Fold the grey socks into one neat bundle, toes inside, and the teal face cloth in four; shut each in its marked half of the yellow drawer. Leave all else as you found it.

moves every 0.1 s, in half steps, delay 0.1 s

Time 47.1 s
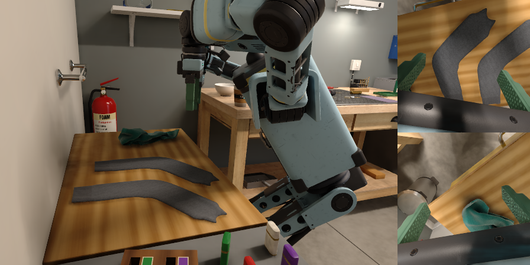C517 R501554528499600500490499400110e501513604 L498539449501600500491500400110e541481385

hold
B500502503
B500506512
B500511525
B500517538
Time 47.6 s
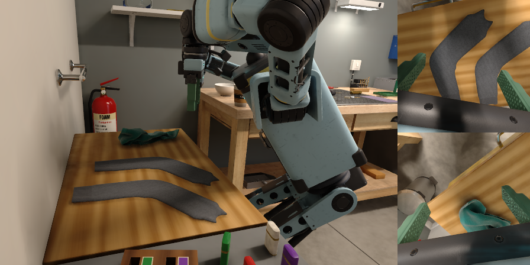C517 R500555525499600499493499400110e500513602 L500539446501600500493500400110e543481383

B500522549
B500526558
B499530565
B499533571
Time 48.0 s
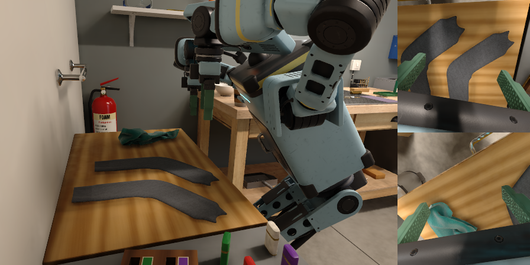C517 R498555496500600499511499401110e483513571 L512539418501600500511500401110e567481364

B499534575
B499534576
B499534575
B499533572
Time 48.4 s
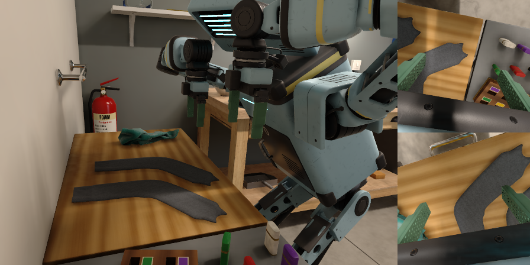C517 R502555460500600499533500406110e471513530 L534539388501600500534500406110e600481347

B499531568
B499527561
B499523552
B500519542
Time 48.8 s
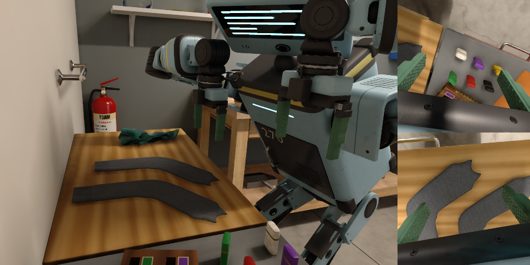C517 R511554434500600500549500413110e468513502 L555539369501600501549500413110e623481341

B500514530
B500508518
hold
hold
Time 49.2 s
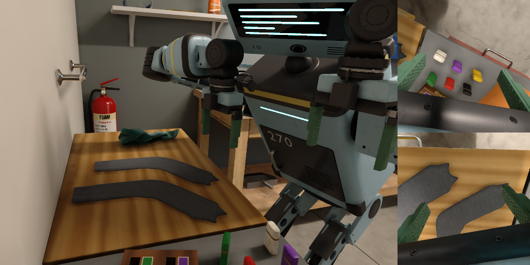C517 R517554423500600499556500417110e469513483 L566539361501600501556500417110e639481339

hold
hold
hold
hold
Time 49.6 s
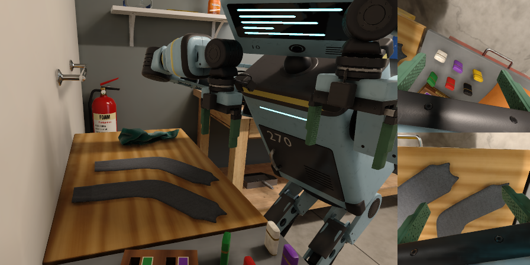C517 R517554424500600499555499417110e469513484 L565539362501600501556500417110e639481339

L501500498500498500500
L505498491501492503500
L512498484501486505500
L516498477505482507500e535524495
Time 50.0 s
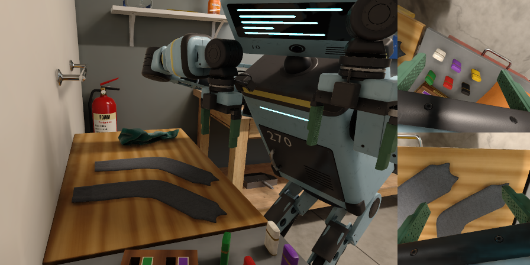C517 R517554424500600499555499417110e469513483 L566538360500600501559501419110e640482338

L521500473507476509500e542532495
L523502469508472510500e549544492
L525506469510468511500e550554490
L525510469512466512500e549564487
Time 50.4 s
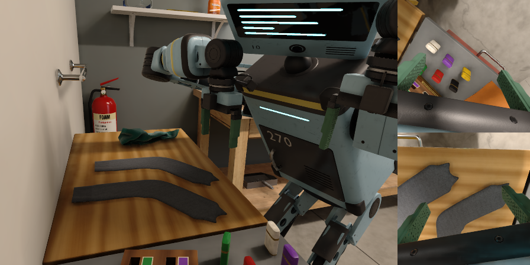C517 R517555424500600499555499417110e469513483 L570539354492600506573510432110e649490337

L523516472515468511500e546574485
L519522476519468511500e538584483
L512526484520470509500e527588481
L502530492522474510500e514592480
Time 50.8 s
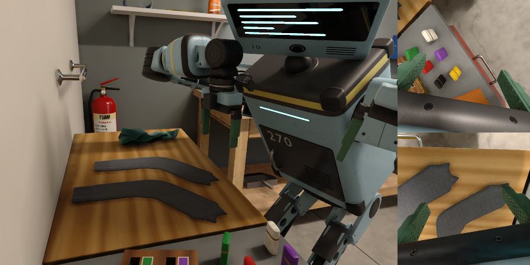C517 R517554424500600499555499417110e469513483 L575542348481597515586524455110e659506333

L494532499523478509500e501596478
L486530508522482506500e485596475
L478530515520486505500e471588474
L472528521520490502500e460578477
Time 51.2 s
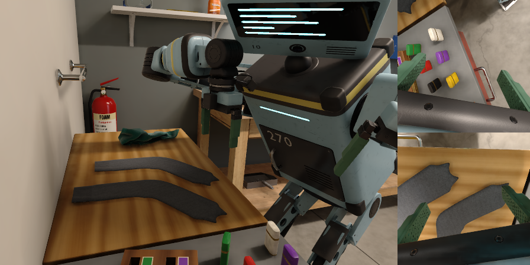C517 R517554424500600499555499417110e469512484 L572550349472592529590535476110e658532327

L466522526518494501500e450566478
L464518530513496501500e449560480
L465514533512500500500e446548482
L467510532508502498500
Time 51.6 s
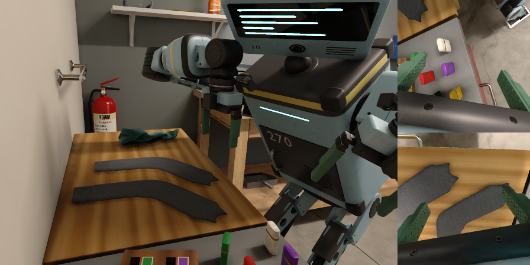C517 R517554424500600499555499417110e469513483 L566554355470588537591538482110e649542324

L472506528505502499500
L476504525504502500500
L483502520503502499500
L489500515
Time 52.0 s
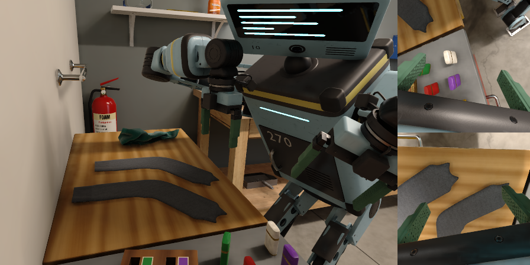C517 R517554424500600499555499417110e469513483 L560555361472587541591538482110e636550321

L494502506
hold
L500500500
hold
hold
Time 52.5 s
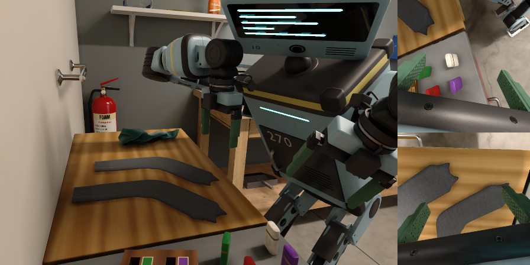C517 R517554424500600499555499417110e469513483 L559555362472587541591538482110e635551320

R485502503499502502500 L491502511500494496500
R465504508501504503500 L480504523501488491500
R438508515500506504500 L463506543500478484500
R414512519499508506460 L451508559497466477460
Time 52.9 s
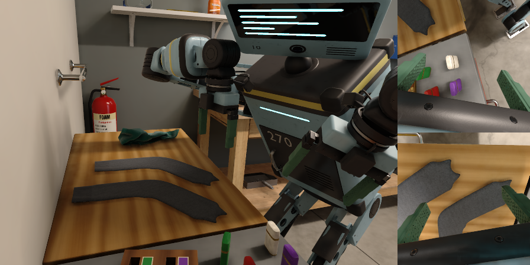C517 R513555425499600499554500416110e468514486 L557556365473588540593535486110e630552320

R401516523498510508460 L442512571496460475460e376482497
R395520524499512509460 L438516575496458475460e377468504
R394524523499510509460 L437516576496458475460e380458511
R396526523498510508471 L438518575497460477464e382460523
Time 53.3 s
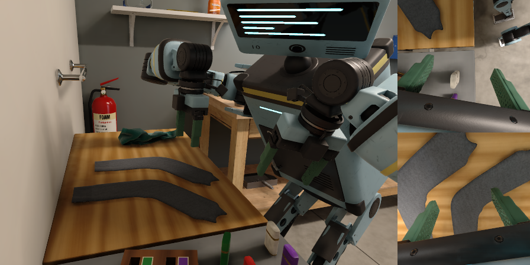C517 R490559430493600499547502412066e465519502 L543559381481594530598514516073e597547320

R396528523498510508500 L438520575495460481500e384472536
R396528523498508508500 L438522577494462483500e389468544
R398532524498508508500 L438524577494462483500e401458546
R398536524498510508500 L439526576494462483500
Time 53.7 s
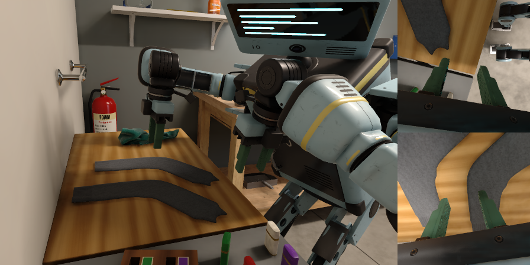C517 R467565435487599498541503409044e464524513 L530564398489597521590501543044e573539330

R399538522498510508500 L439526573493460484500
R403542520498508508500 L439530573492460486500
R410546519498508508500e502514517 L440534571491458488500
R421548516498508508500 L442538571489458487500
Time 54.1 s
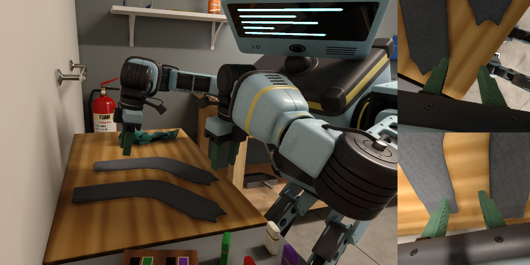C517 R448573440483598498535504406044e465528517 L518569412495599513576495565044e558536341

R442538512 L447542566491464488500
R465526508 L452542558493472491500
R485512503 L464534542498482496500
R497504498499500502500 L479522525498492499500
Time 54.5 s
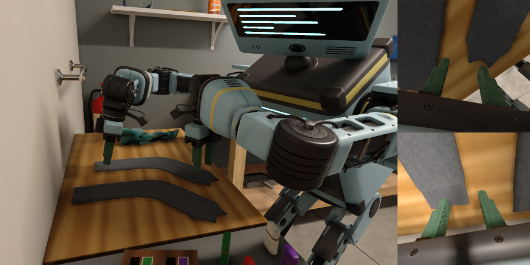C517 R435581443480598498531504405044e465531519 L507578427502600505555495583044e545537359

R501500498 L491512511
hold
hold
hold
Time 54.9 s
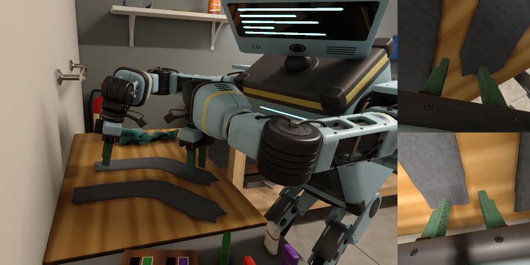C517 R434581443479598497531504405044e465531519 L504581430503600504552495585044e543538363

R498508499 L498510499
R496526500 L498526499500498500500
R493538500 L500538500
R492538502500502500500 L500538500
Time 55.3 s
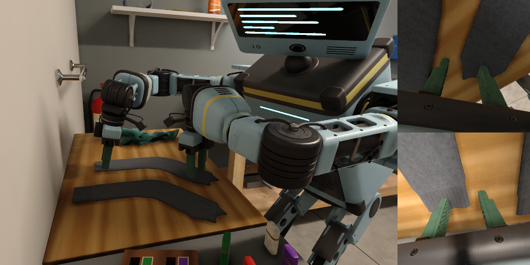C517 R434585443479598498531504405044e465532519 L504585430503600504552495585044e543539363

R495532501 L500532500502500501500
R497522501 L499522502
R499518502 L500514500
R499514502 L498508499
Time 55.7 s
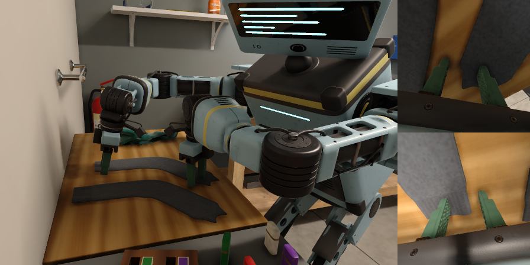C517 R433589443478598497531504405044e465535519 L504591430502600504552495585044e543543363

R500510500 L498506499
hold
R502508501
hold
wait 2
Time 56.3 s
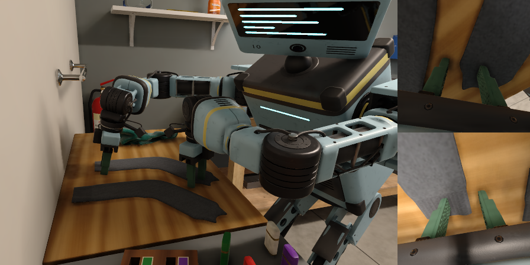C517 R433589443478598497530504405044e465535519 L504591430502600505552495586044e543543363

R502506501
L497504498
R501506503501498498489 L499504502500500500489
R499506506 L501504505
R497506512501500498480 L504504509500500500484
R497506512 L504504509
R497506510500500500490 L505504507498500499490
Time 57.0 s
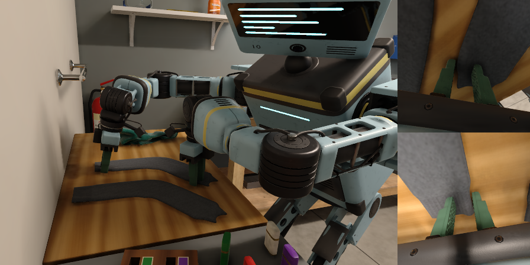C517 R432589445479598497531504405022e465535521 L505591432502600505551495586022e543543364

R496506511 L506504510
R497508510501500498494 L505506507500500500494
R497506512501500498494 L506506510500500500494
R497506510 L505506507
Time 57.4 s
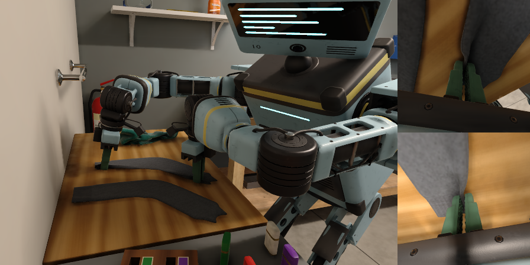C517 R432589447479598498531504405004e465535522 L506591433502600505551495586003e543543364

hold
hold
hold
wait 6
R499498497500500500500 L503496495
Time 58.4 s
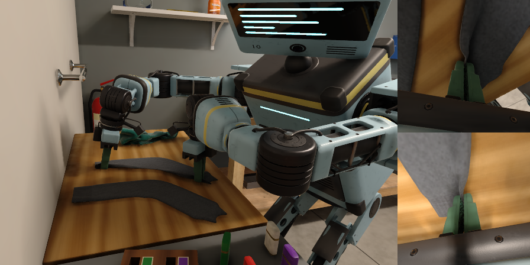C517 R431589448479598497531504405004e465535523 L506591434502600504551495586003e542543365

R502488489498500499500 L503482488497502501500
R501468478497498498500 L503460476496502502500
R501452466496498500500 L502444464495500501500
R501444454496498500500 L504438454495500501500e513454470
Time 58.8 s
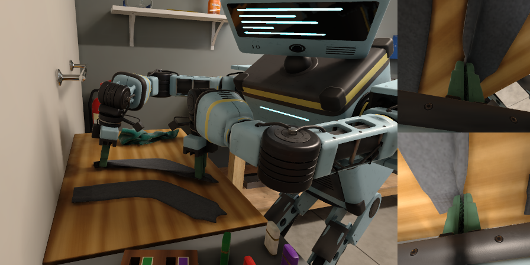C517 R431584445480598496532502405003e465534521 L507585430501600502552497585003e543541363

R503448448 L504442449e520442463
R503458439503500499500 L503454439501500498500e530454453
R503472435508502502500 L503470435506500497500
R503492432511502504500 L503492432510500494500
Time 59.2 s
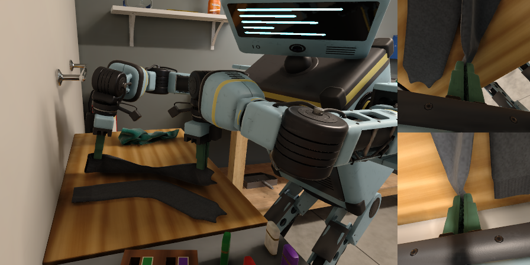C517 R432573431480598497532503405003e464528506 L507573417501600503552497585003e549530352

R502512437513502505500 L502510437511500493500
R501526443511502504500 L501524443511500493500
R502534450509502505500 L500534449509500493500
R502538453507502504500 L501540452507500495500
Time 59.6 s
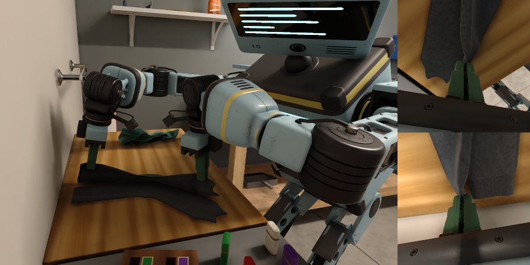C517 R432578418477597506530513405003e465529489 L508578404507599511552487585003e557536343

R502540453508502502500 L502540453507500495500
R503538455508502502500 L504538454507500495500
R504536458507502504500 L501534459506500497500
R502526469505502503500 L499526469504500498500
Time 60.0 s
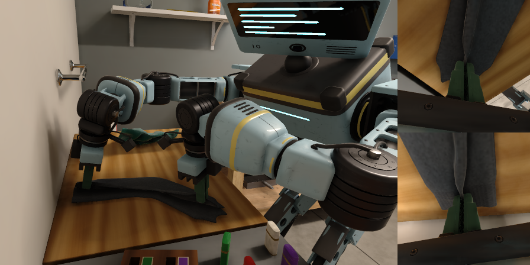C517 R433586408475596512528519406003e469532476 L508586394510598516551481584003e563541338

R500516479503500502527 L500516479504500498527
R501508491 L501508491
hold
hold
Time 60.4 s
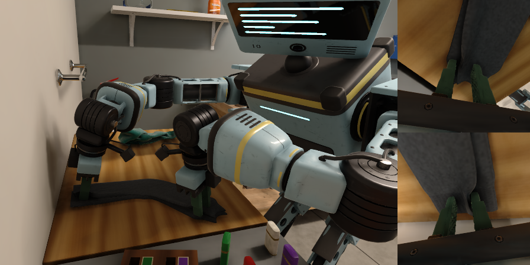C517 R433587405474596513527521406029e470533472 L508588391511598518551479583030e564543337

L498500499
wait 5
L497500501
hold
hold
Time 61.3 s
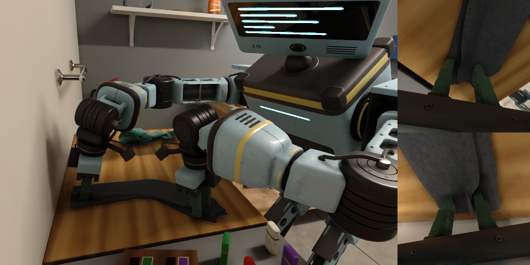C517 R433587405474596513527520406030e470533472 L508588391511598518551479583030e564543337

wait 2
R503500499 L499490497
R506488497500502500500 L499478495
R517468494497510501500 L503456488
R530450492495520501500 L512438479497500501500
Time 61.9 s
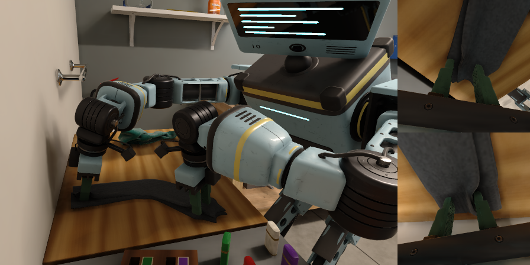C517 R434587405474596513527520406030e470532472 L508586391511598518551479583030e564542337

R543450490490536501500 L530428469494500503500
R554460490487552502500 L545426459494500503500e543442467
R559468490485560503500 L556434447494500503500e560434461
R562474490483564502522 L566442439493500505500
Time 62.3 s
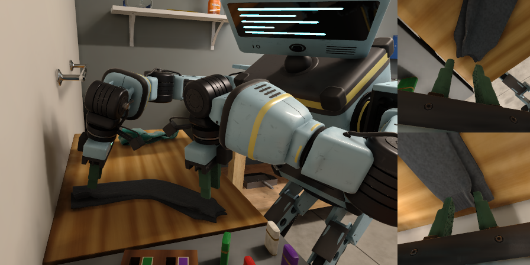C517 R443577403476596513501513401030e471528471 L513571384509599514551483584030e569532332

R564480489483566502500 L573452434490500506500
R567488488485566503500e503492495 L575462431491500504500e593462464
R570490488485566503500e504478493 L576470429491500504500e601462466
R572490489486566501500e506478490 L578476430491500504500
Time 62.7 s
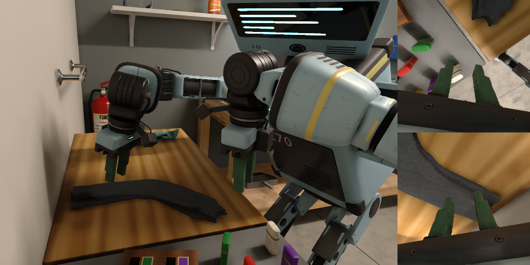C517 R457572400480597511455501411030e471527471 L528560370505600508552491585030e587523323

R574494488487566502500 L577484432491500504500
R577498487488566500500e509490484 L571488435493500505500
R577500487488566500500e510482487 L553494450494500503500
R577500487488568500500e511486485 L534496469
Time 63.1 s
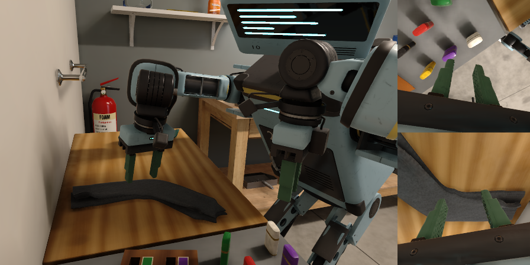C517 R475571397485598509415492449052e473522468 L546556353500600501552499585030e613522318

R576506489488568500500e511498477 L515498486
R573508487488566500500
R572512489491566499500
R570508488491568499500
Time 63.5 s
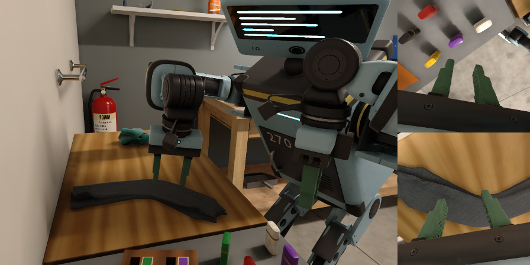C517 R489572395488599508401489490052e475522464 L550556351500600500552499585030e615523317

R569516489491568499500
R564518489492564498500
R562522490494558499500
R559526490496550500500
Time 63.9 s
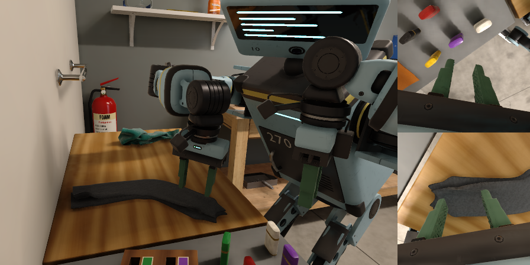C517 R506576392493600506411491544052e479524458 L549556351500600500552500585030e615523317

R549526492496534500500
R534520494498518499500
R515510497
R504504500500502500500
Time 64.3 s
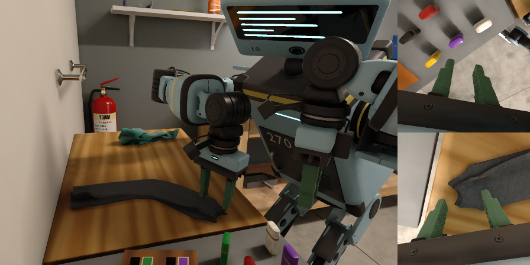C517 R515580390494600505422492562052e481526455 L549556351500600500552500585030e615523317

R500500500
hold
hold
R500500500
R500510500
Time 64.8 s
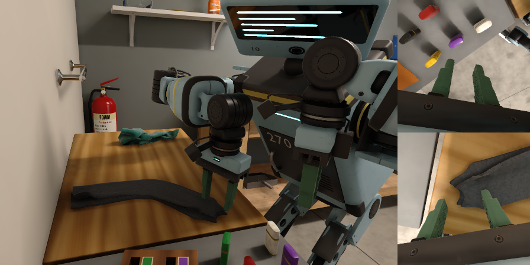C517 R515581390494600505423492563052e481526454 L549556351500600500552500585030e615523317

R501528503
R500538504
R500536504
R501530503498500499500
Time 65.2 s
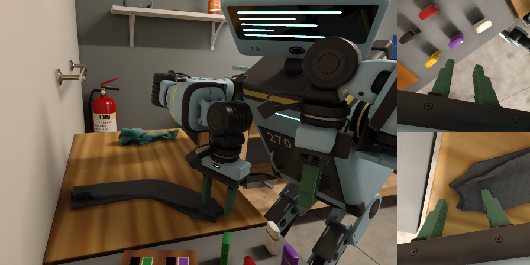C517 R515586390494600505423492563052e480529454 L549556351500600500552500585030e615523317

R501522503
R500514500
hold
R500508500
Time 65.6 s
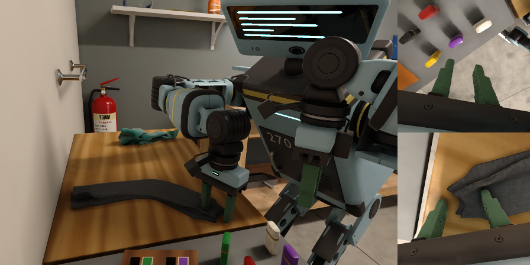C517 R515589391494600504423493563052e480531455 L549555351500600500552500585030e615523317

R500506500
R498504503502500501487
R494504506
R490504508502500501483
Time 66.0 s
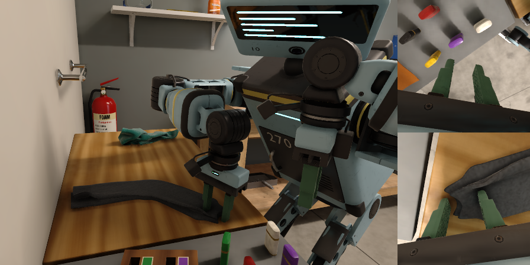C517 R515589391494600504423493563039e480531455 L549556351500600500552500585030e615523318

R488504509
R490504508501500498490
R488504509501502498490
R490504508500500500492
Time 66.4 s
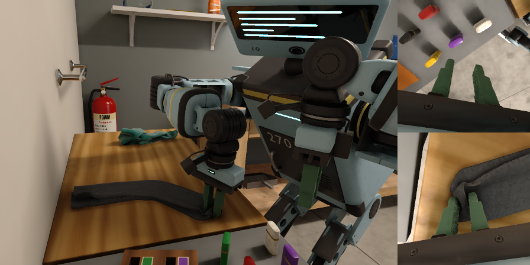C517 R513589393494600505423492563016e478531457 L549556351500600500552500585030e615523318

R489504510500500500492
R491504507
R495504504500500500495
hold
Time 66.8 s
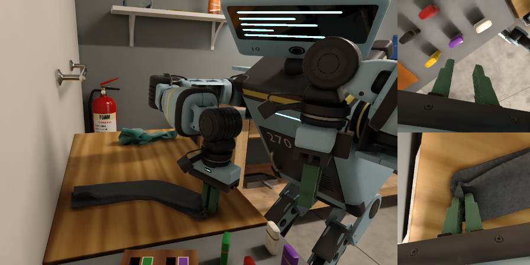C517 R511589394494600505423492563004e477531459 L549555351500600500552500585030e615523318

hold
R489496503499496497500
R478486506499492495500
R462468510497486494500
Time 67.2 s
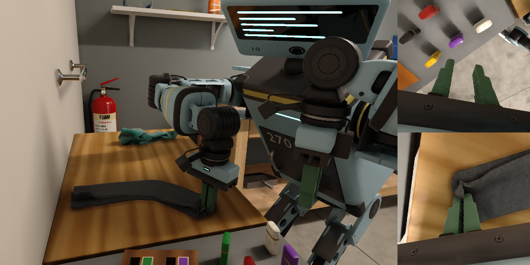C517 R510588395495600504422494562003e477531460 L549556351500600500552500585030e615523317

R449452512497480494500
R439442513497476494500
R435440513497474494500
R432442513497472494500
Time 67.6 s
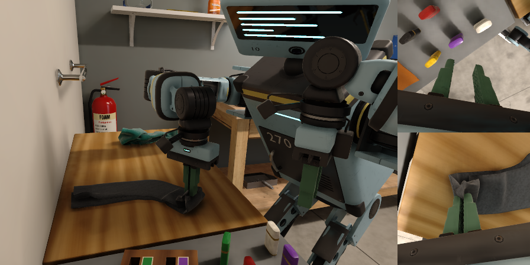C517 R498578397499600501413499549003e472528468 L549555351500600500552500585030e615523317

R431446515498472496500
R432448513498472496500
R432454513499472497500
R431478515499472497500
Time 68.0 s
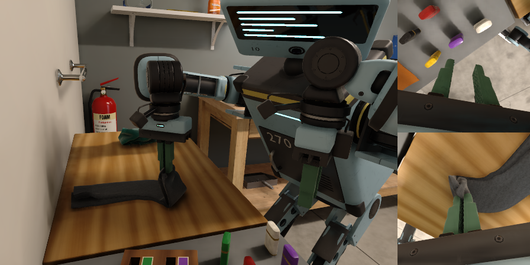C517 R483566401503600499405503530003e469524475 L549555351500600500552500585030e615523318

R428502516499470497500
R425524517500468496500
R426540515499470495500
R431548515499472495500
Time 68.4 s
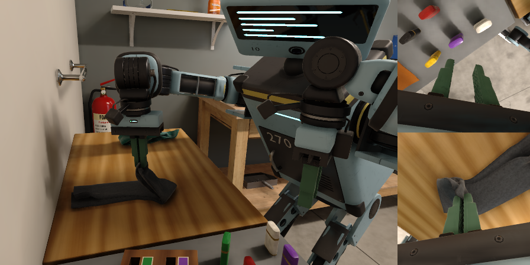C517 R468567404506600500400506508003e468525480 L549556351500600500552500585030e615523318

R436548514499472497500
R445548512499476497500
R452550511499480497500
R456548511501482498500
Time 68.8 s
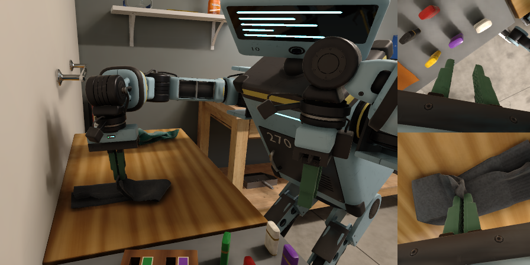C517 R454578407510600501401510489003e467531481 L549556351500600500552500585030e615523317

R460544509501482498500
R471532506500486500500
R482522503500492500529
R492510502
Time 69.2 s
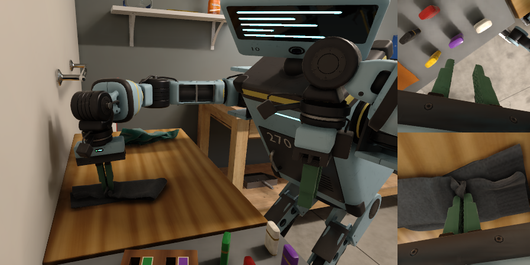C517 R447587409510599503403511478011e467536480 L549556351500600500552500585030e615523317

hold
hold
hold
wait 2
R498490499
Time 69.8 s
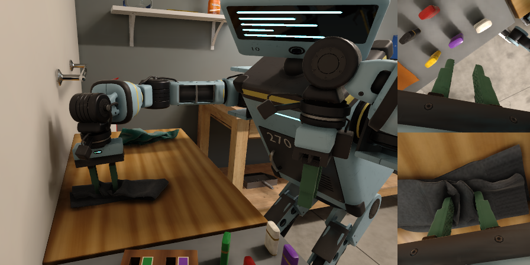C517 R446587409510599503403511477032e467536480 L549556351500600500552500585030e615523317

R498480499
R506464501499502502500
R519452504500504504526
R539450509498508511500
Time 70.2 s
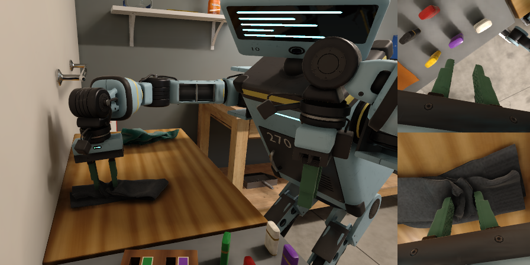C517 R447581410509600503403510478033e467532481 L549556351500600500552500585030e615523317

R561456515498514515500e491468539
R578474520499516518500
R587490521498518520500
R587508521497518517500 L500502500
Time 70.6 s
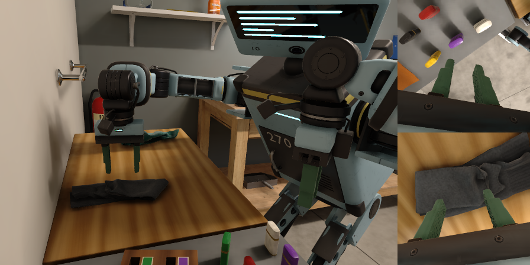C517 R461574413497600501401497488058e465527490 L549555351500600500552500585030e615523318

R577516519496514514500
R556518515498510511500
R536514510499506506500
R517508503
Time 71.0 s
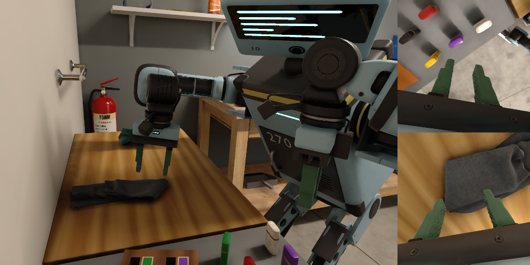C517 R475576416487599499401487497058e465528491 L549556351500600500552500585030e615523317

R504504500
hold
hold
R500504500500502500500
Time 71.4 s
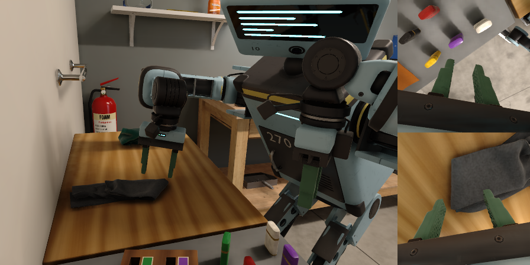C517 R477577416486599499401486498058e465528491 L549556351500600500552500585030e615523317

R503522502502506501500
R506542501502508501500
R508548502500508500500
R508542502500508500500
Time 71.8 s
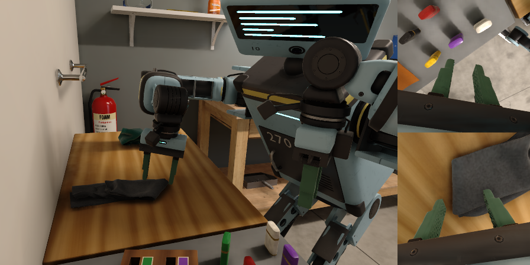C517 R478583417486599501401486503058e465530490 L549556351500600500552500585030e615523317

R504530500500506500500
R503522499
R500514500
hold
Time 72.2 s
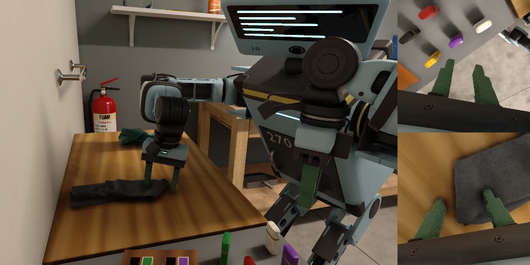C517 R479589417486599501401486506058e465534490 L549556351500600500552500585030e615523318

R500508500
R497506501502500501485
R493506500
R486504501501500503475
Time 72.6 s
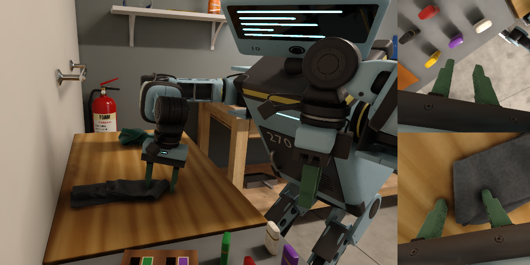C517 R479589417486599501401486506046e465534490 L549556351500600500552500585030e615523317

R486504501500500500500
R487504502501500498490
R485504503500500500490
R486504501500500500490
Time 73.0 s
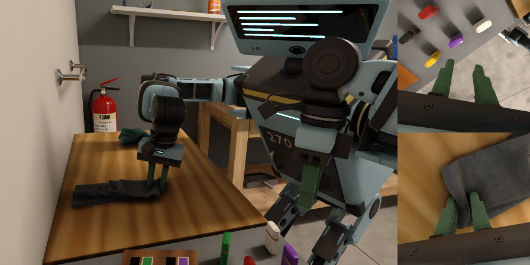C517 R475588417485599501401485506019e464534491 L549556351500600500552500585030e615523317

R483504502501500498490
R483504502501500498494
R488506500500500500495
hold
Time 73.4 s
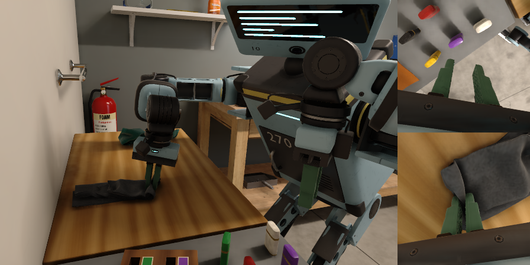C517 R473588417486599501401486506007e464534492 L549556351500600500552500585030e615523317

hold
hold
R506502506500500496500
R517498510500500493500
R536494519499498490500
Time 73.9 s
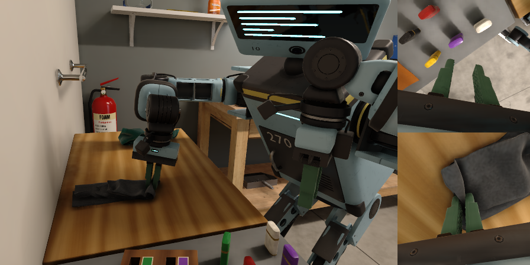C517 R474588418488599501401488506007e464534493 L549556351500600500552500585030e615523317

R553490524500498488500
R568488531500498488500
R578492534502496489500
R584494538501494491500
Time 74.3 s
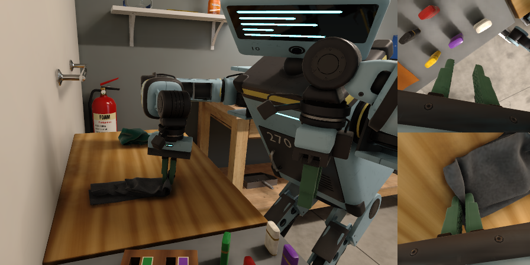C517 R488586424496600500400496504007e464535496 L549556351500600500552500585030e615523317

R586496539500492496500
R583496537500492496500e500494496
R574494532500492496500
R543486521500488496500
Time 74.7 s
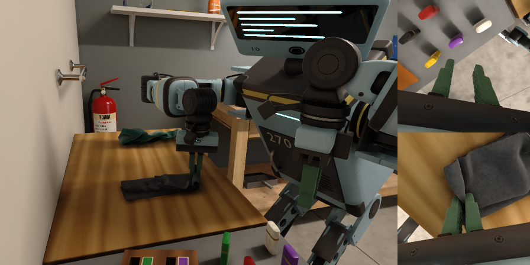C517 R504585431498600500400498499007e464534496 L549556351500600500552500585030e615523317

R509474508500484496500
R475462492500482496500
R450454482501478494500
R440448479503478490500
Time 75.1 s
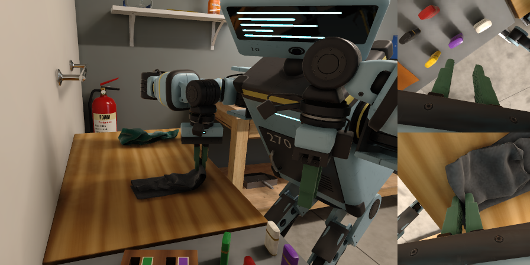C517 R502577431502600500401502484007e464531498 L549556351500600500552500585030e615523317

R440446479504478489500
R441450477503478488500
R441462477504478486500
R439484478505478484500
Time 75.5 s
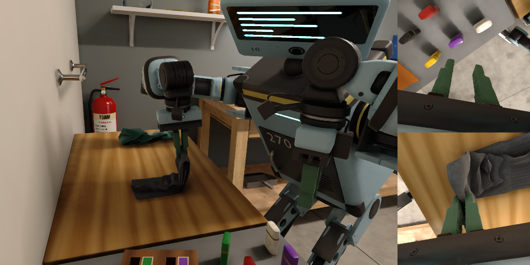C517 R490567426511599504406512469007e464529497 L549556351500600500552500585030e615523317

R435508476507476483500e503494479
R437526477507476483500e505488473
R441534477507478483500e506492466
R446542482508480486500e507498465
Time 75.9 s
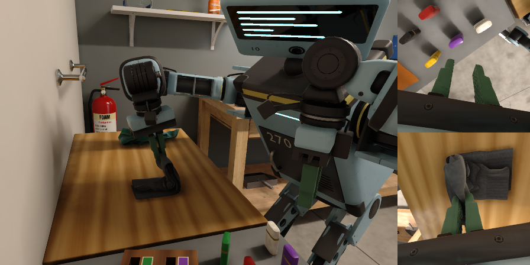C517 R477570422522597511414524456007e464528493 L549556351500600500552500585030e615523317

R452544483507482488500
R460544486506486490500
R468540488505488491500
R477530491504490493500
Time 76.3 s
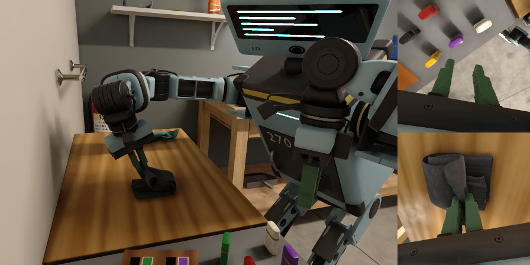C517 R468579419529594520422535448007e466530485 L549556351500600500552500585030e615523317

R484520495502494497529e505502484
R492510498e502494489
hold
hold
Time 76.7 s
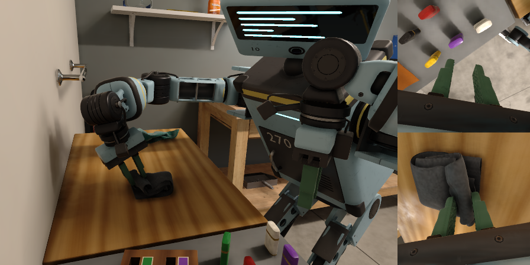C517 R465583418531593522425538445036e467531480 L549556351500600500552500585030e615523318

hold
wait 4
R500496500 L500496500
R500484500e502500501 L500484500499500502500e492510498
R500468500e505490499 L500468500e487508499
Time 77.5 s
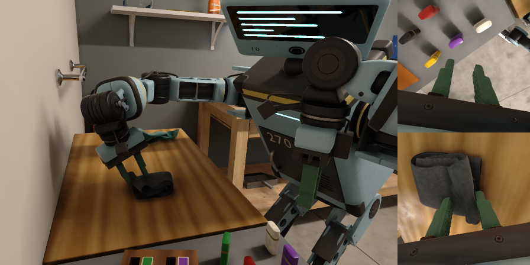C517 R465582418530593522425538445036e467531480 L549555351500600500552500585030e615523318

R500456500e506476497 L500456500e485496503
R500446500e506470497 L500448500e482488503
R500456500e506474497 L500456500e485486503
R499464497e506474497 L500466500e491484504
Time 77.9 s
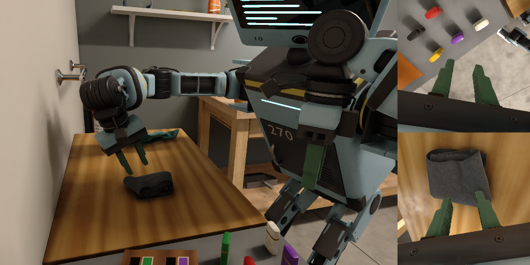C517 R465571418531593522425537445036e468525480 L549545351499600500552500585030e611522318

R500470500e506476497 L500470500e495480504
R500462500499498502500e507470500 L500462500e498470503
R500456500e508464498 L499456502e500460504
R500458500500500500500e509464496 L499456502e501456505
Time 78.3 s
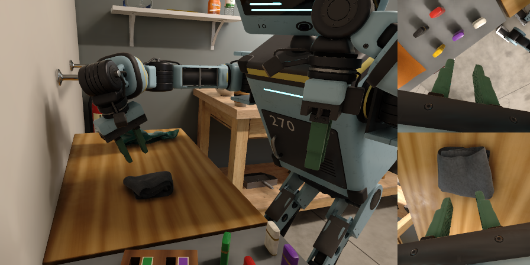C517 R465564418530593522425537445036e470521480 L549538351500600500552500585030e610518318

R500468500e509466496 L500466500e504460505
R500482500501500498500e509478496 L498480499e507470504
Re505496496 L500496500
R500502500
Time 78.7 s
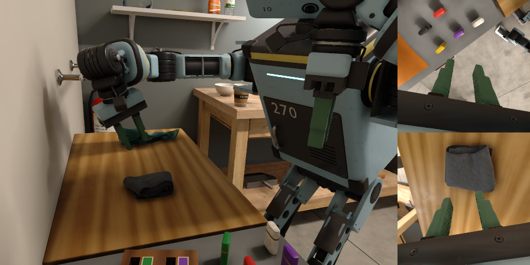C517 R465557418531593522426538445036e472514479 L549530351500600500552501585030e611509319

hold
L500496500500500500500
R500498500 L500498500
hold
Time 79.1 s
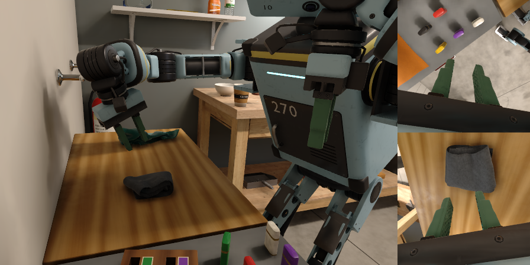C517 R465558418531593522426538445036e472514479 L549531351500600500552500585030e611509319

B500499499
B498496497
B496492492
B494487487
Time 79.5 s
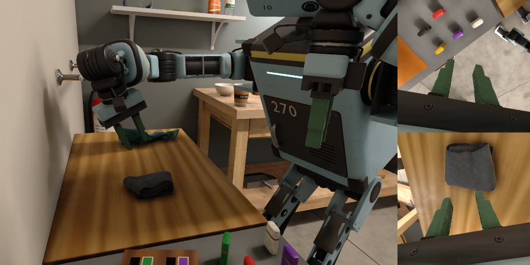C517 R464558421531593522425538446036e472514482 L548531353500600500553500585030e609509321

B491482483
B489477479
B487473475
B485470472
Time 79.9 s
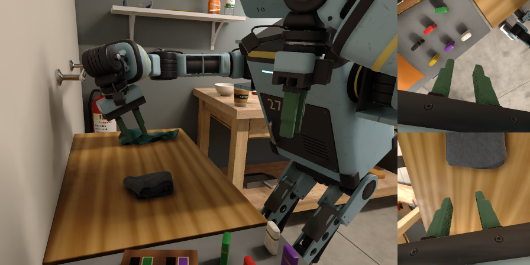C517 R461558437532593520422538450036e471514494 L541531364500600500557500582030e602509328

B484468469
B483466467
B482465466
B482464465
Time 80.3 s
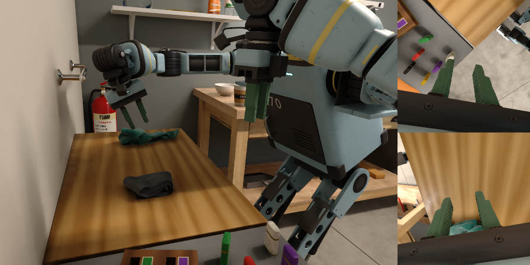C517 R457558466534593517418538457036e473514521 L530531386500600500565500576030e588509344

B482464465
B482465466
B483467468
B485469470
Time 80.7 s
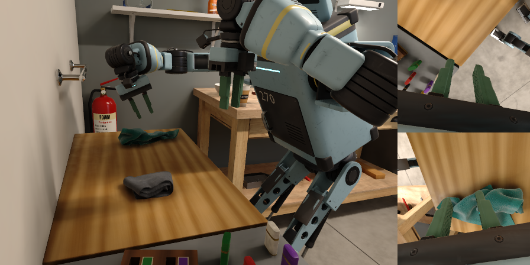C517 R456558498535593513414538466036e478514552 L520531412500600500573500569030e573509363

B486472473
B488475476
B490479480
R501500498 B492483484
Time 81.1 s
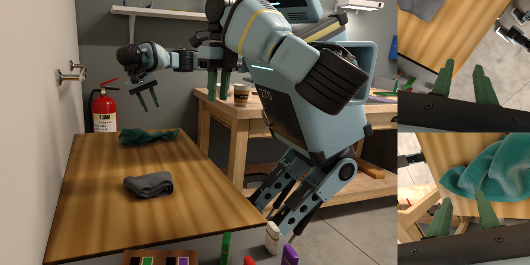C517 R458558525536593510411538474036e485514580 L515531433500600500578500562030e561509382

B494488489
B497494494
hold
hold
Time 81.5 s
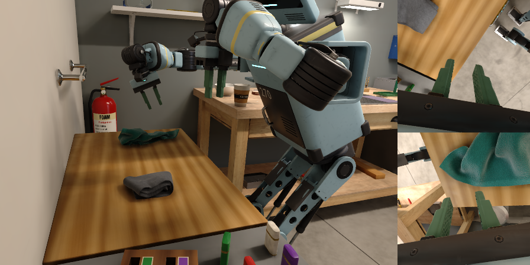C517 R459558532536593509411538476036e487514586 L513530439500600500580500560030e559509387

hold
hold
hold
hold
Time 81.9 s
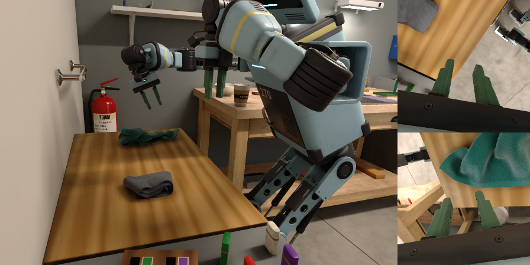C517 R459558531536593510411538476036e487514585 L513531438500600500580500561030e559509387

hold
R496496500497492501500e500488500 L495498513e493488505
R491492499492482502500e500476500 L489498531500502500500e482474508
R483490497486468504500e500468500 L480498558e467460525
R477488496481456505504e501464498 L473504577500504500500e453450533
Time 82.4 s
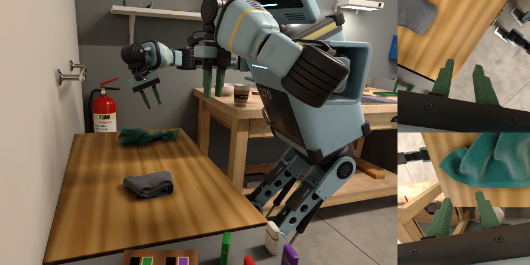C517 R458557531535593509412536469036e487512586 L512530441500600500580500560030e557507388

R473490495478448506500e502460497 L468512590500504500500e449444544
R470494496477444507500e500472496 L468520595500504500500e446446552
R468500495477440507500 L468528595e439470557
R466504494479440508500 L466532594502504501500e437492560
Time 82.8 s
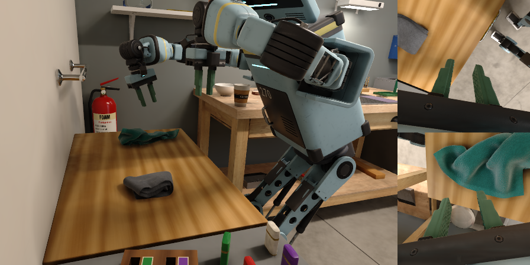C517 R452555530528596507429525434040e487505585 L506533460500600499582500558030e546495397

R465508493482440508500 L466536594
R465514493482440508500 L467540592502504501500
R463518492482438510500 L467542592
R464524495484438511500 L468544590500502500500
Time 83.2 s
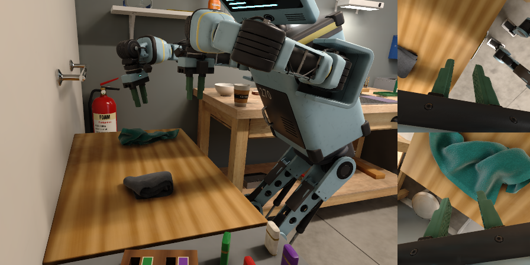C517 R444557529519598502470508405040e487507582 L498542483500600500583500555030e529496416

R465528493487440511500 L469546588500504500500
R466534494487440511500 L469550588
R466542494488438512500 L470552587502504501500
R468548495490440513500 L471554585
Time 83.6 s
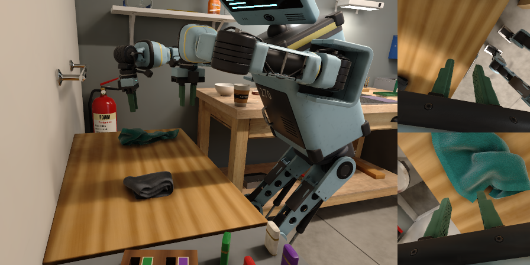C517 R437563528511599499510498401040e487509581 L492551500501600500584500554030e522500429

R474556494491450511500 L470556582
R477558496495462509500 L471560581499504502500
R483550497497476505500 L473562574
R489534498498488503500 L476560565502502501500
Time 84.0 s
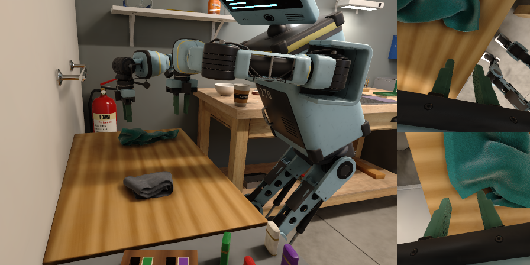C517 R431574527504600497546495411040e487515578 L486563518501600499585500552030e516507448

R496518500 L483546545
L491530527
L495514513
hold
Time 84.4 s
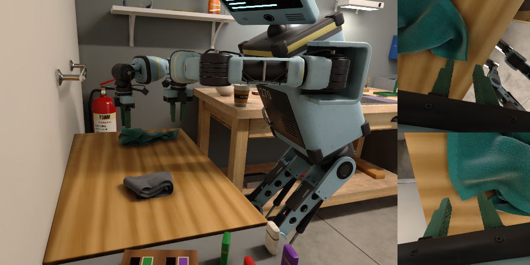C517 R429579527503600496551495414040e488518577 L483574529500600500586500551030e515513459

hold
hold
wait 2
L501498498
hold
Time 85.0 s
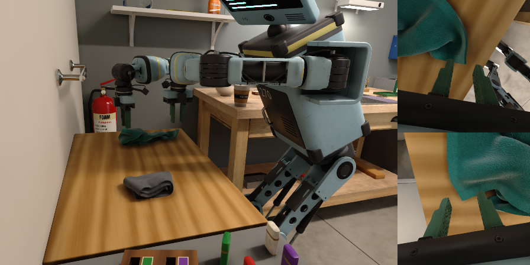C517 R429579527503600496551495414040e488518577 L482574529500600500586500551030e515513460

hold
hold
R497512501 L500510500
R495532501 L501528498
R494546503 L499540497
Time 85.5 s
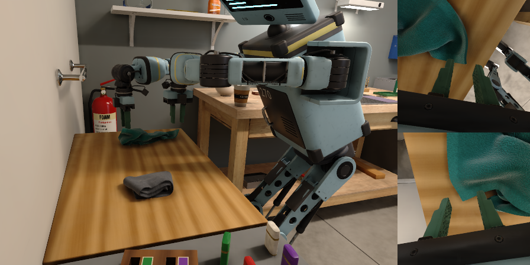C517 R429582527503600496551495414040e488520576 L483577529500600500586500551030e515514459

R491546504499500502500 L498540499
R494538503 L500532500
R497526501 L502522501
R500516500 L500514500
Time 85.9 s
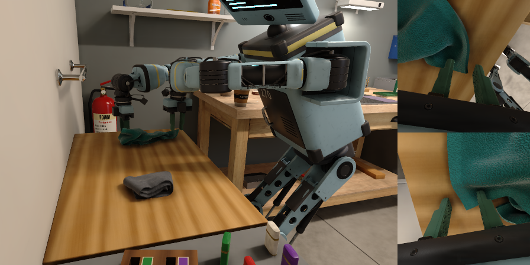C517 R427589527502600495551495414040e489523574 L483584529500600500586500551030e515518460

hold
R502510501 L497506501
R502508501 L497506501
R501508498503500499490 L498504499500500500493
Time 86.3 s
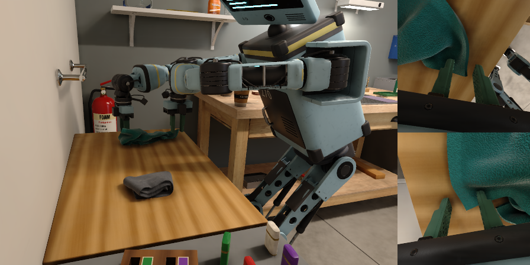C517 R428589527502600495551495414040e489523574 L483585529500600500586500551030e515519460

R503506495
R506506494502500501486 L500500500500500500490
R506506494
R505506496500500500490 L499500502500500500494
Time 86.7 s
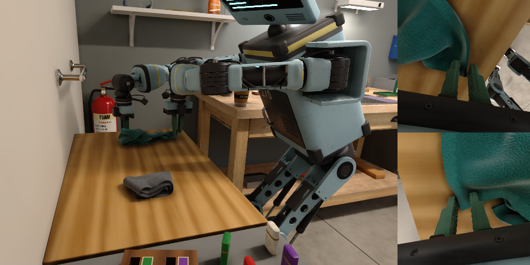C517 R428589526502600495551495414020e489523573 L483585529500600500586500551015e515519460

R507506492 L498502499
R506506494503500499495 L498504499500500500495
R508506491503500499495 L498506499
L500506500
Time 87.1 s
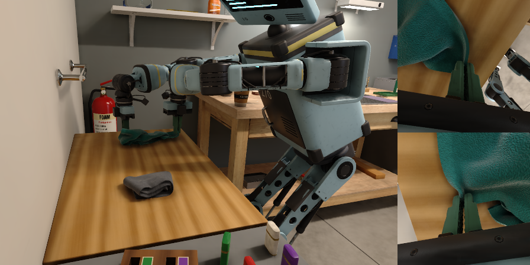C517 R429589524502600496551496414005e489523573 L482586529500600500586500551003e515520460

R505506496
hold
R502506497498500499490
hold
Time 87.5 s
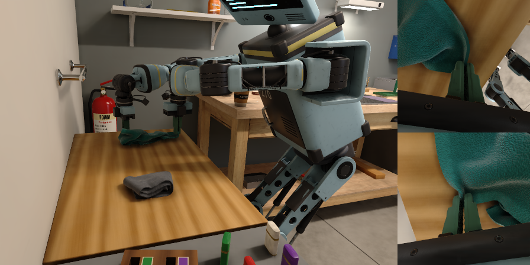C517 R429589524502600496551496414004e489523573 L483587529500600500586500551003e515520460

hold
hold
R503494499503500499500 L497486498
R504476500504502500500 L496468495
R506448501503506502500 L494442490498502499500
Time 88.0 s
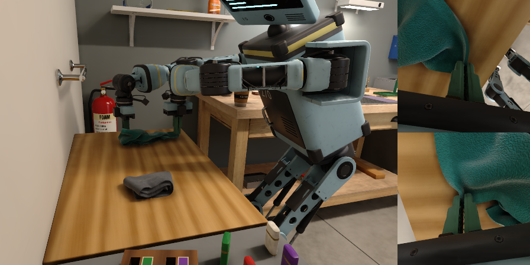C517 R430589524502600496551496414004e489523573 L482586529500600500586500551003e515519460

R509424505503514502500 L498422487
R516410509504524500500 L507410481500502500500
R522404510504536500500 L516408472500504500500
R527404513503548499500 L525408466500504500500
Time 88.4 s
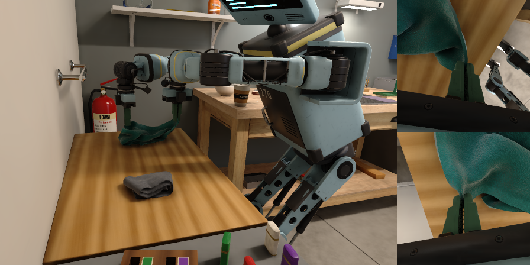C517 R432574525500600499541499409004e487515578 L482570526500600500587500550003e515511456

R534406517501556498500 L529412462498504499500
R539412521501562498500 L533418459498506499500
R543416521500564500500 L535422456500506500500
R548420521500564500500 L534424450500506500500
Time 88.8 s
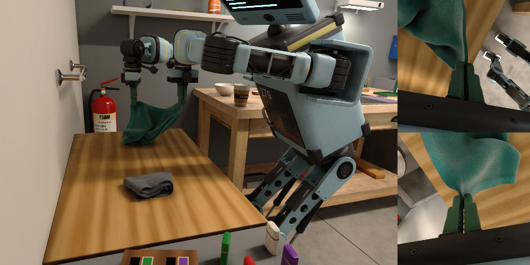C517 R440551529500600500496500400004e488502590 L489548517500600500589500546003e517498444

R554424522501564498500 L532428449499508497500
R559426523501566498500 L532430449499508497500
R563428523501566498500e514458543 L530432448498508499500e530448453
R569430524501562498500e517458542 L529434447498508499500e537436452
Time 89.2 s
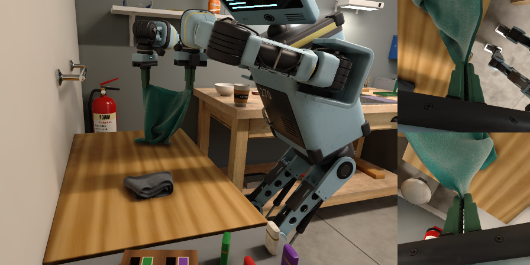C517 R450536533500600500456500410004e490496598 L495534507500600500591500542003e521493436

R574434525501560498500e520458542 L527438446500508500500e537450452
R577438522500558500500e527446541 L522442446500508500500e538456455
R579440519500554500500e529444538 L520444447498508499500e539458460
R579448519501546498500e527456532 L517450452498508499500e534470466
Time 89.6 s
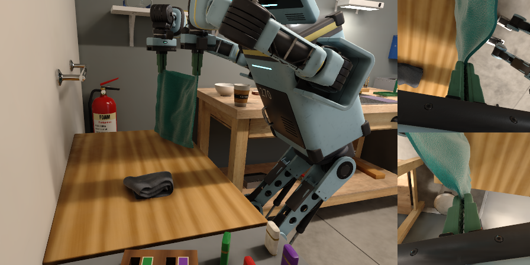C517 R469520538499600500418499442004e496483609 L501519493500600500593500536003e531479423

R574456516501540498500 L513458459500506500500e531474472
R557470510499530497500 L507472469500504500500e527476478
R536482505499518497500 L503484479500504500500e519480488
R517492503501510498500 L501494491
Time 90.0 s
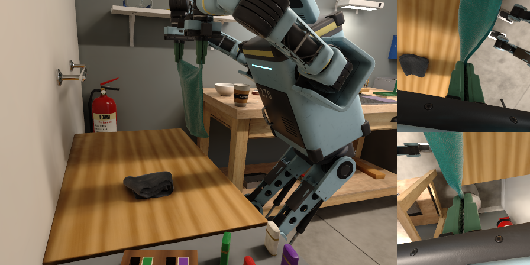C517 R483512541500600500406500465004e500478614 L503511485500600500595500532003e536474418

R504498500500504500500
hold
hold
hold
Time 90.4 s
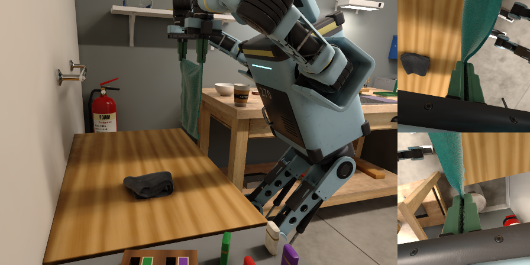C517 R484511541500600500405500468004e500477614 L503510485500600500595500532003e537474418

hold
hold
hold
hold
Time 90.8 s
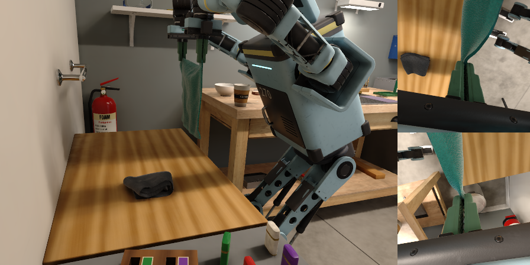C517 R484511541500600500405500468004e500477614 L503510485500600500595500532003e537474418

hold
hold
hold
hold
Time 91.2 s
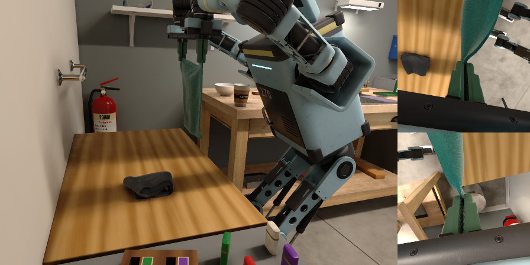C517 R484511541500600500405500468004e500477614 L503510485500600500595500532003e537474418

hold
hold
hold
hold
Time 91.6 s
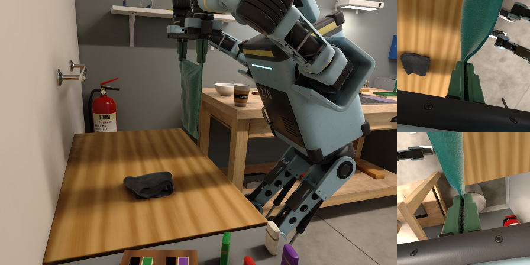C517 R484511541500600500405500468004e500477614 L503510485500600500595500532003e537474418

hold
hold
hold
hold
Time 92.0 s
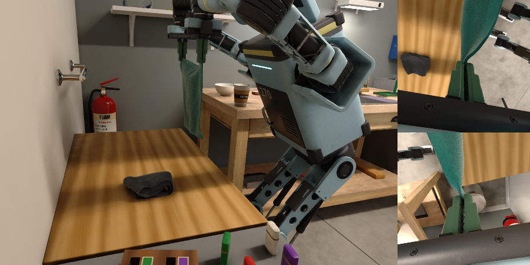C517 R484511541500600500405500468004e500477614 L503510485500600500595500532003e537474418

hold
hold
hold
hold
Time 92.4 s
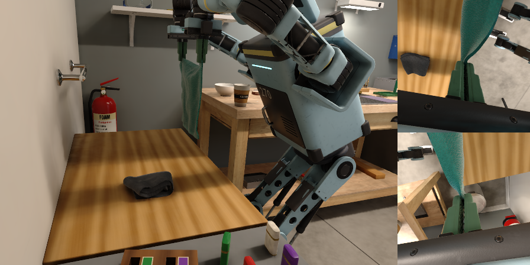C517 R484511541500600500405500468004e500477614 L503510485500600500595500532003e537474418

hold
hold
hold
hold
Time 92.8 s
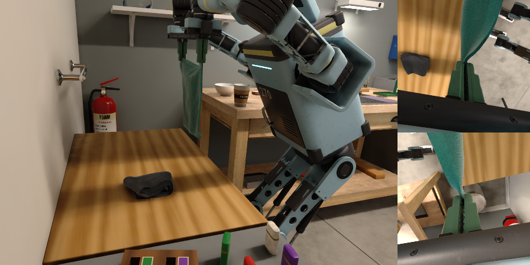C517 R484511541500600500405500468004e500477614 L503510485500600500595500532003e537474418

hold
hold
hold
hold
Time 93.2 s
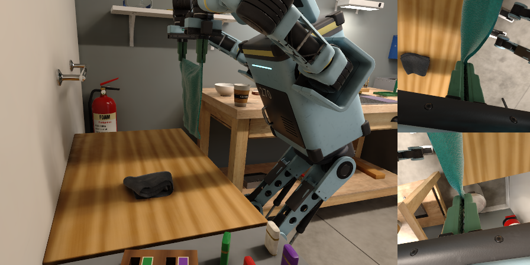C517 R484511541500600500405500468004e500477614 L503510485500600500595500532003e537474418

hold
hold
hold
hold
hold
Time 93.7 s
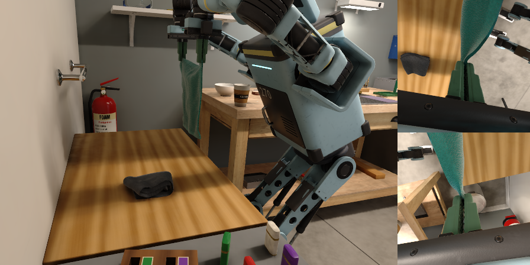C517 R484511541500600500405500468004e500477614 L503510485500600500595500532003e537474418

hold
hold
hold
R500506500 L500508500
R500516500 L499518497
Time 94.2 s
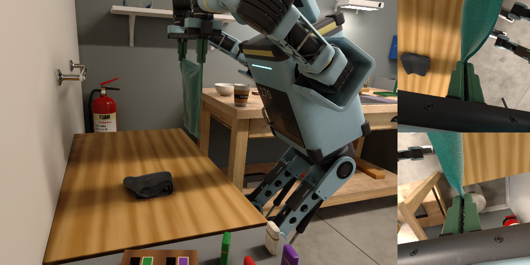C517 R484511541500600500405500468004e500477614 L503510485500600500595500532003e537474418

R496530500 L496532495
R489540498 L491544492
R475546495 L478550490
R467550490 L468552488
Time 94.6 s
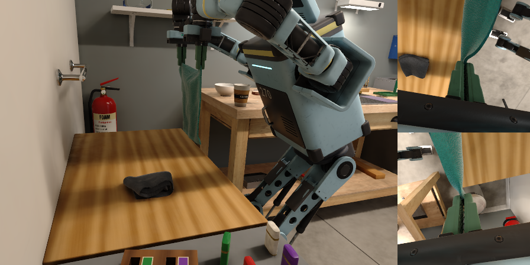C517 R483518541500600500405500468004e499482614 L502518483500600500595500532003e535479416

R458552485 L458552485
R452552483 L450552482500500500500
R447554483 L447554480e486528504
R444556481499502502500 L446554482e488524505
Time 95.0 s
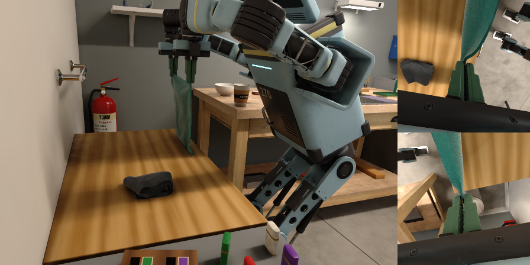C517 R474528538501600500405501468004e496486611 L494528481500600500595500532003e533484416

R445556479 L444556481
R445556479e484524468 L444556481
R445558479e485524466 L442556480
R444558481e485528466 L442556480
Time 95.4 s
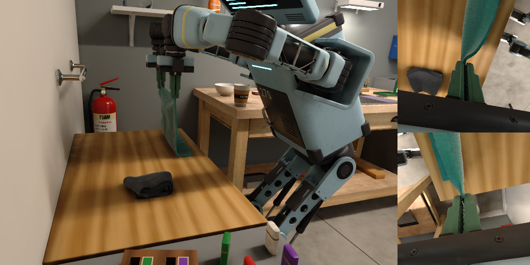C517 R461542534500600500405500468004e491494603 L480542476500600500595500532003e529492418

R444558481e487530462 L444558481e489518507
R444556481e494512478 L444556481e483532518
R448556481 L447554480
R453548482e491538460 L455550483
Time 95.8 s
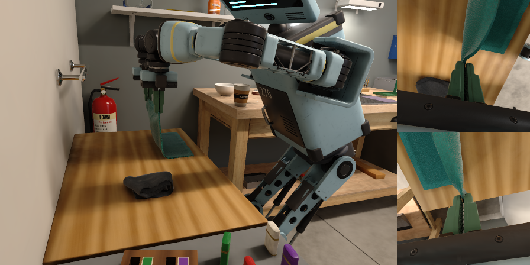C517 R449555530500600500405500468004e489499594 L468556472501600500595499532003e525500422

R464530486 L463528488
R478524494 L478524494
R489512498 L490512497
hold
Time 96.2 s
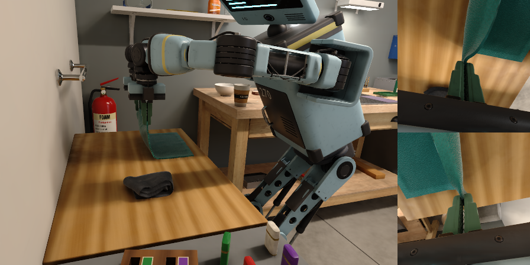C517 R442562527500600500405500468004e488503589 L461562469500600500595500532003e523502424

R501500498
hold
hold
hold
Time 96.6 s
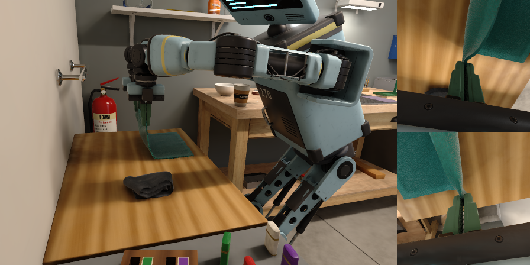C517 R442562527500600500405500468004e488504589 L461562469500600500595500532003e523502424

hold
R505502503500500504500 L505502503498500503500
R513504505497500510500 L513506505497500510500
R523508511494500518500 L525510508494500518500
R535512516490500524500 L534510513492500525500
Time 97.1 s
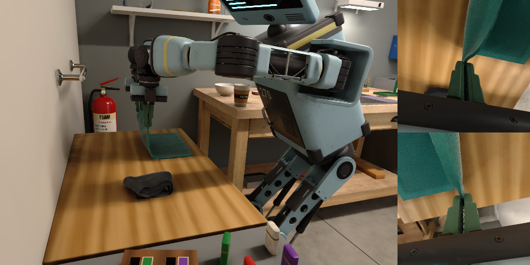C517 R443563528495600499405495468004e488503592 L463563470495600498595505532003e524502423

R543514518488500528500 L541512517490500529500
R545516517489500531500 L545516517490500529500
R544522516489500531500 L544524516490500529500
R544528516489500526500 L543530514491500527500
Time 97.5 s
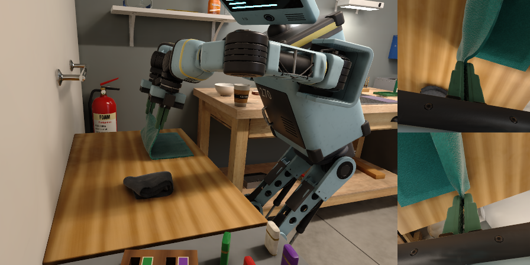C517 R452566532473596491409472469004e491503607 L472566473474596491591528531003e528500416

R546532516490500524500 L544532516492500525500
R546536516491500523500 L544536516493500524500
R545536515491500523500 L542538515491500523500
R544536516492500525500 L543538514490500524500
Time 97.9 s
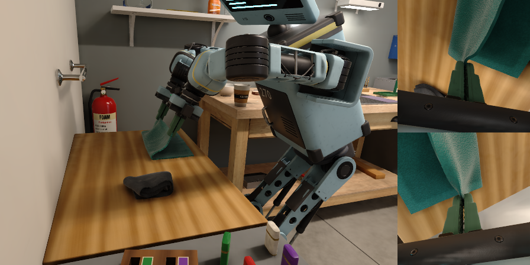C517 R462573535456588485416453472004e494507617 L482573477456589485584546528003e529502414

R544536516492500525500 L542536515490500524500
R544536516491500523500e510534518 L542536515491498523500
R540534514491500523500 L540534514492498521500
R537530512492500521500 L537530512492500521500
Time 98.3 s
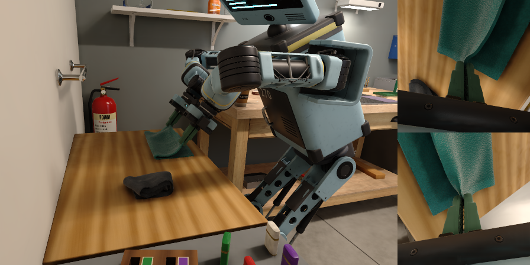C517 R473582539439577479427436475004e498517623 L492582480440577479573564525003e525511420

R527522509495500516500 L527522509495500516500
R518512506497500510512 L518514506497500510513
R508506502499500506500 L508506502
hold
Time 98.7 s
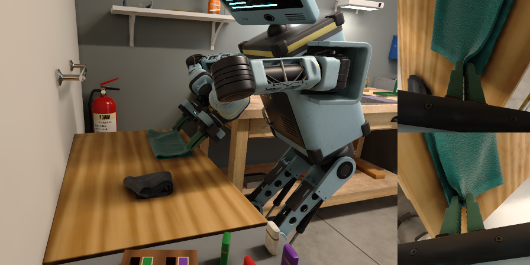C517 R477585540433571477433429477016e499522624 L497585482433571477567570523016e523515424

L500500500500500500500
hold
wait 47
R506494501 L508494502
R512486503501498498500 L515484502501500498500
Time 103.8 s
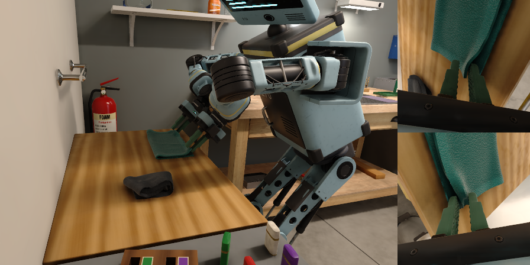C517 R477585540433571477433429477016e499522624 L497585482433571477567570523016e523515424

R520474502505494499500 L524470495502500492500
R523468497514490496500 L531456483506500482500
R520466482525480494500 L532452456511500469500e546442425
R512468468534470490500 L533452431514500457500e576436394
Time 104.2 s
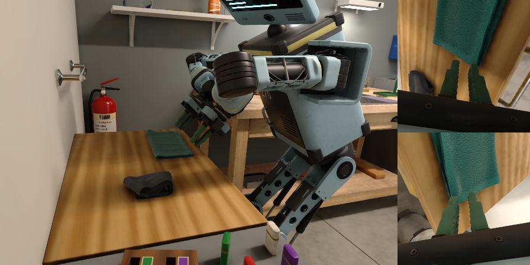C517 R482580540436574478433433468016e497517622 L502578480441578480574563525016e528508415

R507470453540462487500 L532456414516500454500e601450383
R505476445542458483530e470430420 L533464408517500455500e615470396
R504480438542456483500e475436411 L534472402516500456500e615482410
R504482430538454483500 L531474400514500460500e610490428
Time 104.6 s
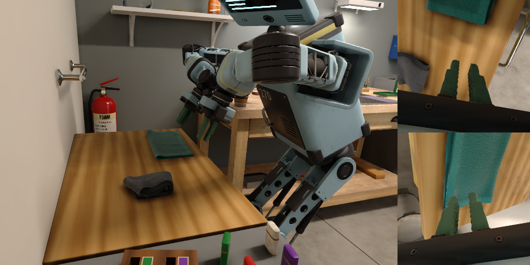C517 R483573529450585486442454433031e491503606 L509568461470595490590532531016e551500392

R507492425537452480500 L534482399513500461500
R504494421535450479500 L531484400510500467500
R505500420532450477500 L528490401507500476500
R504500419528450477500 L524490407504502486500
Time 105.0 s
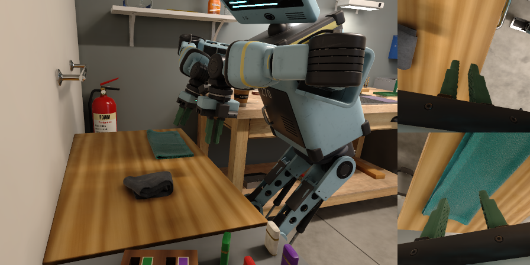C517 R484572515465593494463481409046e489497590 L515565441493600498594507532016e568501383

R504504421526448476500 L518494429
R504508421524448475500 L510496455
R504514421520450474500 L503500479
R504518419516454477500
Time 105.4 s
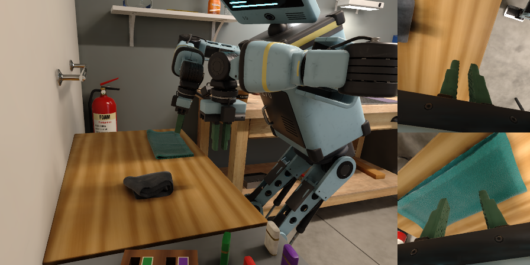C517 R485572497483598504499504400046e489499569 L519563426500600500595500532016e580503379

R502524422513464482500
R500526426507474488500
R498522443503486495500
R498518464501494498500
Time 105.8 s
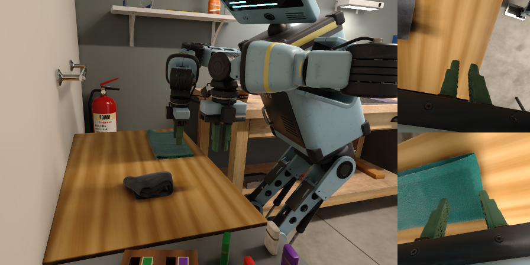C517 R485577480496599511527512405046e495507549 L519564425500600500595500532016e581503379

R497510485
hold
hold
hold
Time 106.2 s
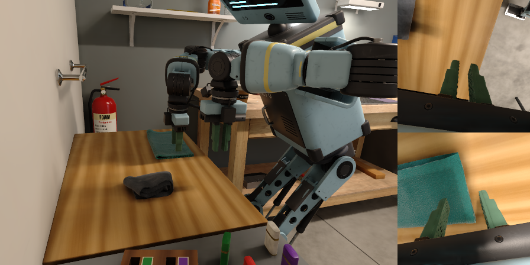C517 R485580475497599512530512405046e497510544 L519563425500600500595500532016e581503379

R497510501
R497530501
R497542501500502500500
R496542502
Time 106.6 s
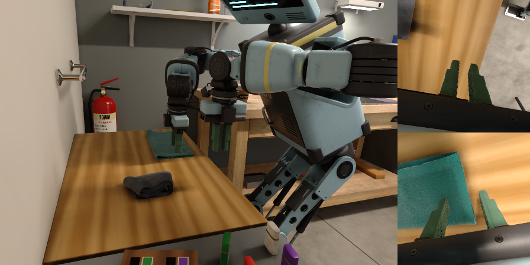C517 R485584475497599512530512405046e498513543 L519563425500600500595500532016e581503379

R496532502
R497522501
R500514500
hold
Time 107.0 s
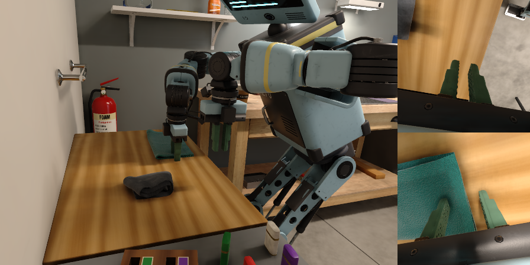C517 R484589476497599511529512405046e498515543 L519563425500600500595500532016e581503379

R500510500
R500506500
R499506502502500501489
R499506506
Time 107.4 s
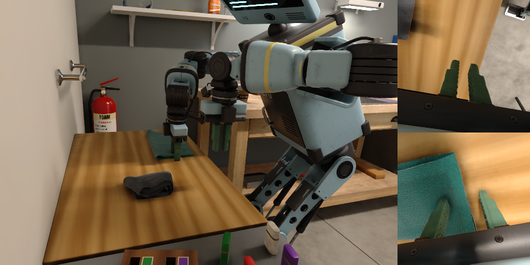C517 R484589476497599511529512405046e498515543 L519564425500600500595500532016e581503379

R496504511500500500484
R495504513
R497504512500500500490
R496504514502500501490
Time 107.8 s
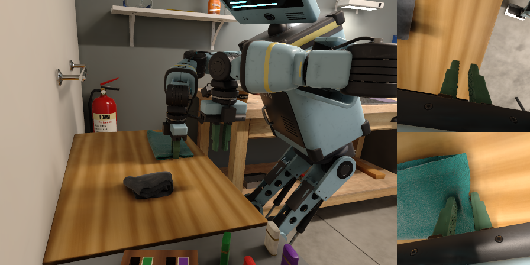C517 R484589477496599511529512405023e497515545 L519563425500600500595500532016e581503379

R496504511500500500493
R495504513501500498493
R496504511501500498495
R498504508500500500495
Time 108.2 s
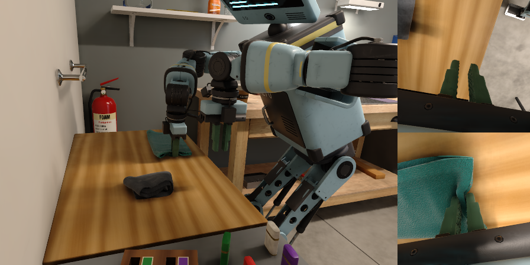C517 R483589480496599512529512405009e496515547 L519563425500600500595500532016e581503379

R498504503500500500495
hold
hold
R496498511498500499500
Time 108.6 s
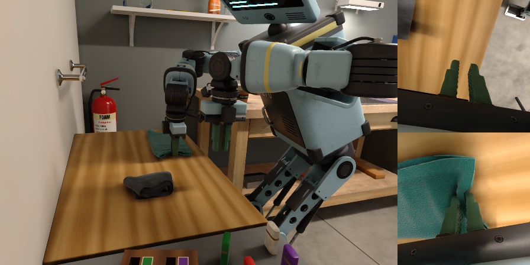C517 R483589480496599511529512405009e496515548 L519563425500600500595500532016e581503379

R494488522496500500500
R489474535490502497500
R485460545487502495500
R483450553483500493500
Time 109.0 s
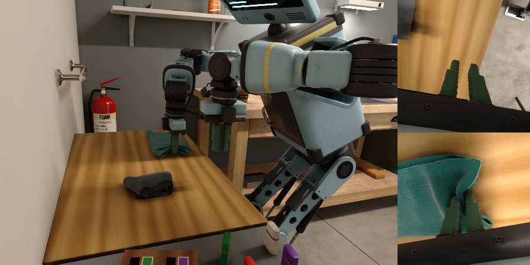C517 R482586484497600507529508405009e493512554 L519564425500600500595500532016e581503379

R481446556482500494500
R481446556481500493500
R482448554479500492500
R483452557477500491500
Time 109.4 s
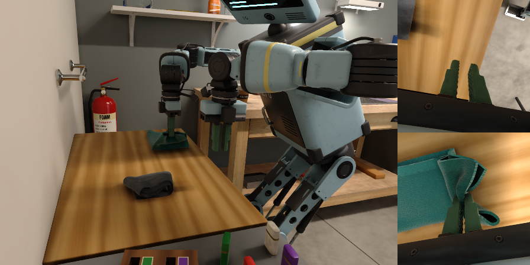C517 R478574496501600494529494405005e488507575 L519563425500600500595500532016e581503379

R483458557476500490500
R480476558473500491500
R480498558471500490500
R481516561469500489500
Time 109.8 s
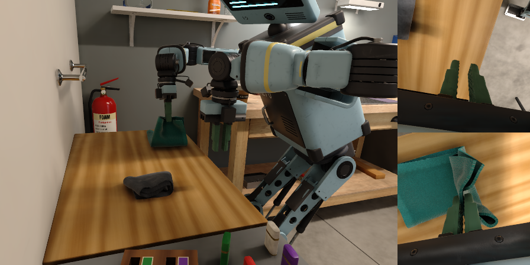C517 R474566508507597475528474408005e488508597 L519563425500600500595500532016e581503379

R481528561467500490500
R480534558468500491500
R483536553471500490500
R485538545473500491500
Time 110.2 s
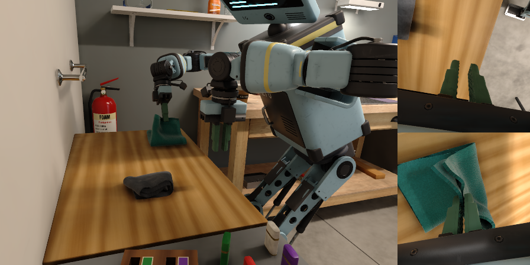C517 R469572523515586451526449418005e497520620 L519563425500600500595500532016e581503379

R487542539476500493500
R487540534479502492500e523532532
R489536531481502493500 Le502496501
R493526524484500495500
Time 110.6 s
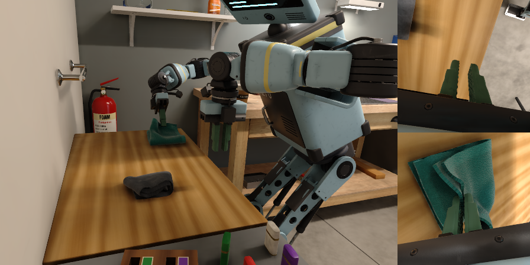C517 R466581532519575437522434428005e502528628 L519564425500600500595500532016e581503379

R495514516490500497517 L500498500
hold
R499504502
hold
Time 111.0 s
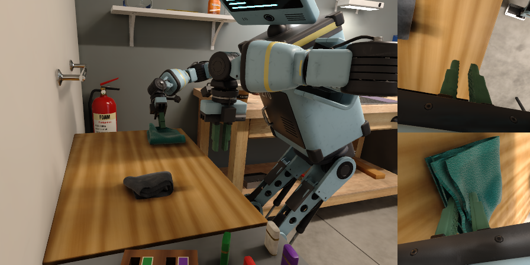C517 R466583535520571433520430432022e504530629 L519563425500600500595500532016e581503379

hold
hold
R499492506
R496484511
R491470516505500503500
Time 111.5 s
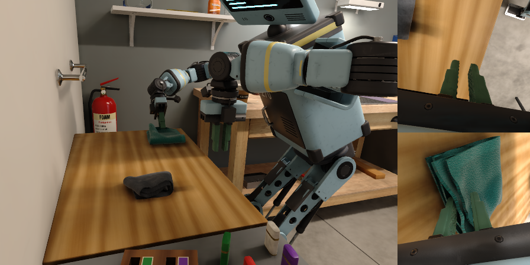C517 R465583535520571433520430432022e504530630 L519563425500600500595500532016e581503379

R486458515515498506500
R480452502531498511500
R476454486543498514500
R470464476554498518500e449432421
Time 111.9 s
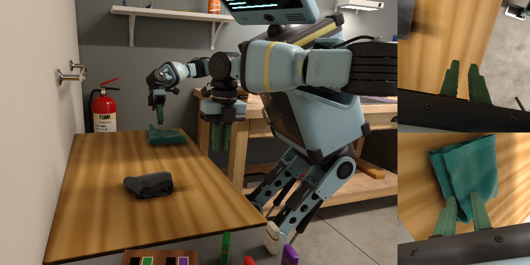C517 R463575537518579442524439424022e502524629 L519563425500600500595500532016e581503379

R468476472558498520500e451432406
R468484472558498520500
R471492474553498517500
R477496480539498513500
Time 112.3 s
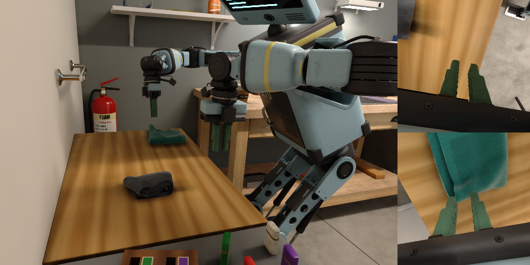C517 R456569532506598479531478407022e491510610 L519563425500600500595500532016e581503379

R485498486524498510500
R491500495511500504500
hold
hold
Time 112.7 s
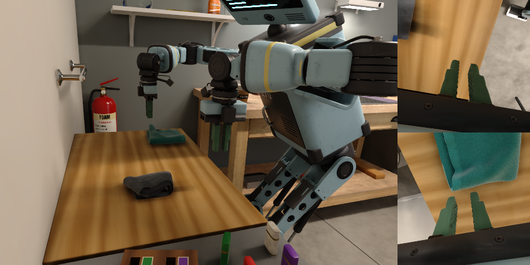C517 R452568529500600500532500405022e488506597 L519563425500600500595500532016e581503379

R503500499
B499501500
B492505503
B480511507
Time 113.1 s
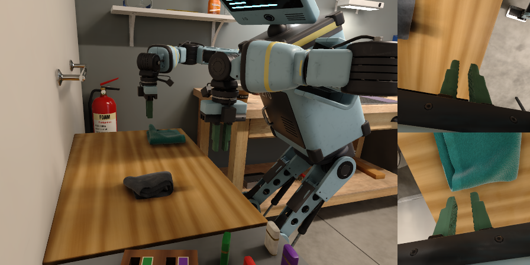C517 R453568528500600500532500405022e489506597 L519563425500600500595500532016e581503379

B467518512
B457523515
B452526517
B454525516
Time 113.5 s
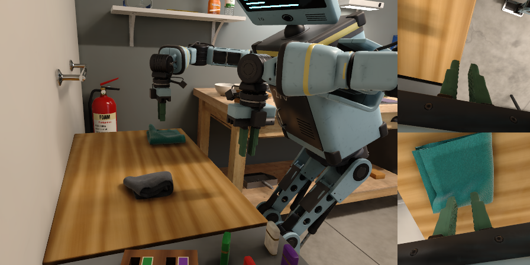C517 R470568518500600500535500407022e500506589 L540563417500600500594500535016e600503375

B462521514
B474514510
B488506504
hold
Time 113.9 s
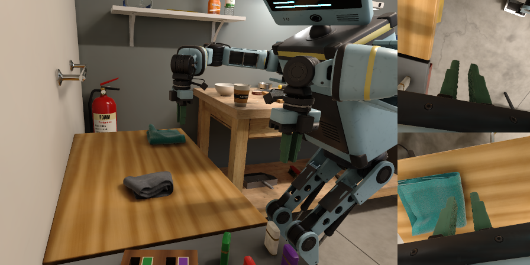C517 R487567508499600500539500408022e516506580 L561563410499600500592501539016e625503369

hold
hold
hold
hold
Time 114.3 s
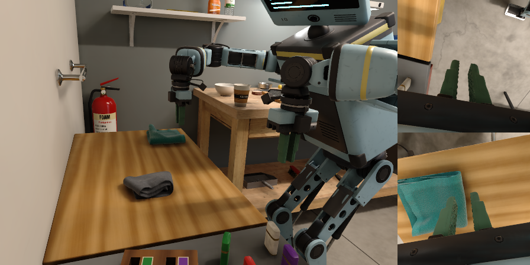C517 R486568509500600500539500408022e517506580 L560563411500600500592500539016e625503370

hold
hold
R487504499508504502528 L493504512498500503500
R470512499516506505500 L486508529498500508500
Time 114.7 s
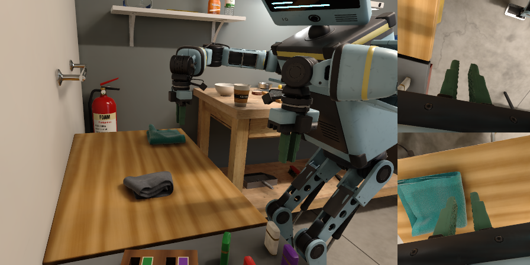C517 R485568509499600502538502407024e516506578 L560564412499600499592502539016e624503370

R455532497523510509500 L473516549496502514500
R448548497526512511500 L465526568493504519520
R457546498521510508500 L460534581491504523500
R473534498513506505500 L457538586491502523500e409502528
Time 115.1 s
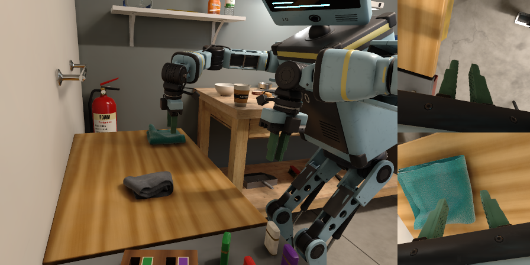C517 R476575508495598517531518407050e516508567 L554568423488599495592513537025e617503371

R489520503 L457542586492502521500e406508533
R496506502 L458544584494502522500e407518540
L458546584494502522500e402522552
L461550582493504519500e405532560
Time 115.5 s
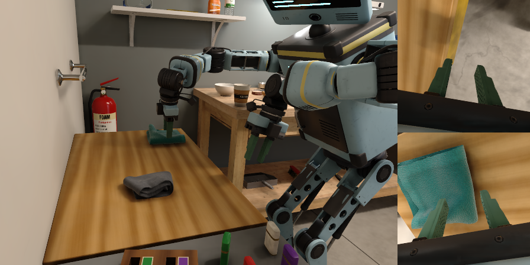C517 R474580509494597521529522407050e517511562 L544579444470595490589532534036e591506382

L458546580493504519500
L460550581492502521500
L461554579492502521500
L462554577492502521500
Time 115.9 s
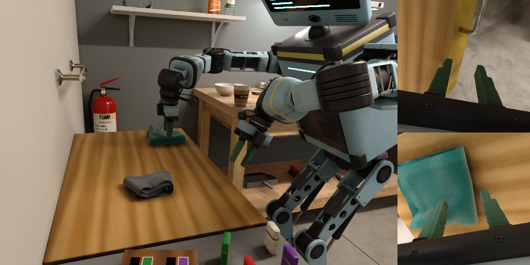C517 R474579509493597521529522407050e517511562 L536588460458589486584545530036e577513393

L465554572493502517500e445548582
L470550563494502515500e457542577
L477538547
L487526527498500503500
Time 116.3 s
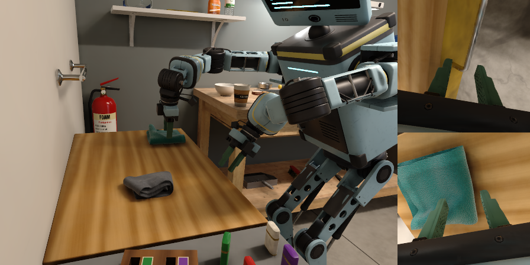C517 R474579509493598521529522407050e517511562 L529600475447583482579556526036e565524411

L493514512499500502500
hold
hold
hold
L495508497
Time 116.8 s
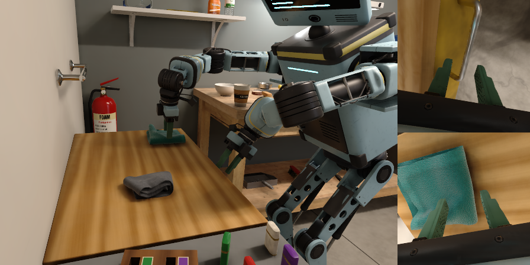C517 R474579509493598521529522407050e517511562 L528602477446582481578557526036e563527416

L485526494501500503500
L477540491
L476544490
L477536491
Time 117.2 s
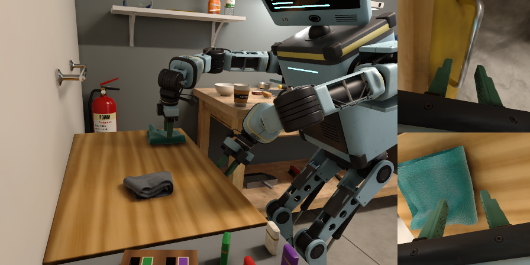C517 R474579509494598521529522407050e517511562 L523609475445582482577558526036e564531416

L485528494
L490516497
L497508498
L500502500500500500464
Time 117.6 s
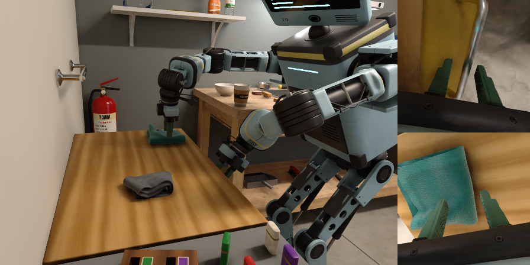C517 R474579509493598521529522407050e517511562 L521614474445582482577558526036e564533417

L500500500
hold
hold
hold
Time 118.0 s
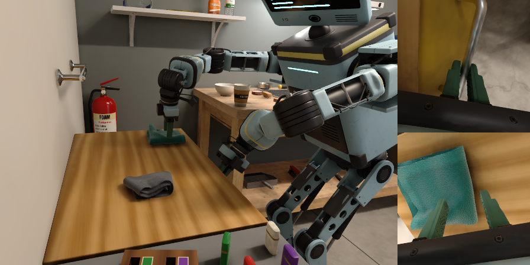C517 R474579509493598521529522407050e517511562 L521614474445582482577558527012e564534417

hold
L503498502
L511498504
L529498510
L550500518
L574500527
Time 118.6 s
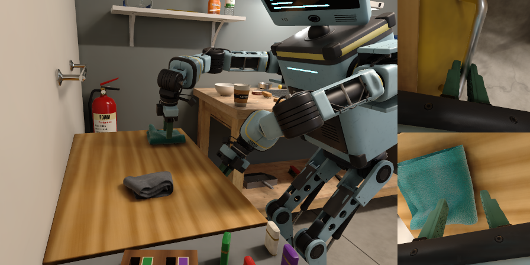C517 R474579509494598521529522407050e517511562 L522614475444581481576559527012e564534417

L596500533
L591500530
L583502528
L583502528499502497500
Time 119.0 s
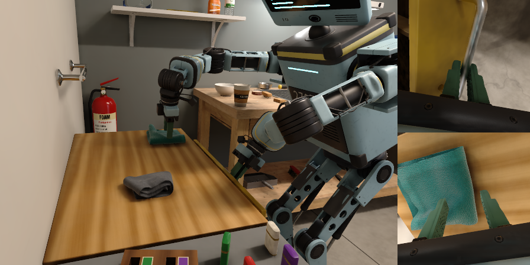C517 R474579509494598521529522407050e517511562 L539614481444581482576559527012e565539419

L586502527
L586502527
L584504526
L579504523
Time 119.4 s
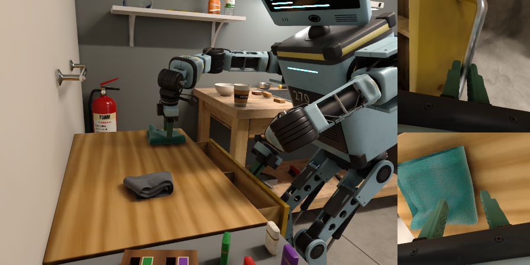C517 R474579509494598521529522407050e517511562 L556613487444581482577558527012e566547425

L569504520
L555504514
L537504508
L524504503
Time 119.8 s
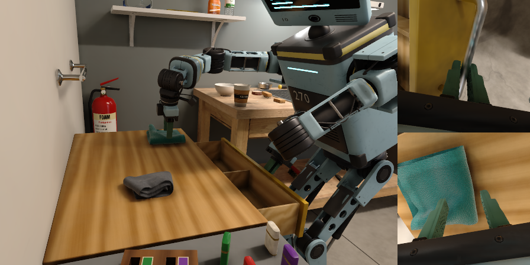C517 R474579509494598521529522407050e517511562 L571613492444581482577558527012e568555434

hold
L505504496498502496524
L503504495
hold
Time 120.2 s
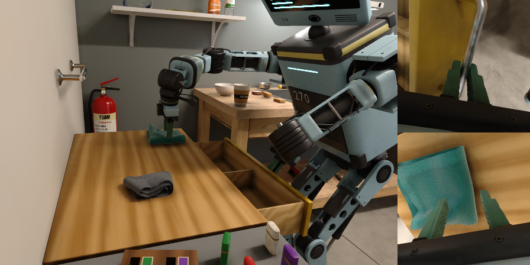C517 R474579509494598521529522407050e517511562 L573614492445582482577558526024e569556434

L500502500500500500500
hold
L500500500
hold
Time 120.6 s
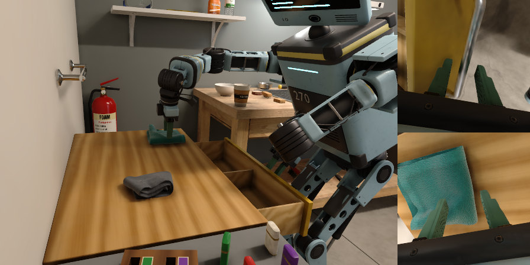C517 R474579509493598521529522407050e517511562 L573614492445582482577558526036e569556434

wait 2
L503490502501500494500e494490499
L510478503504500489500e488478497
L513460505507500481500e475454495
L513442505509500473500e465430489
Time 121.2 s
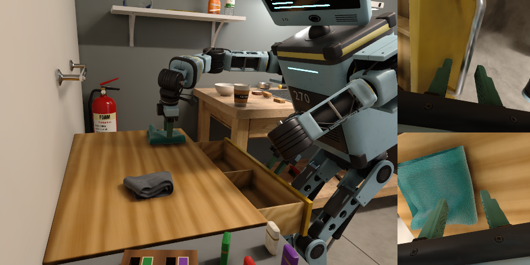C517 R474579509493598521529522407050e517511562 L575610492450585484581552527036e566551433

L508428502510500467500e461402479
L502420497511500465500e466386466
L485420486510500471500e485398447
L469426475506502478500e505422431
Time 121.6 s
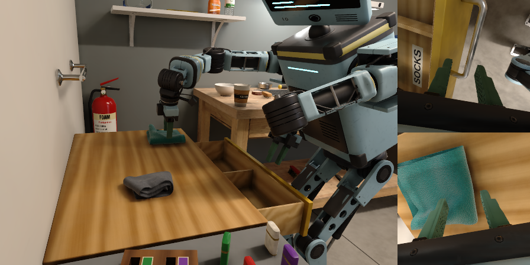C517 R474579509494598521529522407050e517511562 L575594492472595491591530530036e559529426

L445438459
L428448444502504497522
L419458436500504500500
L416466434499504502500
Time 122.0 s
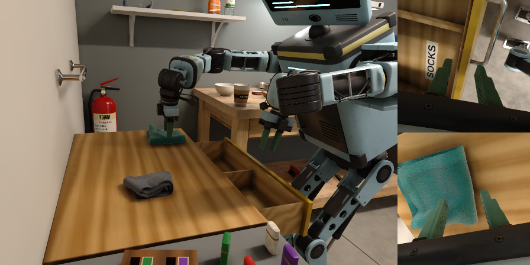C517 R474579509494598521529522407050e517511562 L563581483479598494593522529045e566517408

L414472433498504503500
L414474433498504503500e539470449
L412476432499504502500e536474458
L412480432501504503500e532480465
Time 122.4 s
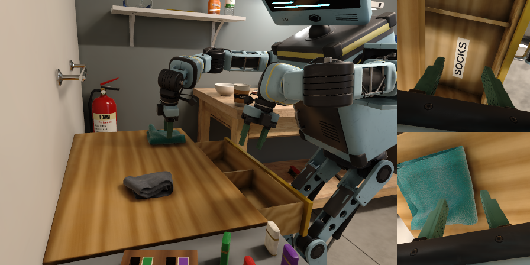C517 R474579509493598521529522407050e517511562 L546576470477597493593524526058e572512399

L412484432500504504500e525486473
L412486432498504503500e517490482
L412486432499504502500
L412490432499504502500
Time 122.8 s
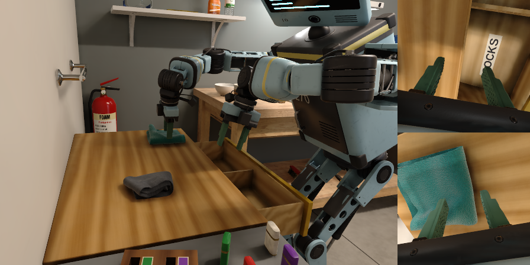C517 R474579509493598521529522407050e517511562 L524572453475597494594526523058e578508392

L412496432498504503500
L409498433500504504500
L412504432500504504500
L414508433498504503500e483506518
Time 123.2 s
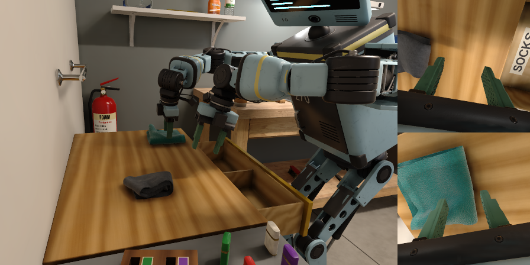C517 R474579509493598521529522407050e517511562 L505571438473596495594527521058e578510393

L416516437499504502500e476508525
L422520443499504502500
L444522458
L464516474
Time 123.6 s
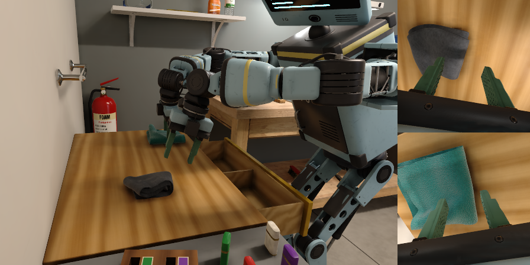C517 R474579509494598521529522407050e517511562 L487575425472596495594528518058e572512398

L483508490
L495504497499500502500
hold
hold
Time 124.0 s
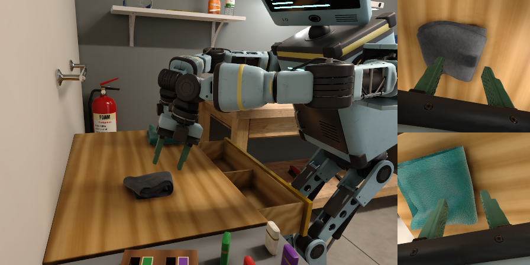C517 R474579509493598521529522407050e517511562 L484576423472596495594529518058e571513400

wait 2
L499500502
hold
L499500502
hold
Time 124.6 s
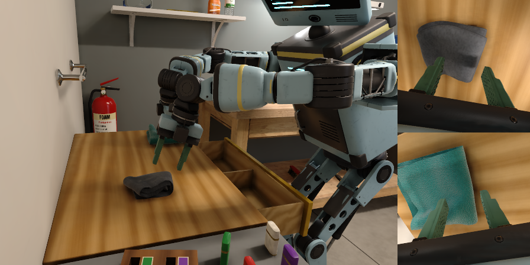C517 R474579509494598521529522407050e517511562 L484577423471596494594529518058e571513400

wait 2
R500510500 L502512501
R498528499 L502532501
R499542497 L503546502500502500500
R499542497 L503544502502504501500
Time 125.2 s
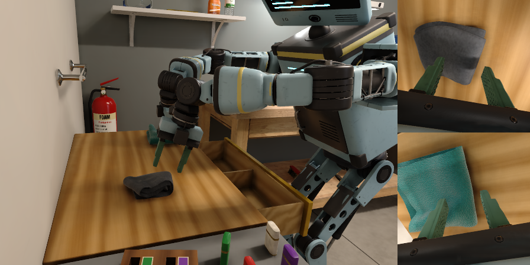C517 R474582509494598521529522407050e517512561 L484580423471596494594529518058e571515400

R498532499 L502536501
R499522502 L500524500
R499516502 L499516502
R499514502 L497510501
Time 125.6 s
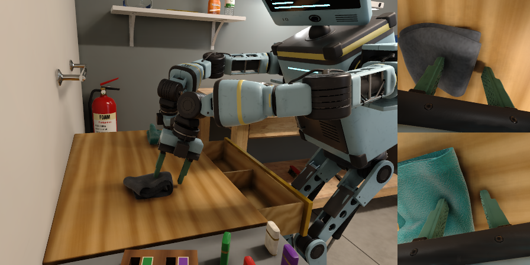C517 R474588508493598521529522407050e517516560 L485587424471596496594529516058e571519400

R499510502503500499500 L497508498
R500508500 L497508498
R498506503502500501488 L494506499500500500486
R498506508 L489502498
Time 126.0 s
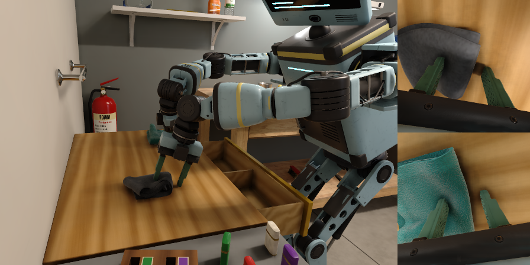C517 R474588508493597521529522407050e517516560 L485589423471596495594529516058e571520401

R495504513501500498476 L483502497500500500473
R495502513 L483500497
R498504511500500500490 L485502498500500500490
R496504514500500500490 L486504496500500500490
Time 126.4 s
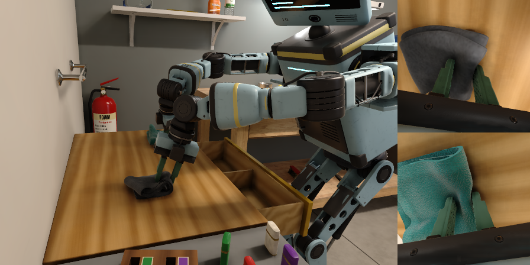C517 R473588510493597522529523407020e517516562 L481589423471596495594529516023e569520403

R496504514500500500491 L485504498500500500490
R495504513500500500492 L483502497500500500490
R496506511500500500494 L488504497500500500493
R495506509501500498495 L494506499500500500493
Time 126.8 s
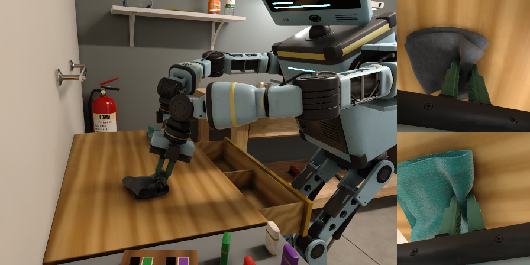C517 R473587513493597522529523407011e517515564 L478589422471595496594530516012e567521406

R497506505501500498495 L497506498498500499494
L498506499498500499494
L498506499500500500494
hold
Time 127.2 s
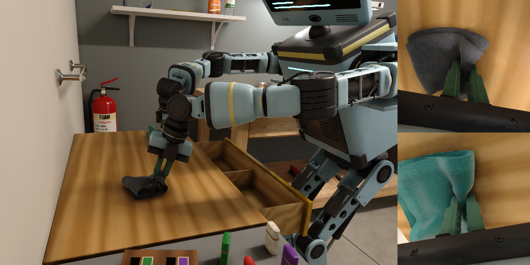C517 R472587513493597522529523407010e517515564 L478589422471595495594530516011e567521406

hold
hold
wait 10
R499496506494500499500 L496494500500500496500
R495484513489502496500 L492480498501500494500
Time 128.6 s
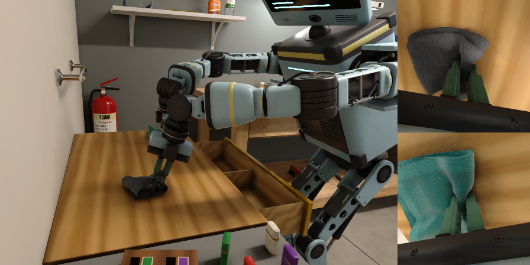C517 R472587513493597521529522407010e517515564 L478589422471596495594530516011e567521406

R493464524481502493500 L488456497501500491500
R495446527475500492500 L486434501500504488500
R504430528476500493500 L499420509498516487500
R516426524482500494500 L519420518495528488500
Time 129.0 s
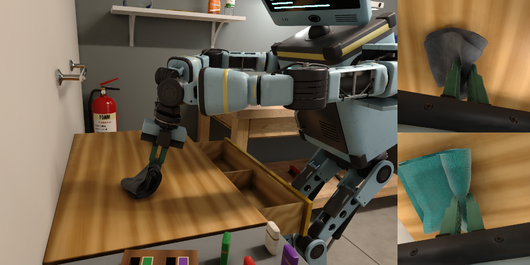C517 R471578518498600506529506405009e516512575 L475578422478598497597522514011e564516411

R533428515490500497500 L545424526493540489500
R547436511 L566434538493550489500
R556446512 L579446547493554489500
R561460515501498498500 L588458552494552490500
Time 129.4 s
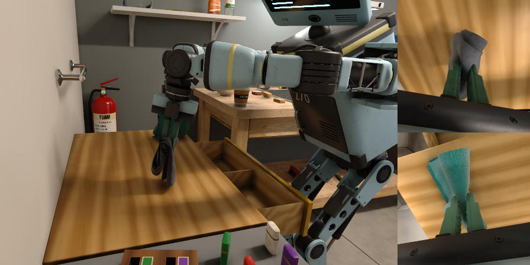C517 R479563522499600500530500404009e518505588 L486562429485599497597514482011e566507407

R564472514e511476537 L592470556496552491500
R565480512 L594480557496550491500
R566486513 L596488558496550491500
R566496513 L597496559496552491500e522486478
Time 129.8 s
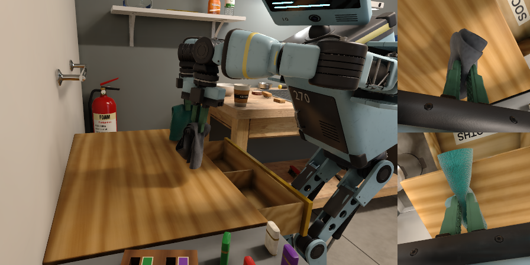C517 R493557524499600500530500405009e520501596 L506555441490599498584507447011e573503398

R566502513 L597504559497554489500
R566510513499498497500 L597510557499554490500
R565520515 L593522555499554490500
R560532512500498500500 L587534553501554491500
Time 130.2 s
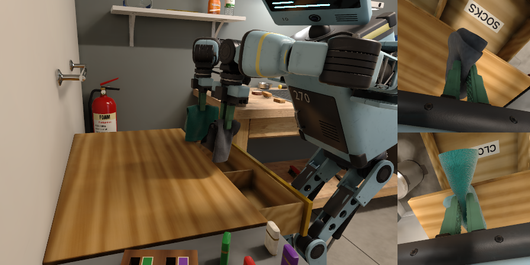C517 R508558527500600500531500405009e522501602 L527556453496600499557502418011e577501394

R550550510 L570554543504542493500
R538568511 L552574530505528496500
R526584511e502534508 L532592521505514499500e501546494
R516592516e501538510 L517598519508506502500e504552498
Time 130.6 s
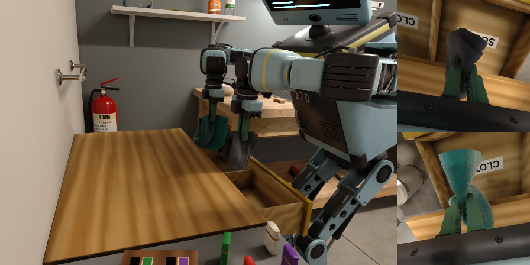C517 R518571530500600500532500405009e523506606 L541569461500600502533502406011e577508393

R505594524e505542512 L505594524510502503500e501554503
R498590527502500501500 L495584527511500504500
R497582517510500503500 L495578516513500505500
R501574498519500507500 L501570498517500507500
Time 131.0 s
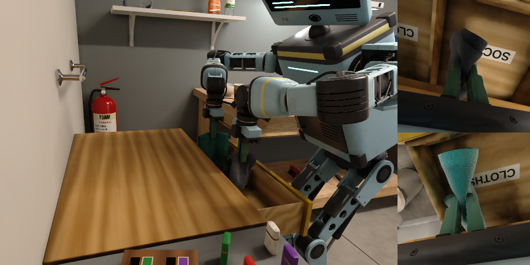C517 R519591535499600502531502405009e524514608 L541589466498600509533509406011e577519394

R508566479525500508500 L509566477517502507500
R513560466529500510500 L511562465518502506500
R513554461528498512500 L512556460519500507500
R513550459526498511500 L513550459519500507500
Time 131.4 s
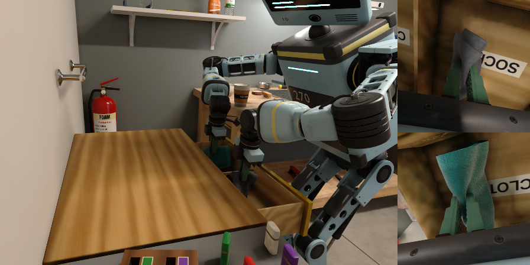C517 R521605529493598521531522407009e519522592 L543603461494597522532523408011e586528388

R514544457524500510500 L515544458517500507500
R515542458523500509500 L515542458517500507500
R514538460521500508500 L514538460518500506500
R512534463521500508500 L513534461516500505500e544504480
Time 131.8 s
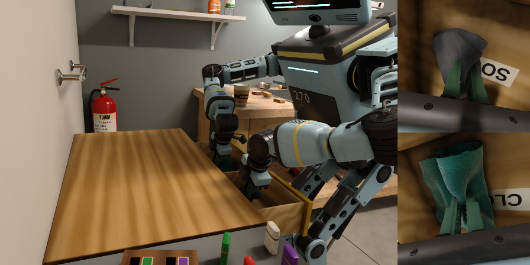C517 R524616519487591540529542414010e519532565 L547614451488593536530538413011e602534379

R510526471516500505500e514518432 L510526471511502504500
R508516482510500503526e512510456 L505516480507500504531
R503508490 L502508492503500502500
hold
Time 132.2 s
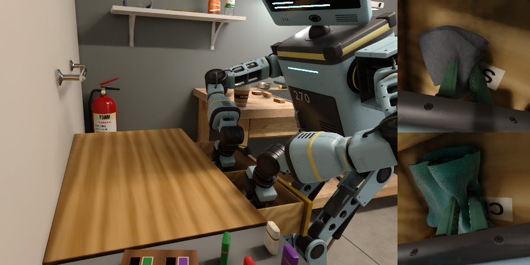C517 R525619515484586548527551418029e522535555 L549618446486590541529544415033e607534377

hold
L498500499
hold
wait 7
R503502495 L500492496
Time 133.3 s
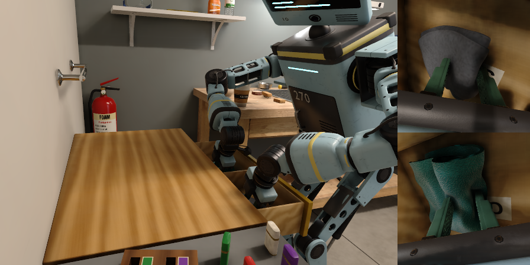C517 R525619515484586548527551418034e522534555 L549618446486590541529544415042e607534377

R505492491 L503480490
R505474487495498497500 L504460489495500497500
R504454486490498494500 L505444491489500496500
R499436497479500492500 L502434497479500492500
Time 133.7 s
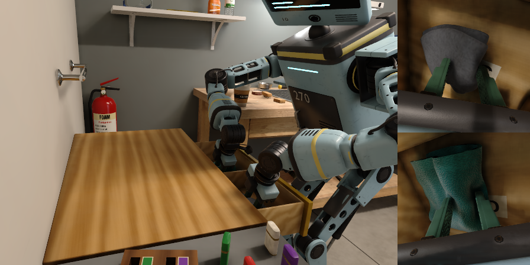C517 R526615512485588546528548417036e521531556 L549612444487591539530541414042e608530376

R495426509468500488500 L501430503469500489500
R490420522456500484500 L498426508465500489500
R485416530453500482500 L497426510465498489500e432452525
R479412532458502485500 L501430514468492488500e433454528
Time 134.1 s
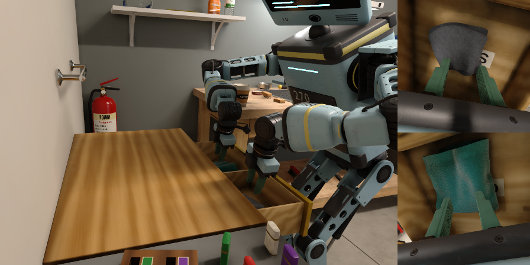C517 R525601514492596525532527409036e517523572 L549598445493598521532522408042e602524377

R474412529468502488540 L507438520473482491494
R460416528481500493540 L514454531483464497500
R446420529492500498540 L521468543491448504500
R435432532498500499540 L530480555498438508500
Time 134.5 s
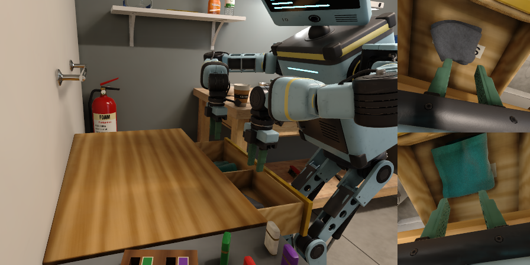C517 R518579522500600500532500405059e521513599 L551584451497600500551502414036e588516384

R428442536501500498540 L539488564501434510500
R421452540501500498529 L543496574503432511500
R417460542e508476518 L544500579505432512500e444524555
R417470542 L546504580506432513500e441528565
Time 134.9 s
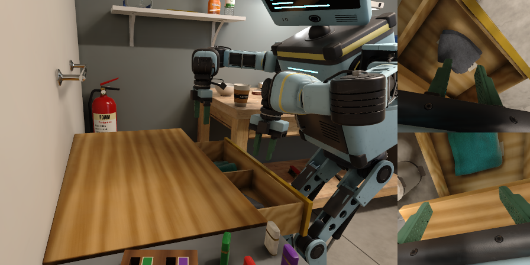C517 R504568529501600499532499405110e522509604 L558582463491600497581506442036e581519390

R422478538 L548510579506432513500e439538576
R444488528 L546514576509432512500
R464492518 L543518574511434513500
R483496509 L538526566510438515500e457536593
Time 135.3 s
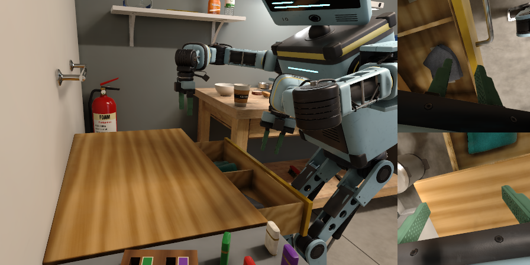C517 R487563537501600499532499405110e523506606 L569584482482598494598517495036e566530412

L533536554508446518500e458512591
L521550535503464523500e465498584
L512564519496480526500e474500580
R498500499 L507570509494492526500e482508575
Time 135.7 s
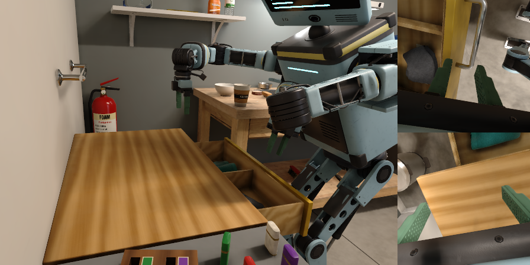C517 R486562538501600500532499405110e523506606 L575591492472596491592529527036e560532427

L505566503494498526500e486508575
L503550499493500519500e493510556
L500530500495500513500e499514534
L502516501
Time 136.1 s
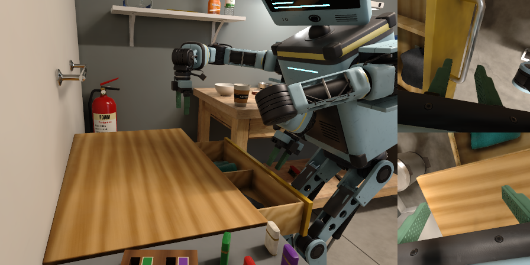C517 R486562538501600500532499405110e523506605 L576605493455588485584547528036e557533442

hold
hold
hold
R515504495
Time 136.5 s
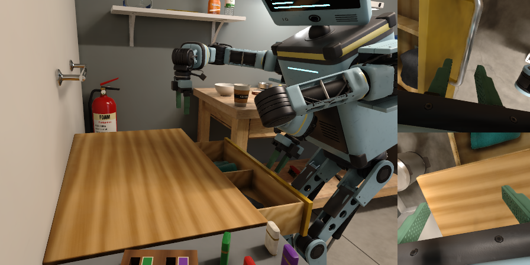C517 R486562538501600500532499405110e523506605 L577607493453587484582549528036e557535444

R532510489502500497460
R556518480502500492460
R576528470503500490460
R586536464503500490460
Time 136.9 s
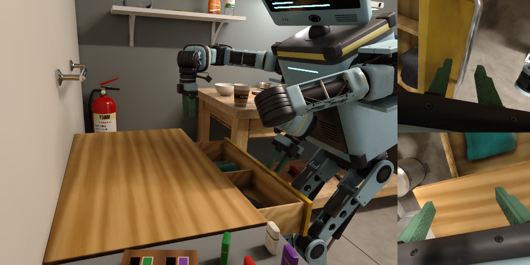C517 R497566534505600501532499405077e523508605 L577607493453587484582549528036e557535444

R590544465504500489460
R589552467504500489460e490520473
R585556466503500490471e490522466
R582562467503500490500
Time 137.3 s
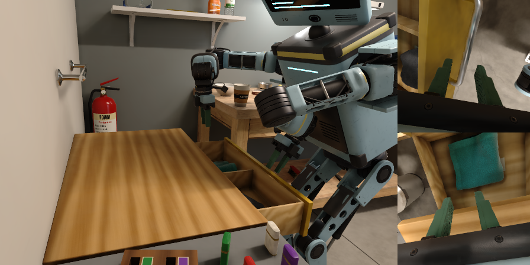C517 R514575527512599504532500405027e521511601 L577607493453587484582549528036e557535444

R576568470503500490500
R566572474502500492500
R555568477501500494500
R539554486
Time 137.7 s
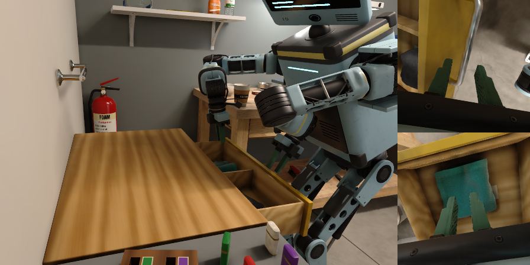C517 R529590520518598506532500405020e519519593 L577607493453587484583549528036e557535444

R523536493
R509518496
hold
R500500500
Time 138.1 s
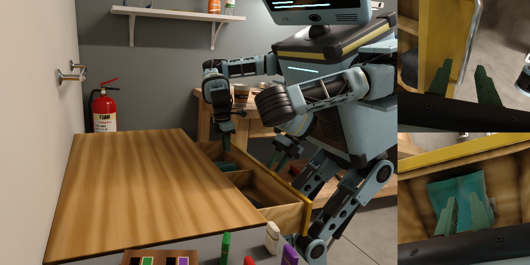C517 R534597518519598506532500405020e519525590 L577607493453587484582549528036e557535444

hold
R500500500500500500538
R497506498499500502500
R494512494498500503500
R493522489497502510500
R489532487495502513500e498508487
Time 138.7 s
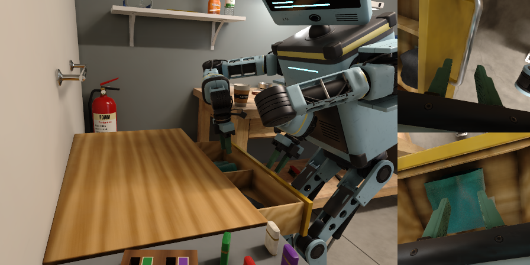C517 R533598518518598506532500405049e519525589 L577607493453587484582549528036e557535444

R488538486494500515500
R486540485495500516500
R488540488496500514500
R492538490496500511500
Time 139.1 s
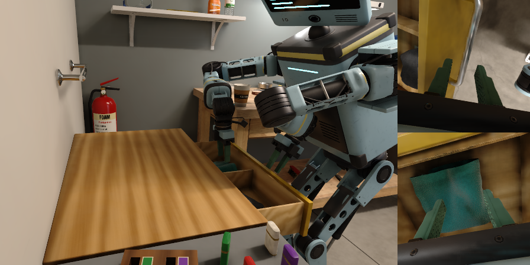C517 R530607514506600502532500405058e519529586 L577607493453587484582549528036e557535444

R496536495496500507500
R498532496497500505500
R498530499
R500526500
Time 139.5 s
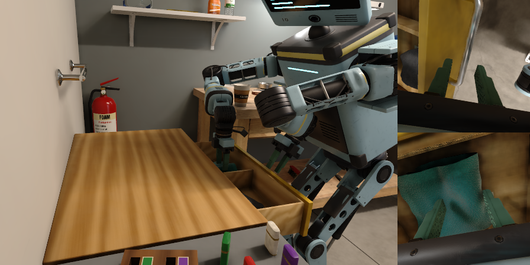C517 R529614513501600500532500405058e520533585 L577607493453587484582549528036e557535444

R500520500
R500512500
hold
R500502500
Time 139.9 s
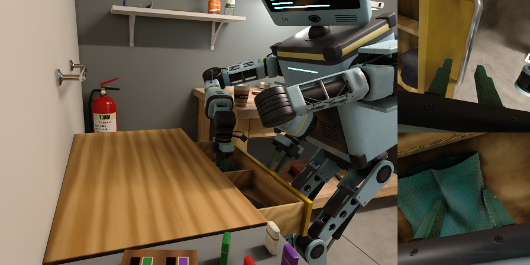C517 R529619513500600500532500405058e521535585 L577607493453587484582549528036e557535444

R500500500500500500490
R500500500500500500490
R500500500500500500490
R500500500500500500490
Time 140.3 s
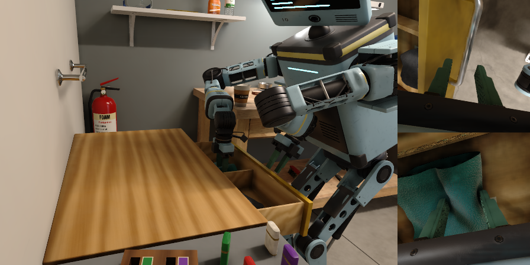C517 R529619513500600500532500405048e521535585 L577607493453587484582549528036e557535444

R500500500500500500490
hold
R500500500500500500497
hold
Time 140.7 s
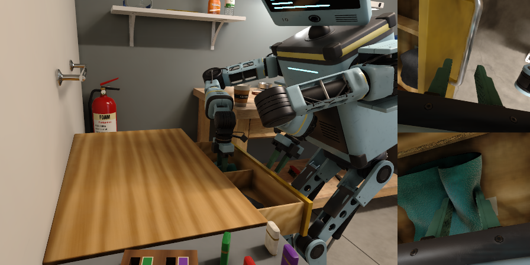C517 R529619513500600500532500405036e521535585 L577607493453587484582549528036e557535444

R500500500500500500490
R500502500500500500490
R500502500500500500490
R500500500500500500490
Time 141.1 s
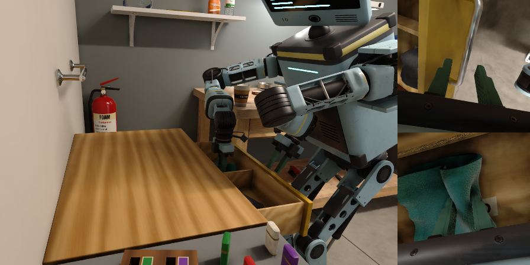C517 R529619513500600500532500405017e521535585 L577607493453587484582549528036e557535444

R500500500500500500492
R500500500500500500492
R500500500500500500495
R500500500500500500495
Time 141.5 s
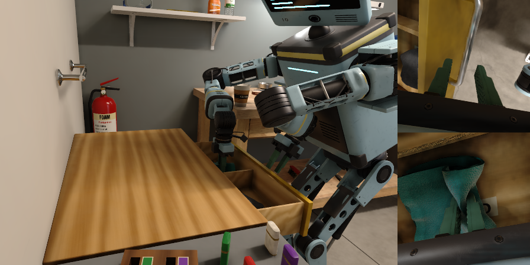C517 R529619513500600500532500405010e521535585 L577607493453587484582549528036e557535444

R500500500500500500495
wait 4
R501500498504500500500
R500496496510500503500
R501492494517500507500
R501492494523500509500
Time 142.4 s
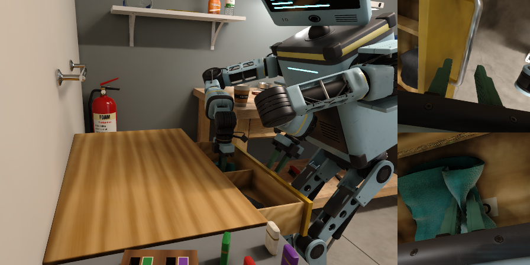C517 R529618513499600503532503405009e520535582 L577607493453587484582549528036e557535444

R502494492529500510500
R502496492532500509500
R501496494531500511500
R501498494526500511500
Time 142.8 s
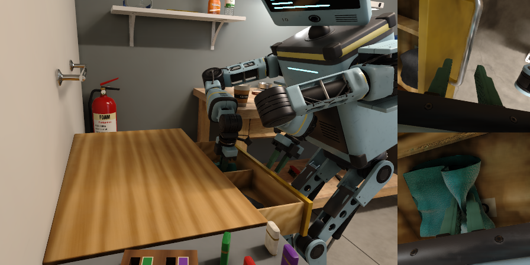C517 R530617511493597523531524408009e520534569 L577607493453587484582549528036e557535444

R501498494521500508500
R500500496514500504527
R501500498508500502500
hold
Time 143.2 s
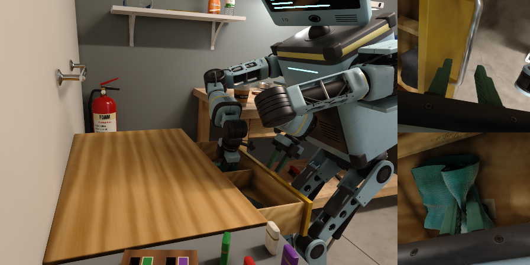C517 R530617510488592538529540413023e521535558 L577607493453587484582549528036e557535444

R500500500
hold
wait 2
R502492497
R501482494498500499500
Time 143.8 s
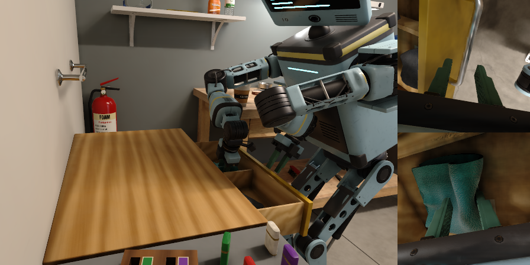C517 R530617510487591539529541413036e521535557 L577607493453587484582549528036e557535444

R503466490494500499500
R503454490490500497500
R502446497482500494500
R499444502475500492500
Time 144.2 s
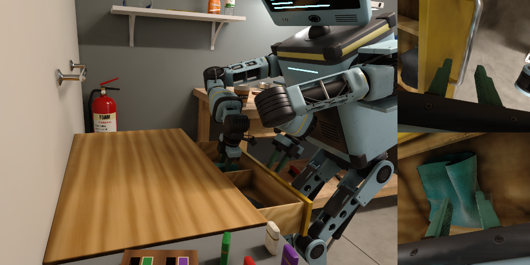C517 R531610508489593535530537412036e520531559 L577607493453587484582549528036e557535444

R497444505469500489500
R497444510468500488500
R495442516470500487500
R495440525478500487540e503466583
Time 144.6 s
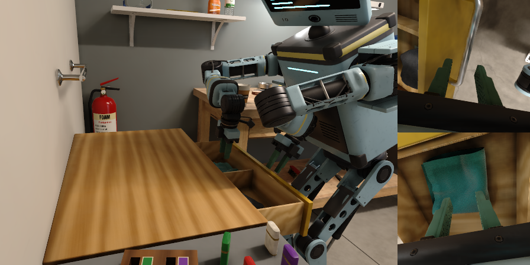C517 R530597509495599514532514406036e517525575 L577607493453587484582549528036e557535444

R491440543488500486540
R487442562495500485540
R486450580500500484540
R485458589505500484535
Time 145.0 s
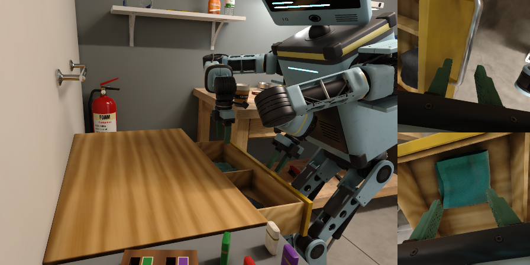C517 R528583521506600502532500405082e521516599 L577607493453587484582549528036e557535444

R482468589507500483500
R484478583506500485500
R487486562504500489500
R492492542504500493500
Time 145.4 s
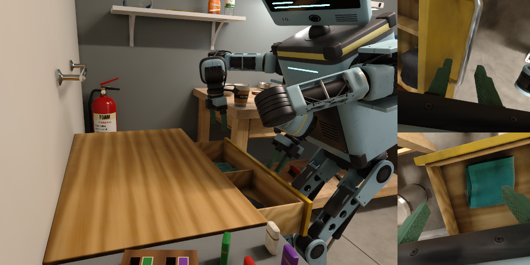C517 R525576539518598505532499405110e527514613 L577607493453587484582549528036e557535444

R495498520
hold
hold
hold
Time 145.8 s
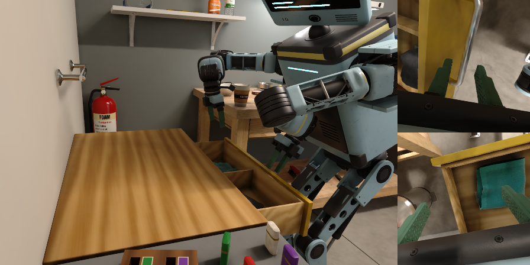C517 R524576543520598506532500405110e528514615 L577607493453587484582549528036e557535444

L497506498499500506500
L489514496495500516500
L486522496495500516500
L486526496498498508500
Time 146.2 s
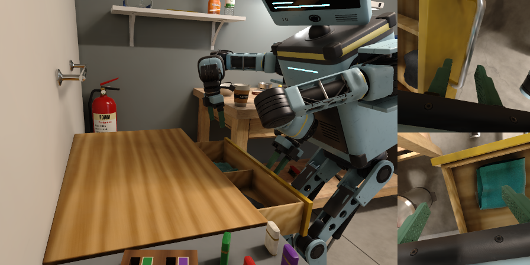C517 R524576543520598507532500405110e528514615 L575609492446583482578556526036e557537447

L489524496
L493518496
L497512498
hold
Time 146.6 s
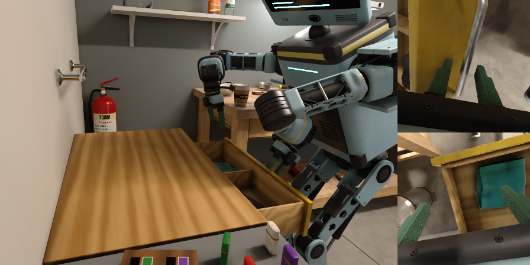C517 R524576543520598507532500405110e528514615 L573614492446582481577557527036e558539446

L498500499500500500464
L500500500
L500500500
hold
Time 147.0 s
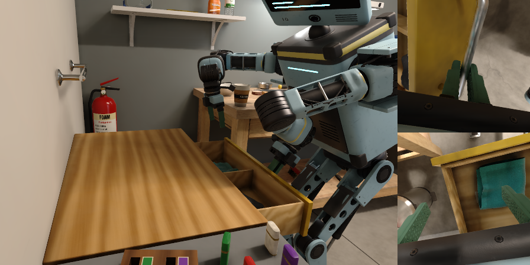C517 R524576543520598507532500405110e528514615 L573614492446582481577557527012e558539446

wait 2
L494500499
L481500493
L455500485
R500500500 L431500476
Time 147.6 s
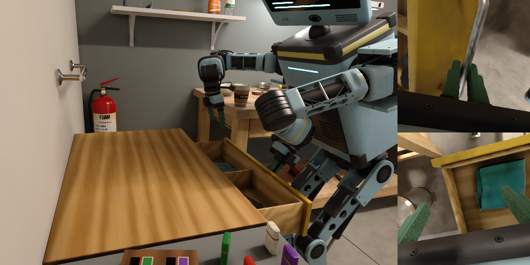C517 R524576543520598507532500405110e528514615 L572614491446582482577557527012e558538445

L417500472
L413500470
L415498471
L415498471
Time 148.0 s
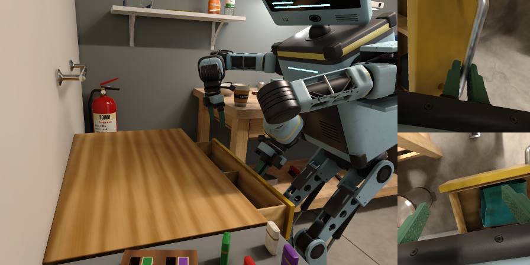C517 R524576543520598507532500405110e528514615 L556614486446582482578557527012e557529435

L414498473
L416498474
L424498476
L435498480
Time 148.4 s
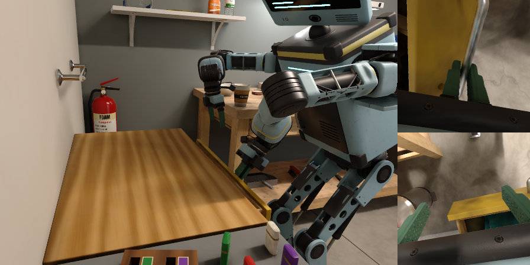C517 R524576543520598507532500405110e528514615 L538614479447582481578557527012e557523428

L448498486
L463496492
L475496495
L482496499
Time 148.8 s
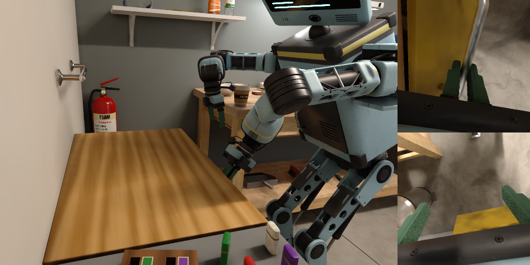C517 R524576543520598507532500405110e528514615 L527614475447582481578557527012e558521425

L487496499
L492496502
L500496504
L508496510
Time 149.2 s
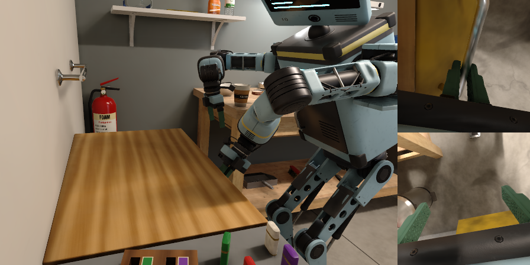C517 R524576543520598507532500405110e528514615 L522614474445582481577558527012e558520424

L507496509
L505496507
L503496506
L501496505
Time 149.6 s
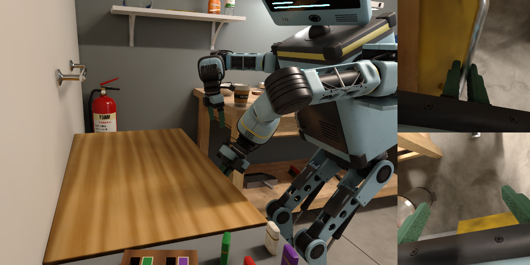C517 R524576543520598507532500405110e528514615 L522614474446582481577558527012e558521424

hold
hold
L501496505500502500524
hold
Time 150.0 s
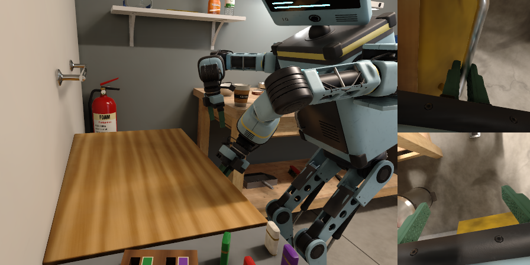C517 R524576543520598507532500405110e528514615 L522614474446582481577557527012e558520424

hold
hold
hold
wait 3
L508490502
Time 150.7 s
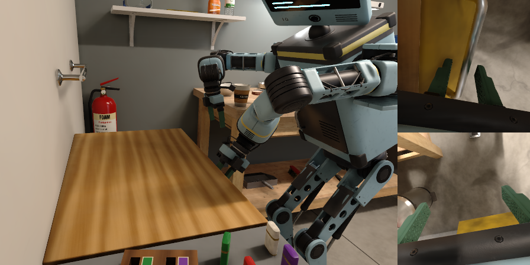C517 R524576543520598507532500405110e528514615 L522614474446582482577557527036e558520424

L516478505
L525460505
L536442502500500500540
L539428493500500500540
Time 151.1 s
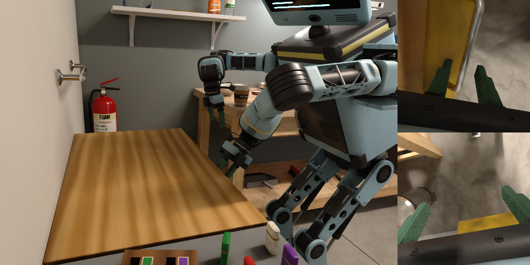C517 R524576543520598507532500405110e528514615 L525609475446582482577557527036e558517423

L538424483500500500540e512442472
L533426475500500500540e515434470
Re500492500 L528432472498500499540e519444467
L519450479498500499530e517460475
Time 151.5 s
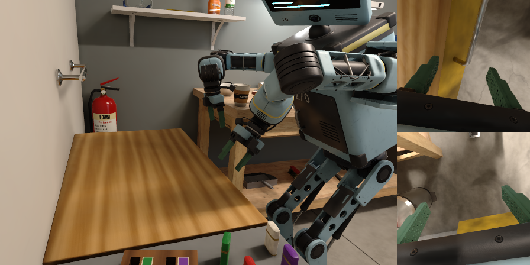C517 R524576543520598507532500405110e528513615 L534591471445582482577558527087e562502415

L513470486
L506488494
L501496498
hold
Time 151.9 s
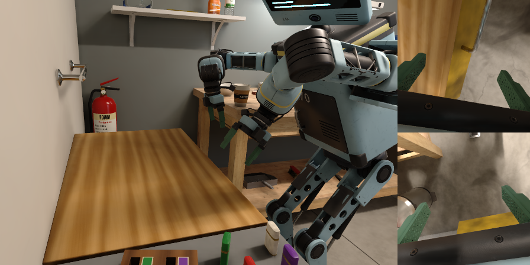C517 R524576543520598507532500405110e528513615 L536585469446582482578557526110e563499413

hold
hold
hold
hold
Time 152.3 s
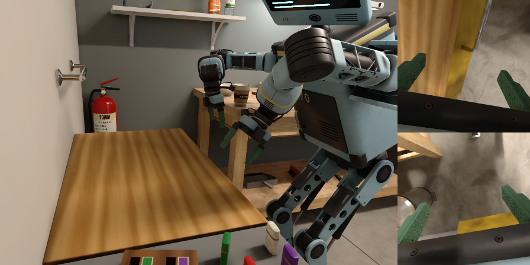C517 R524576543520598507532500405110e528513615 L536585468446582481578557526110e564499413

hold
hold
hold
hold
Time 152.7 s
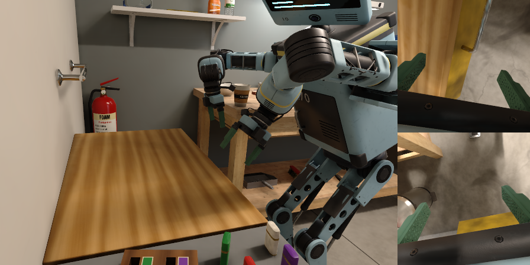C517 R524576543520598507532500405110e528513615 L536585468446582481578557526110e563499413

done
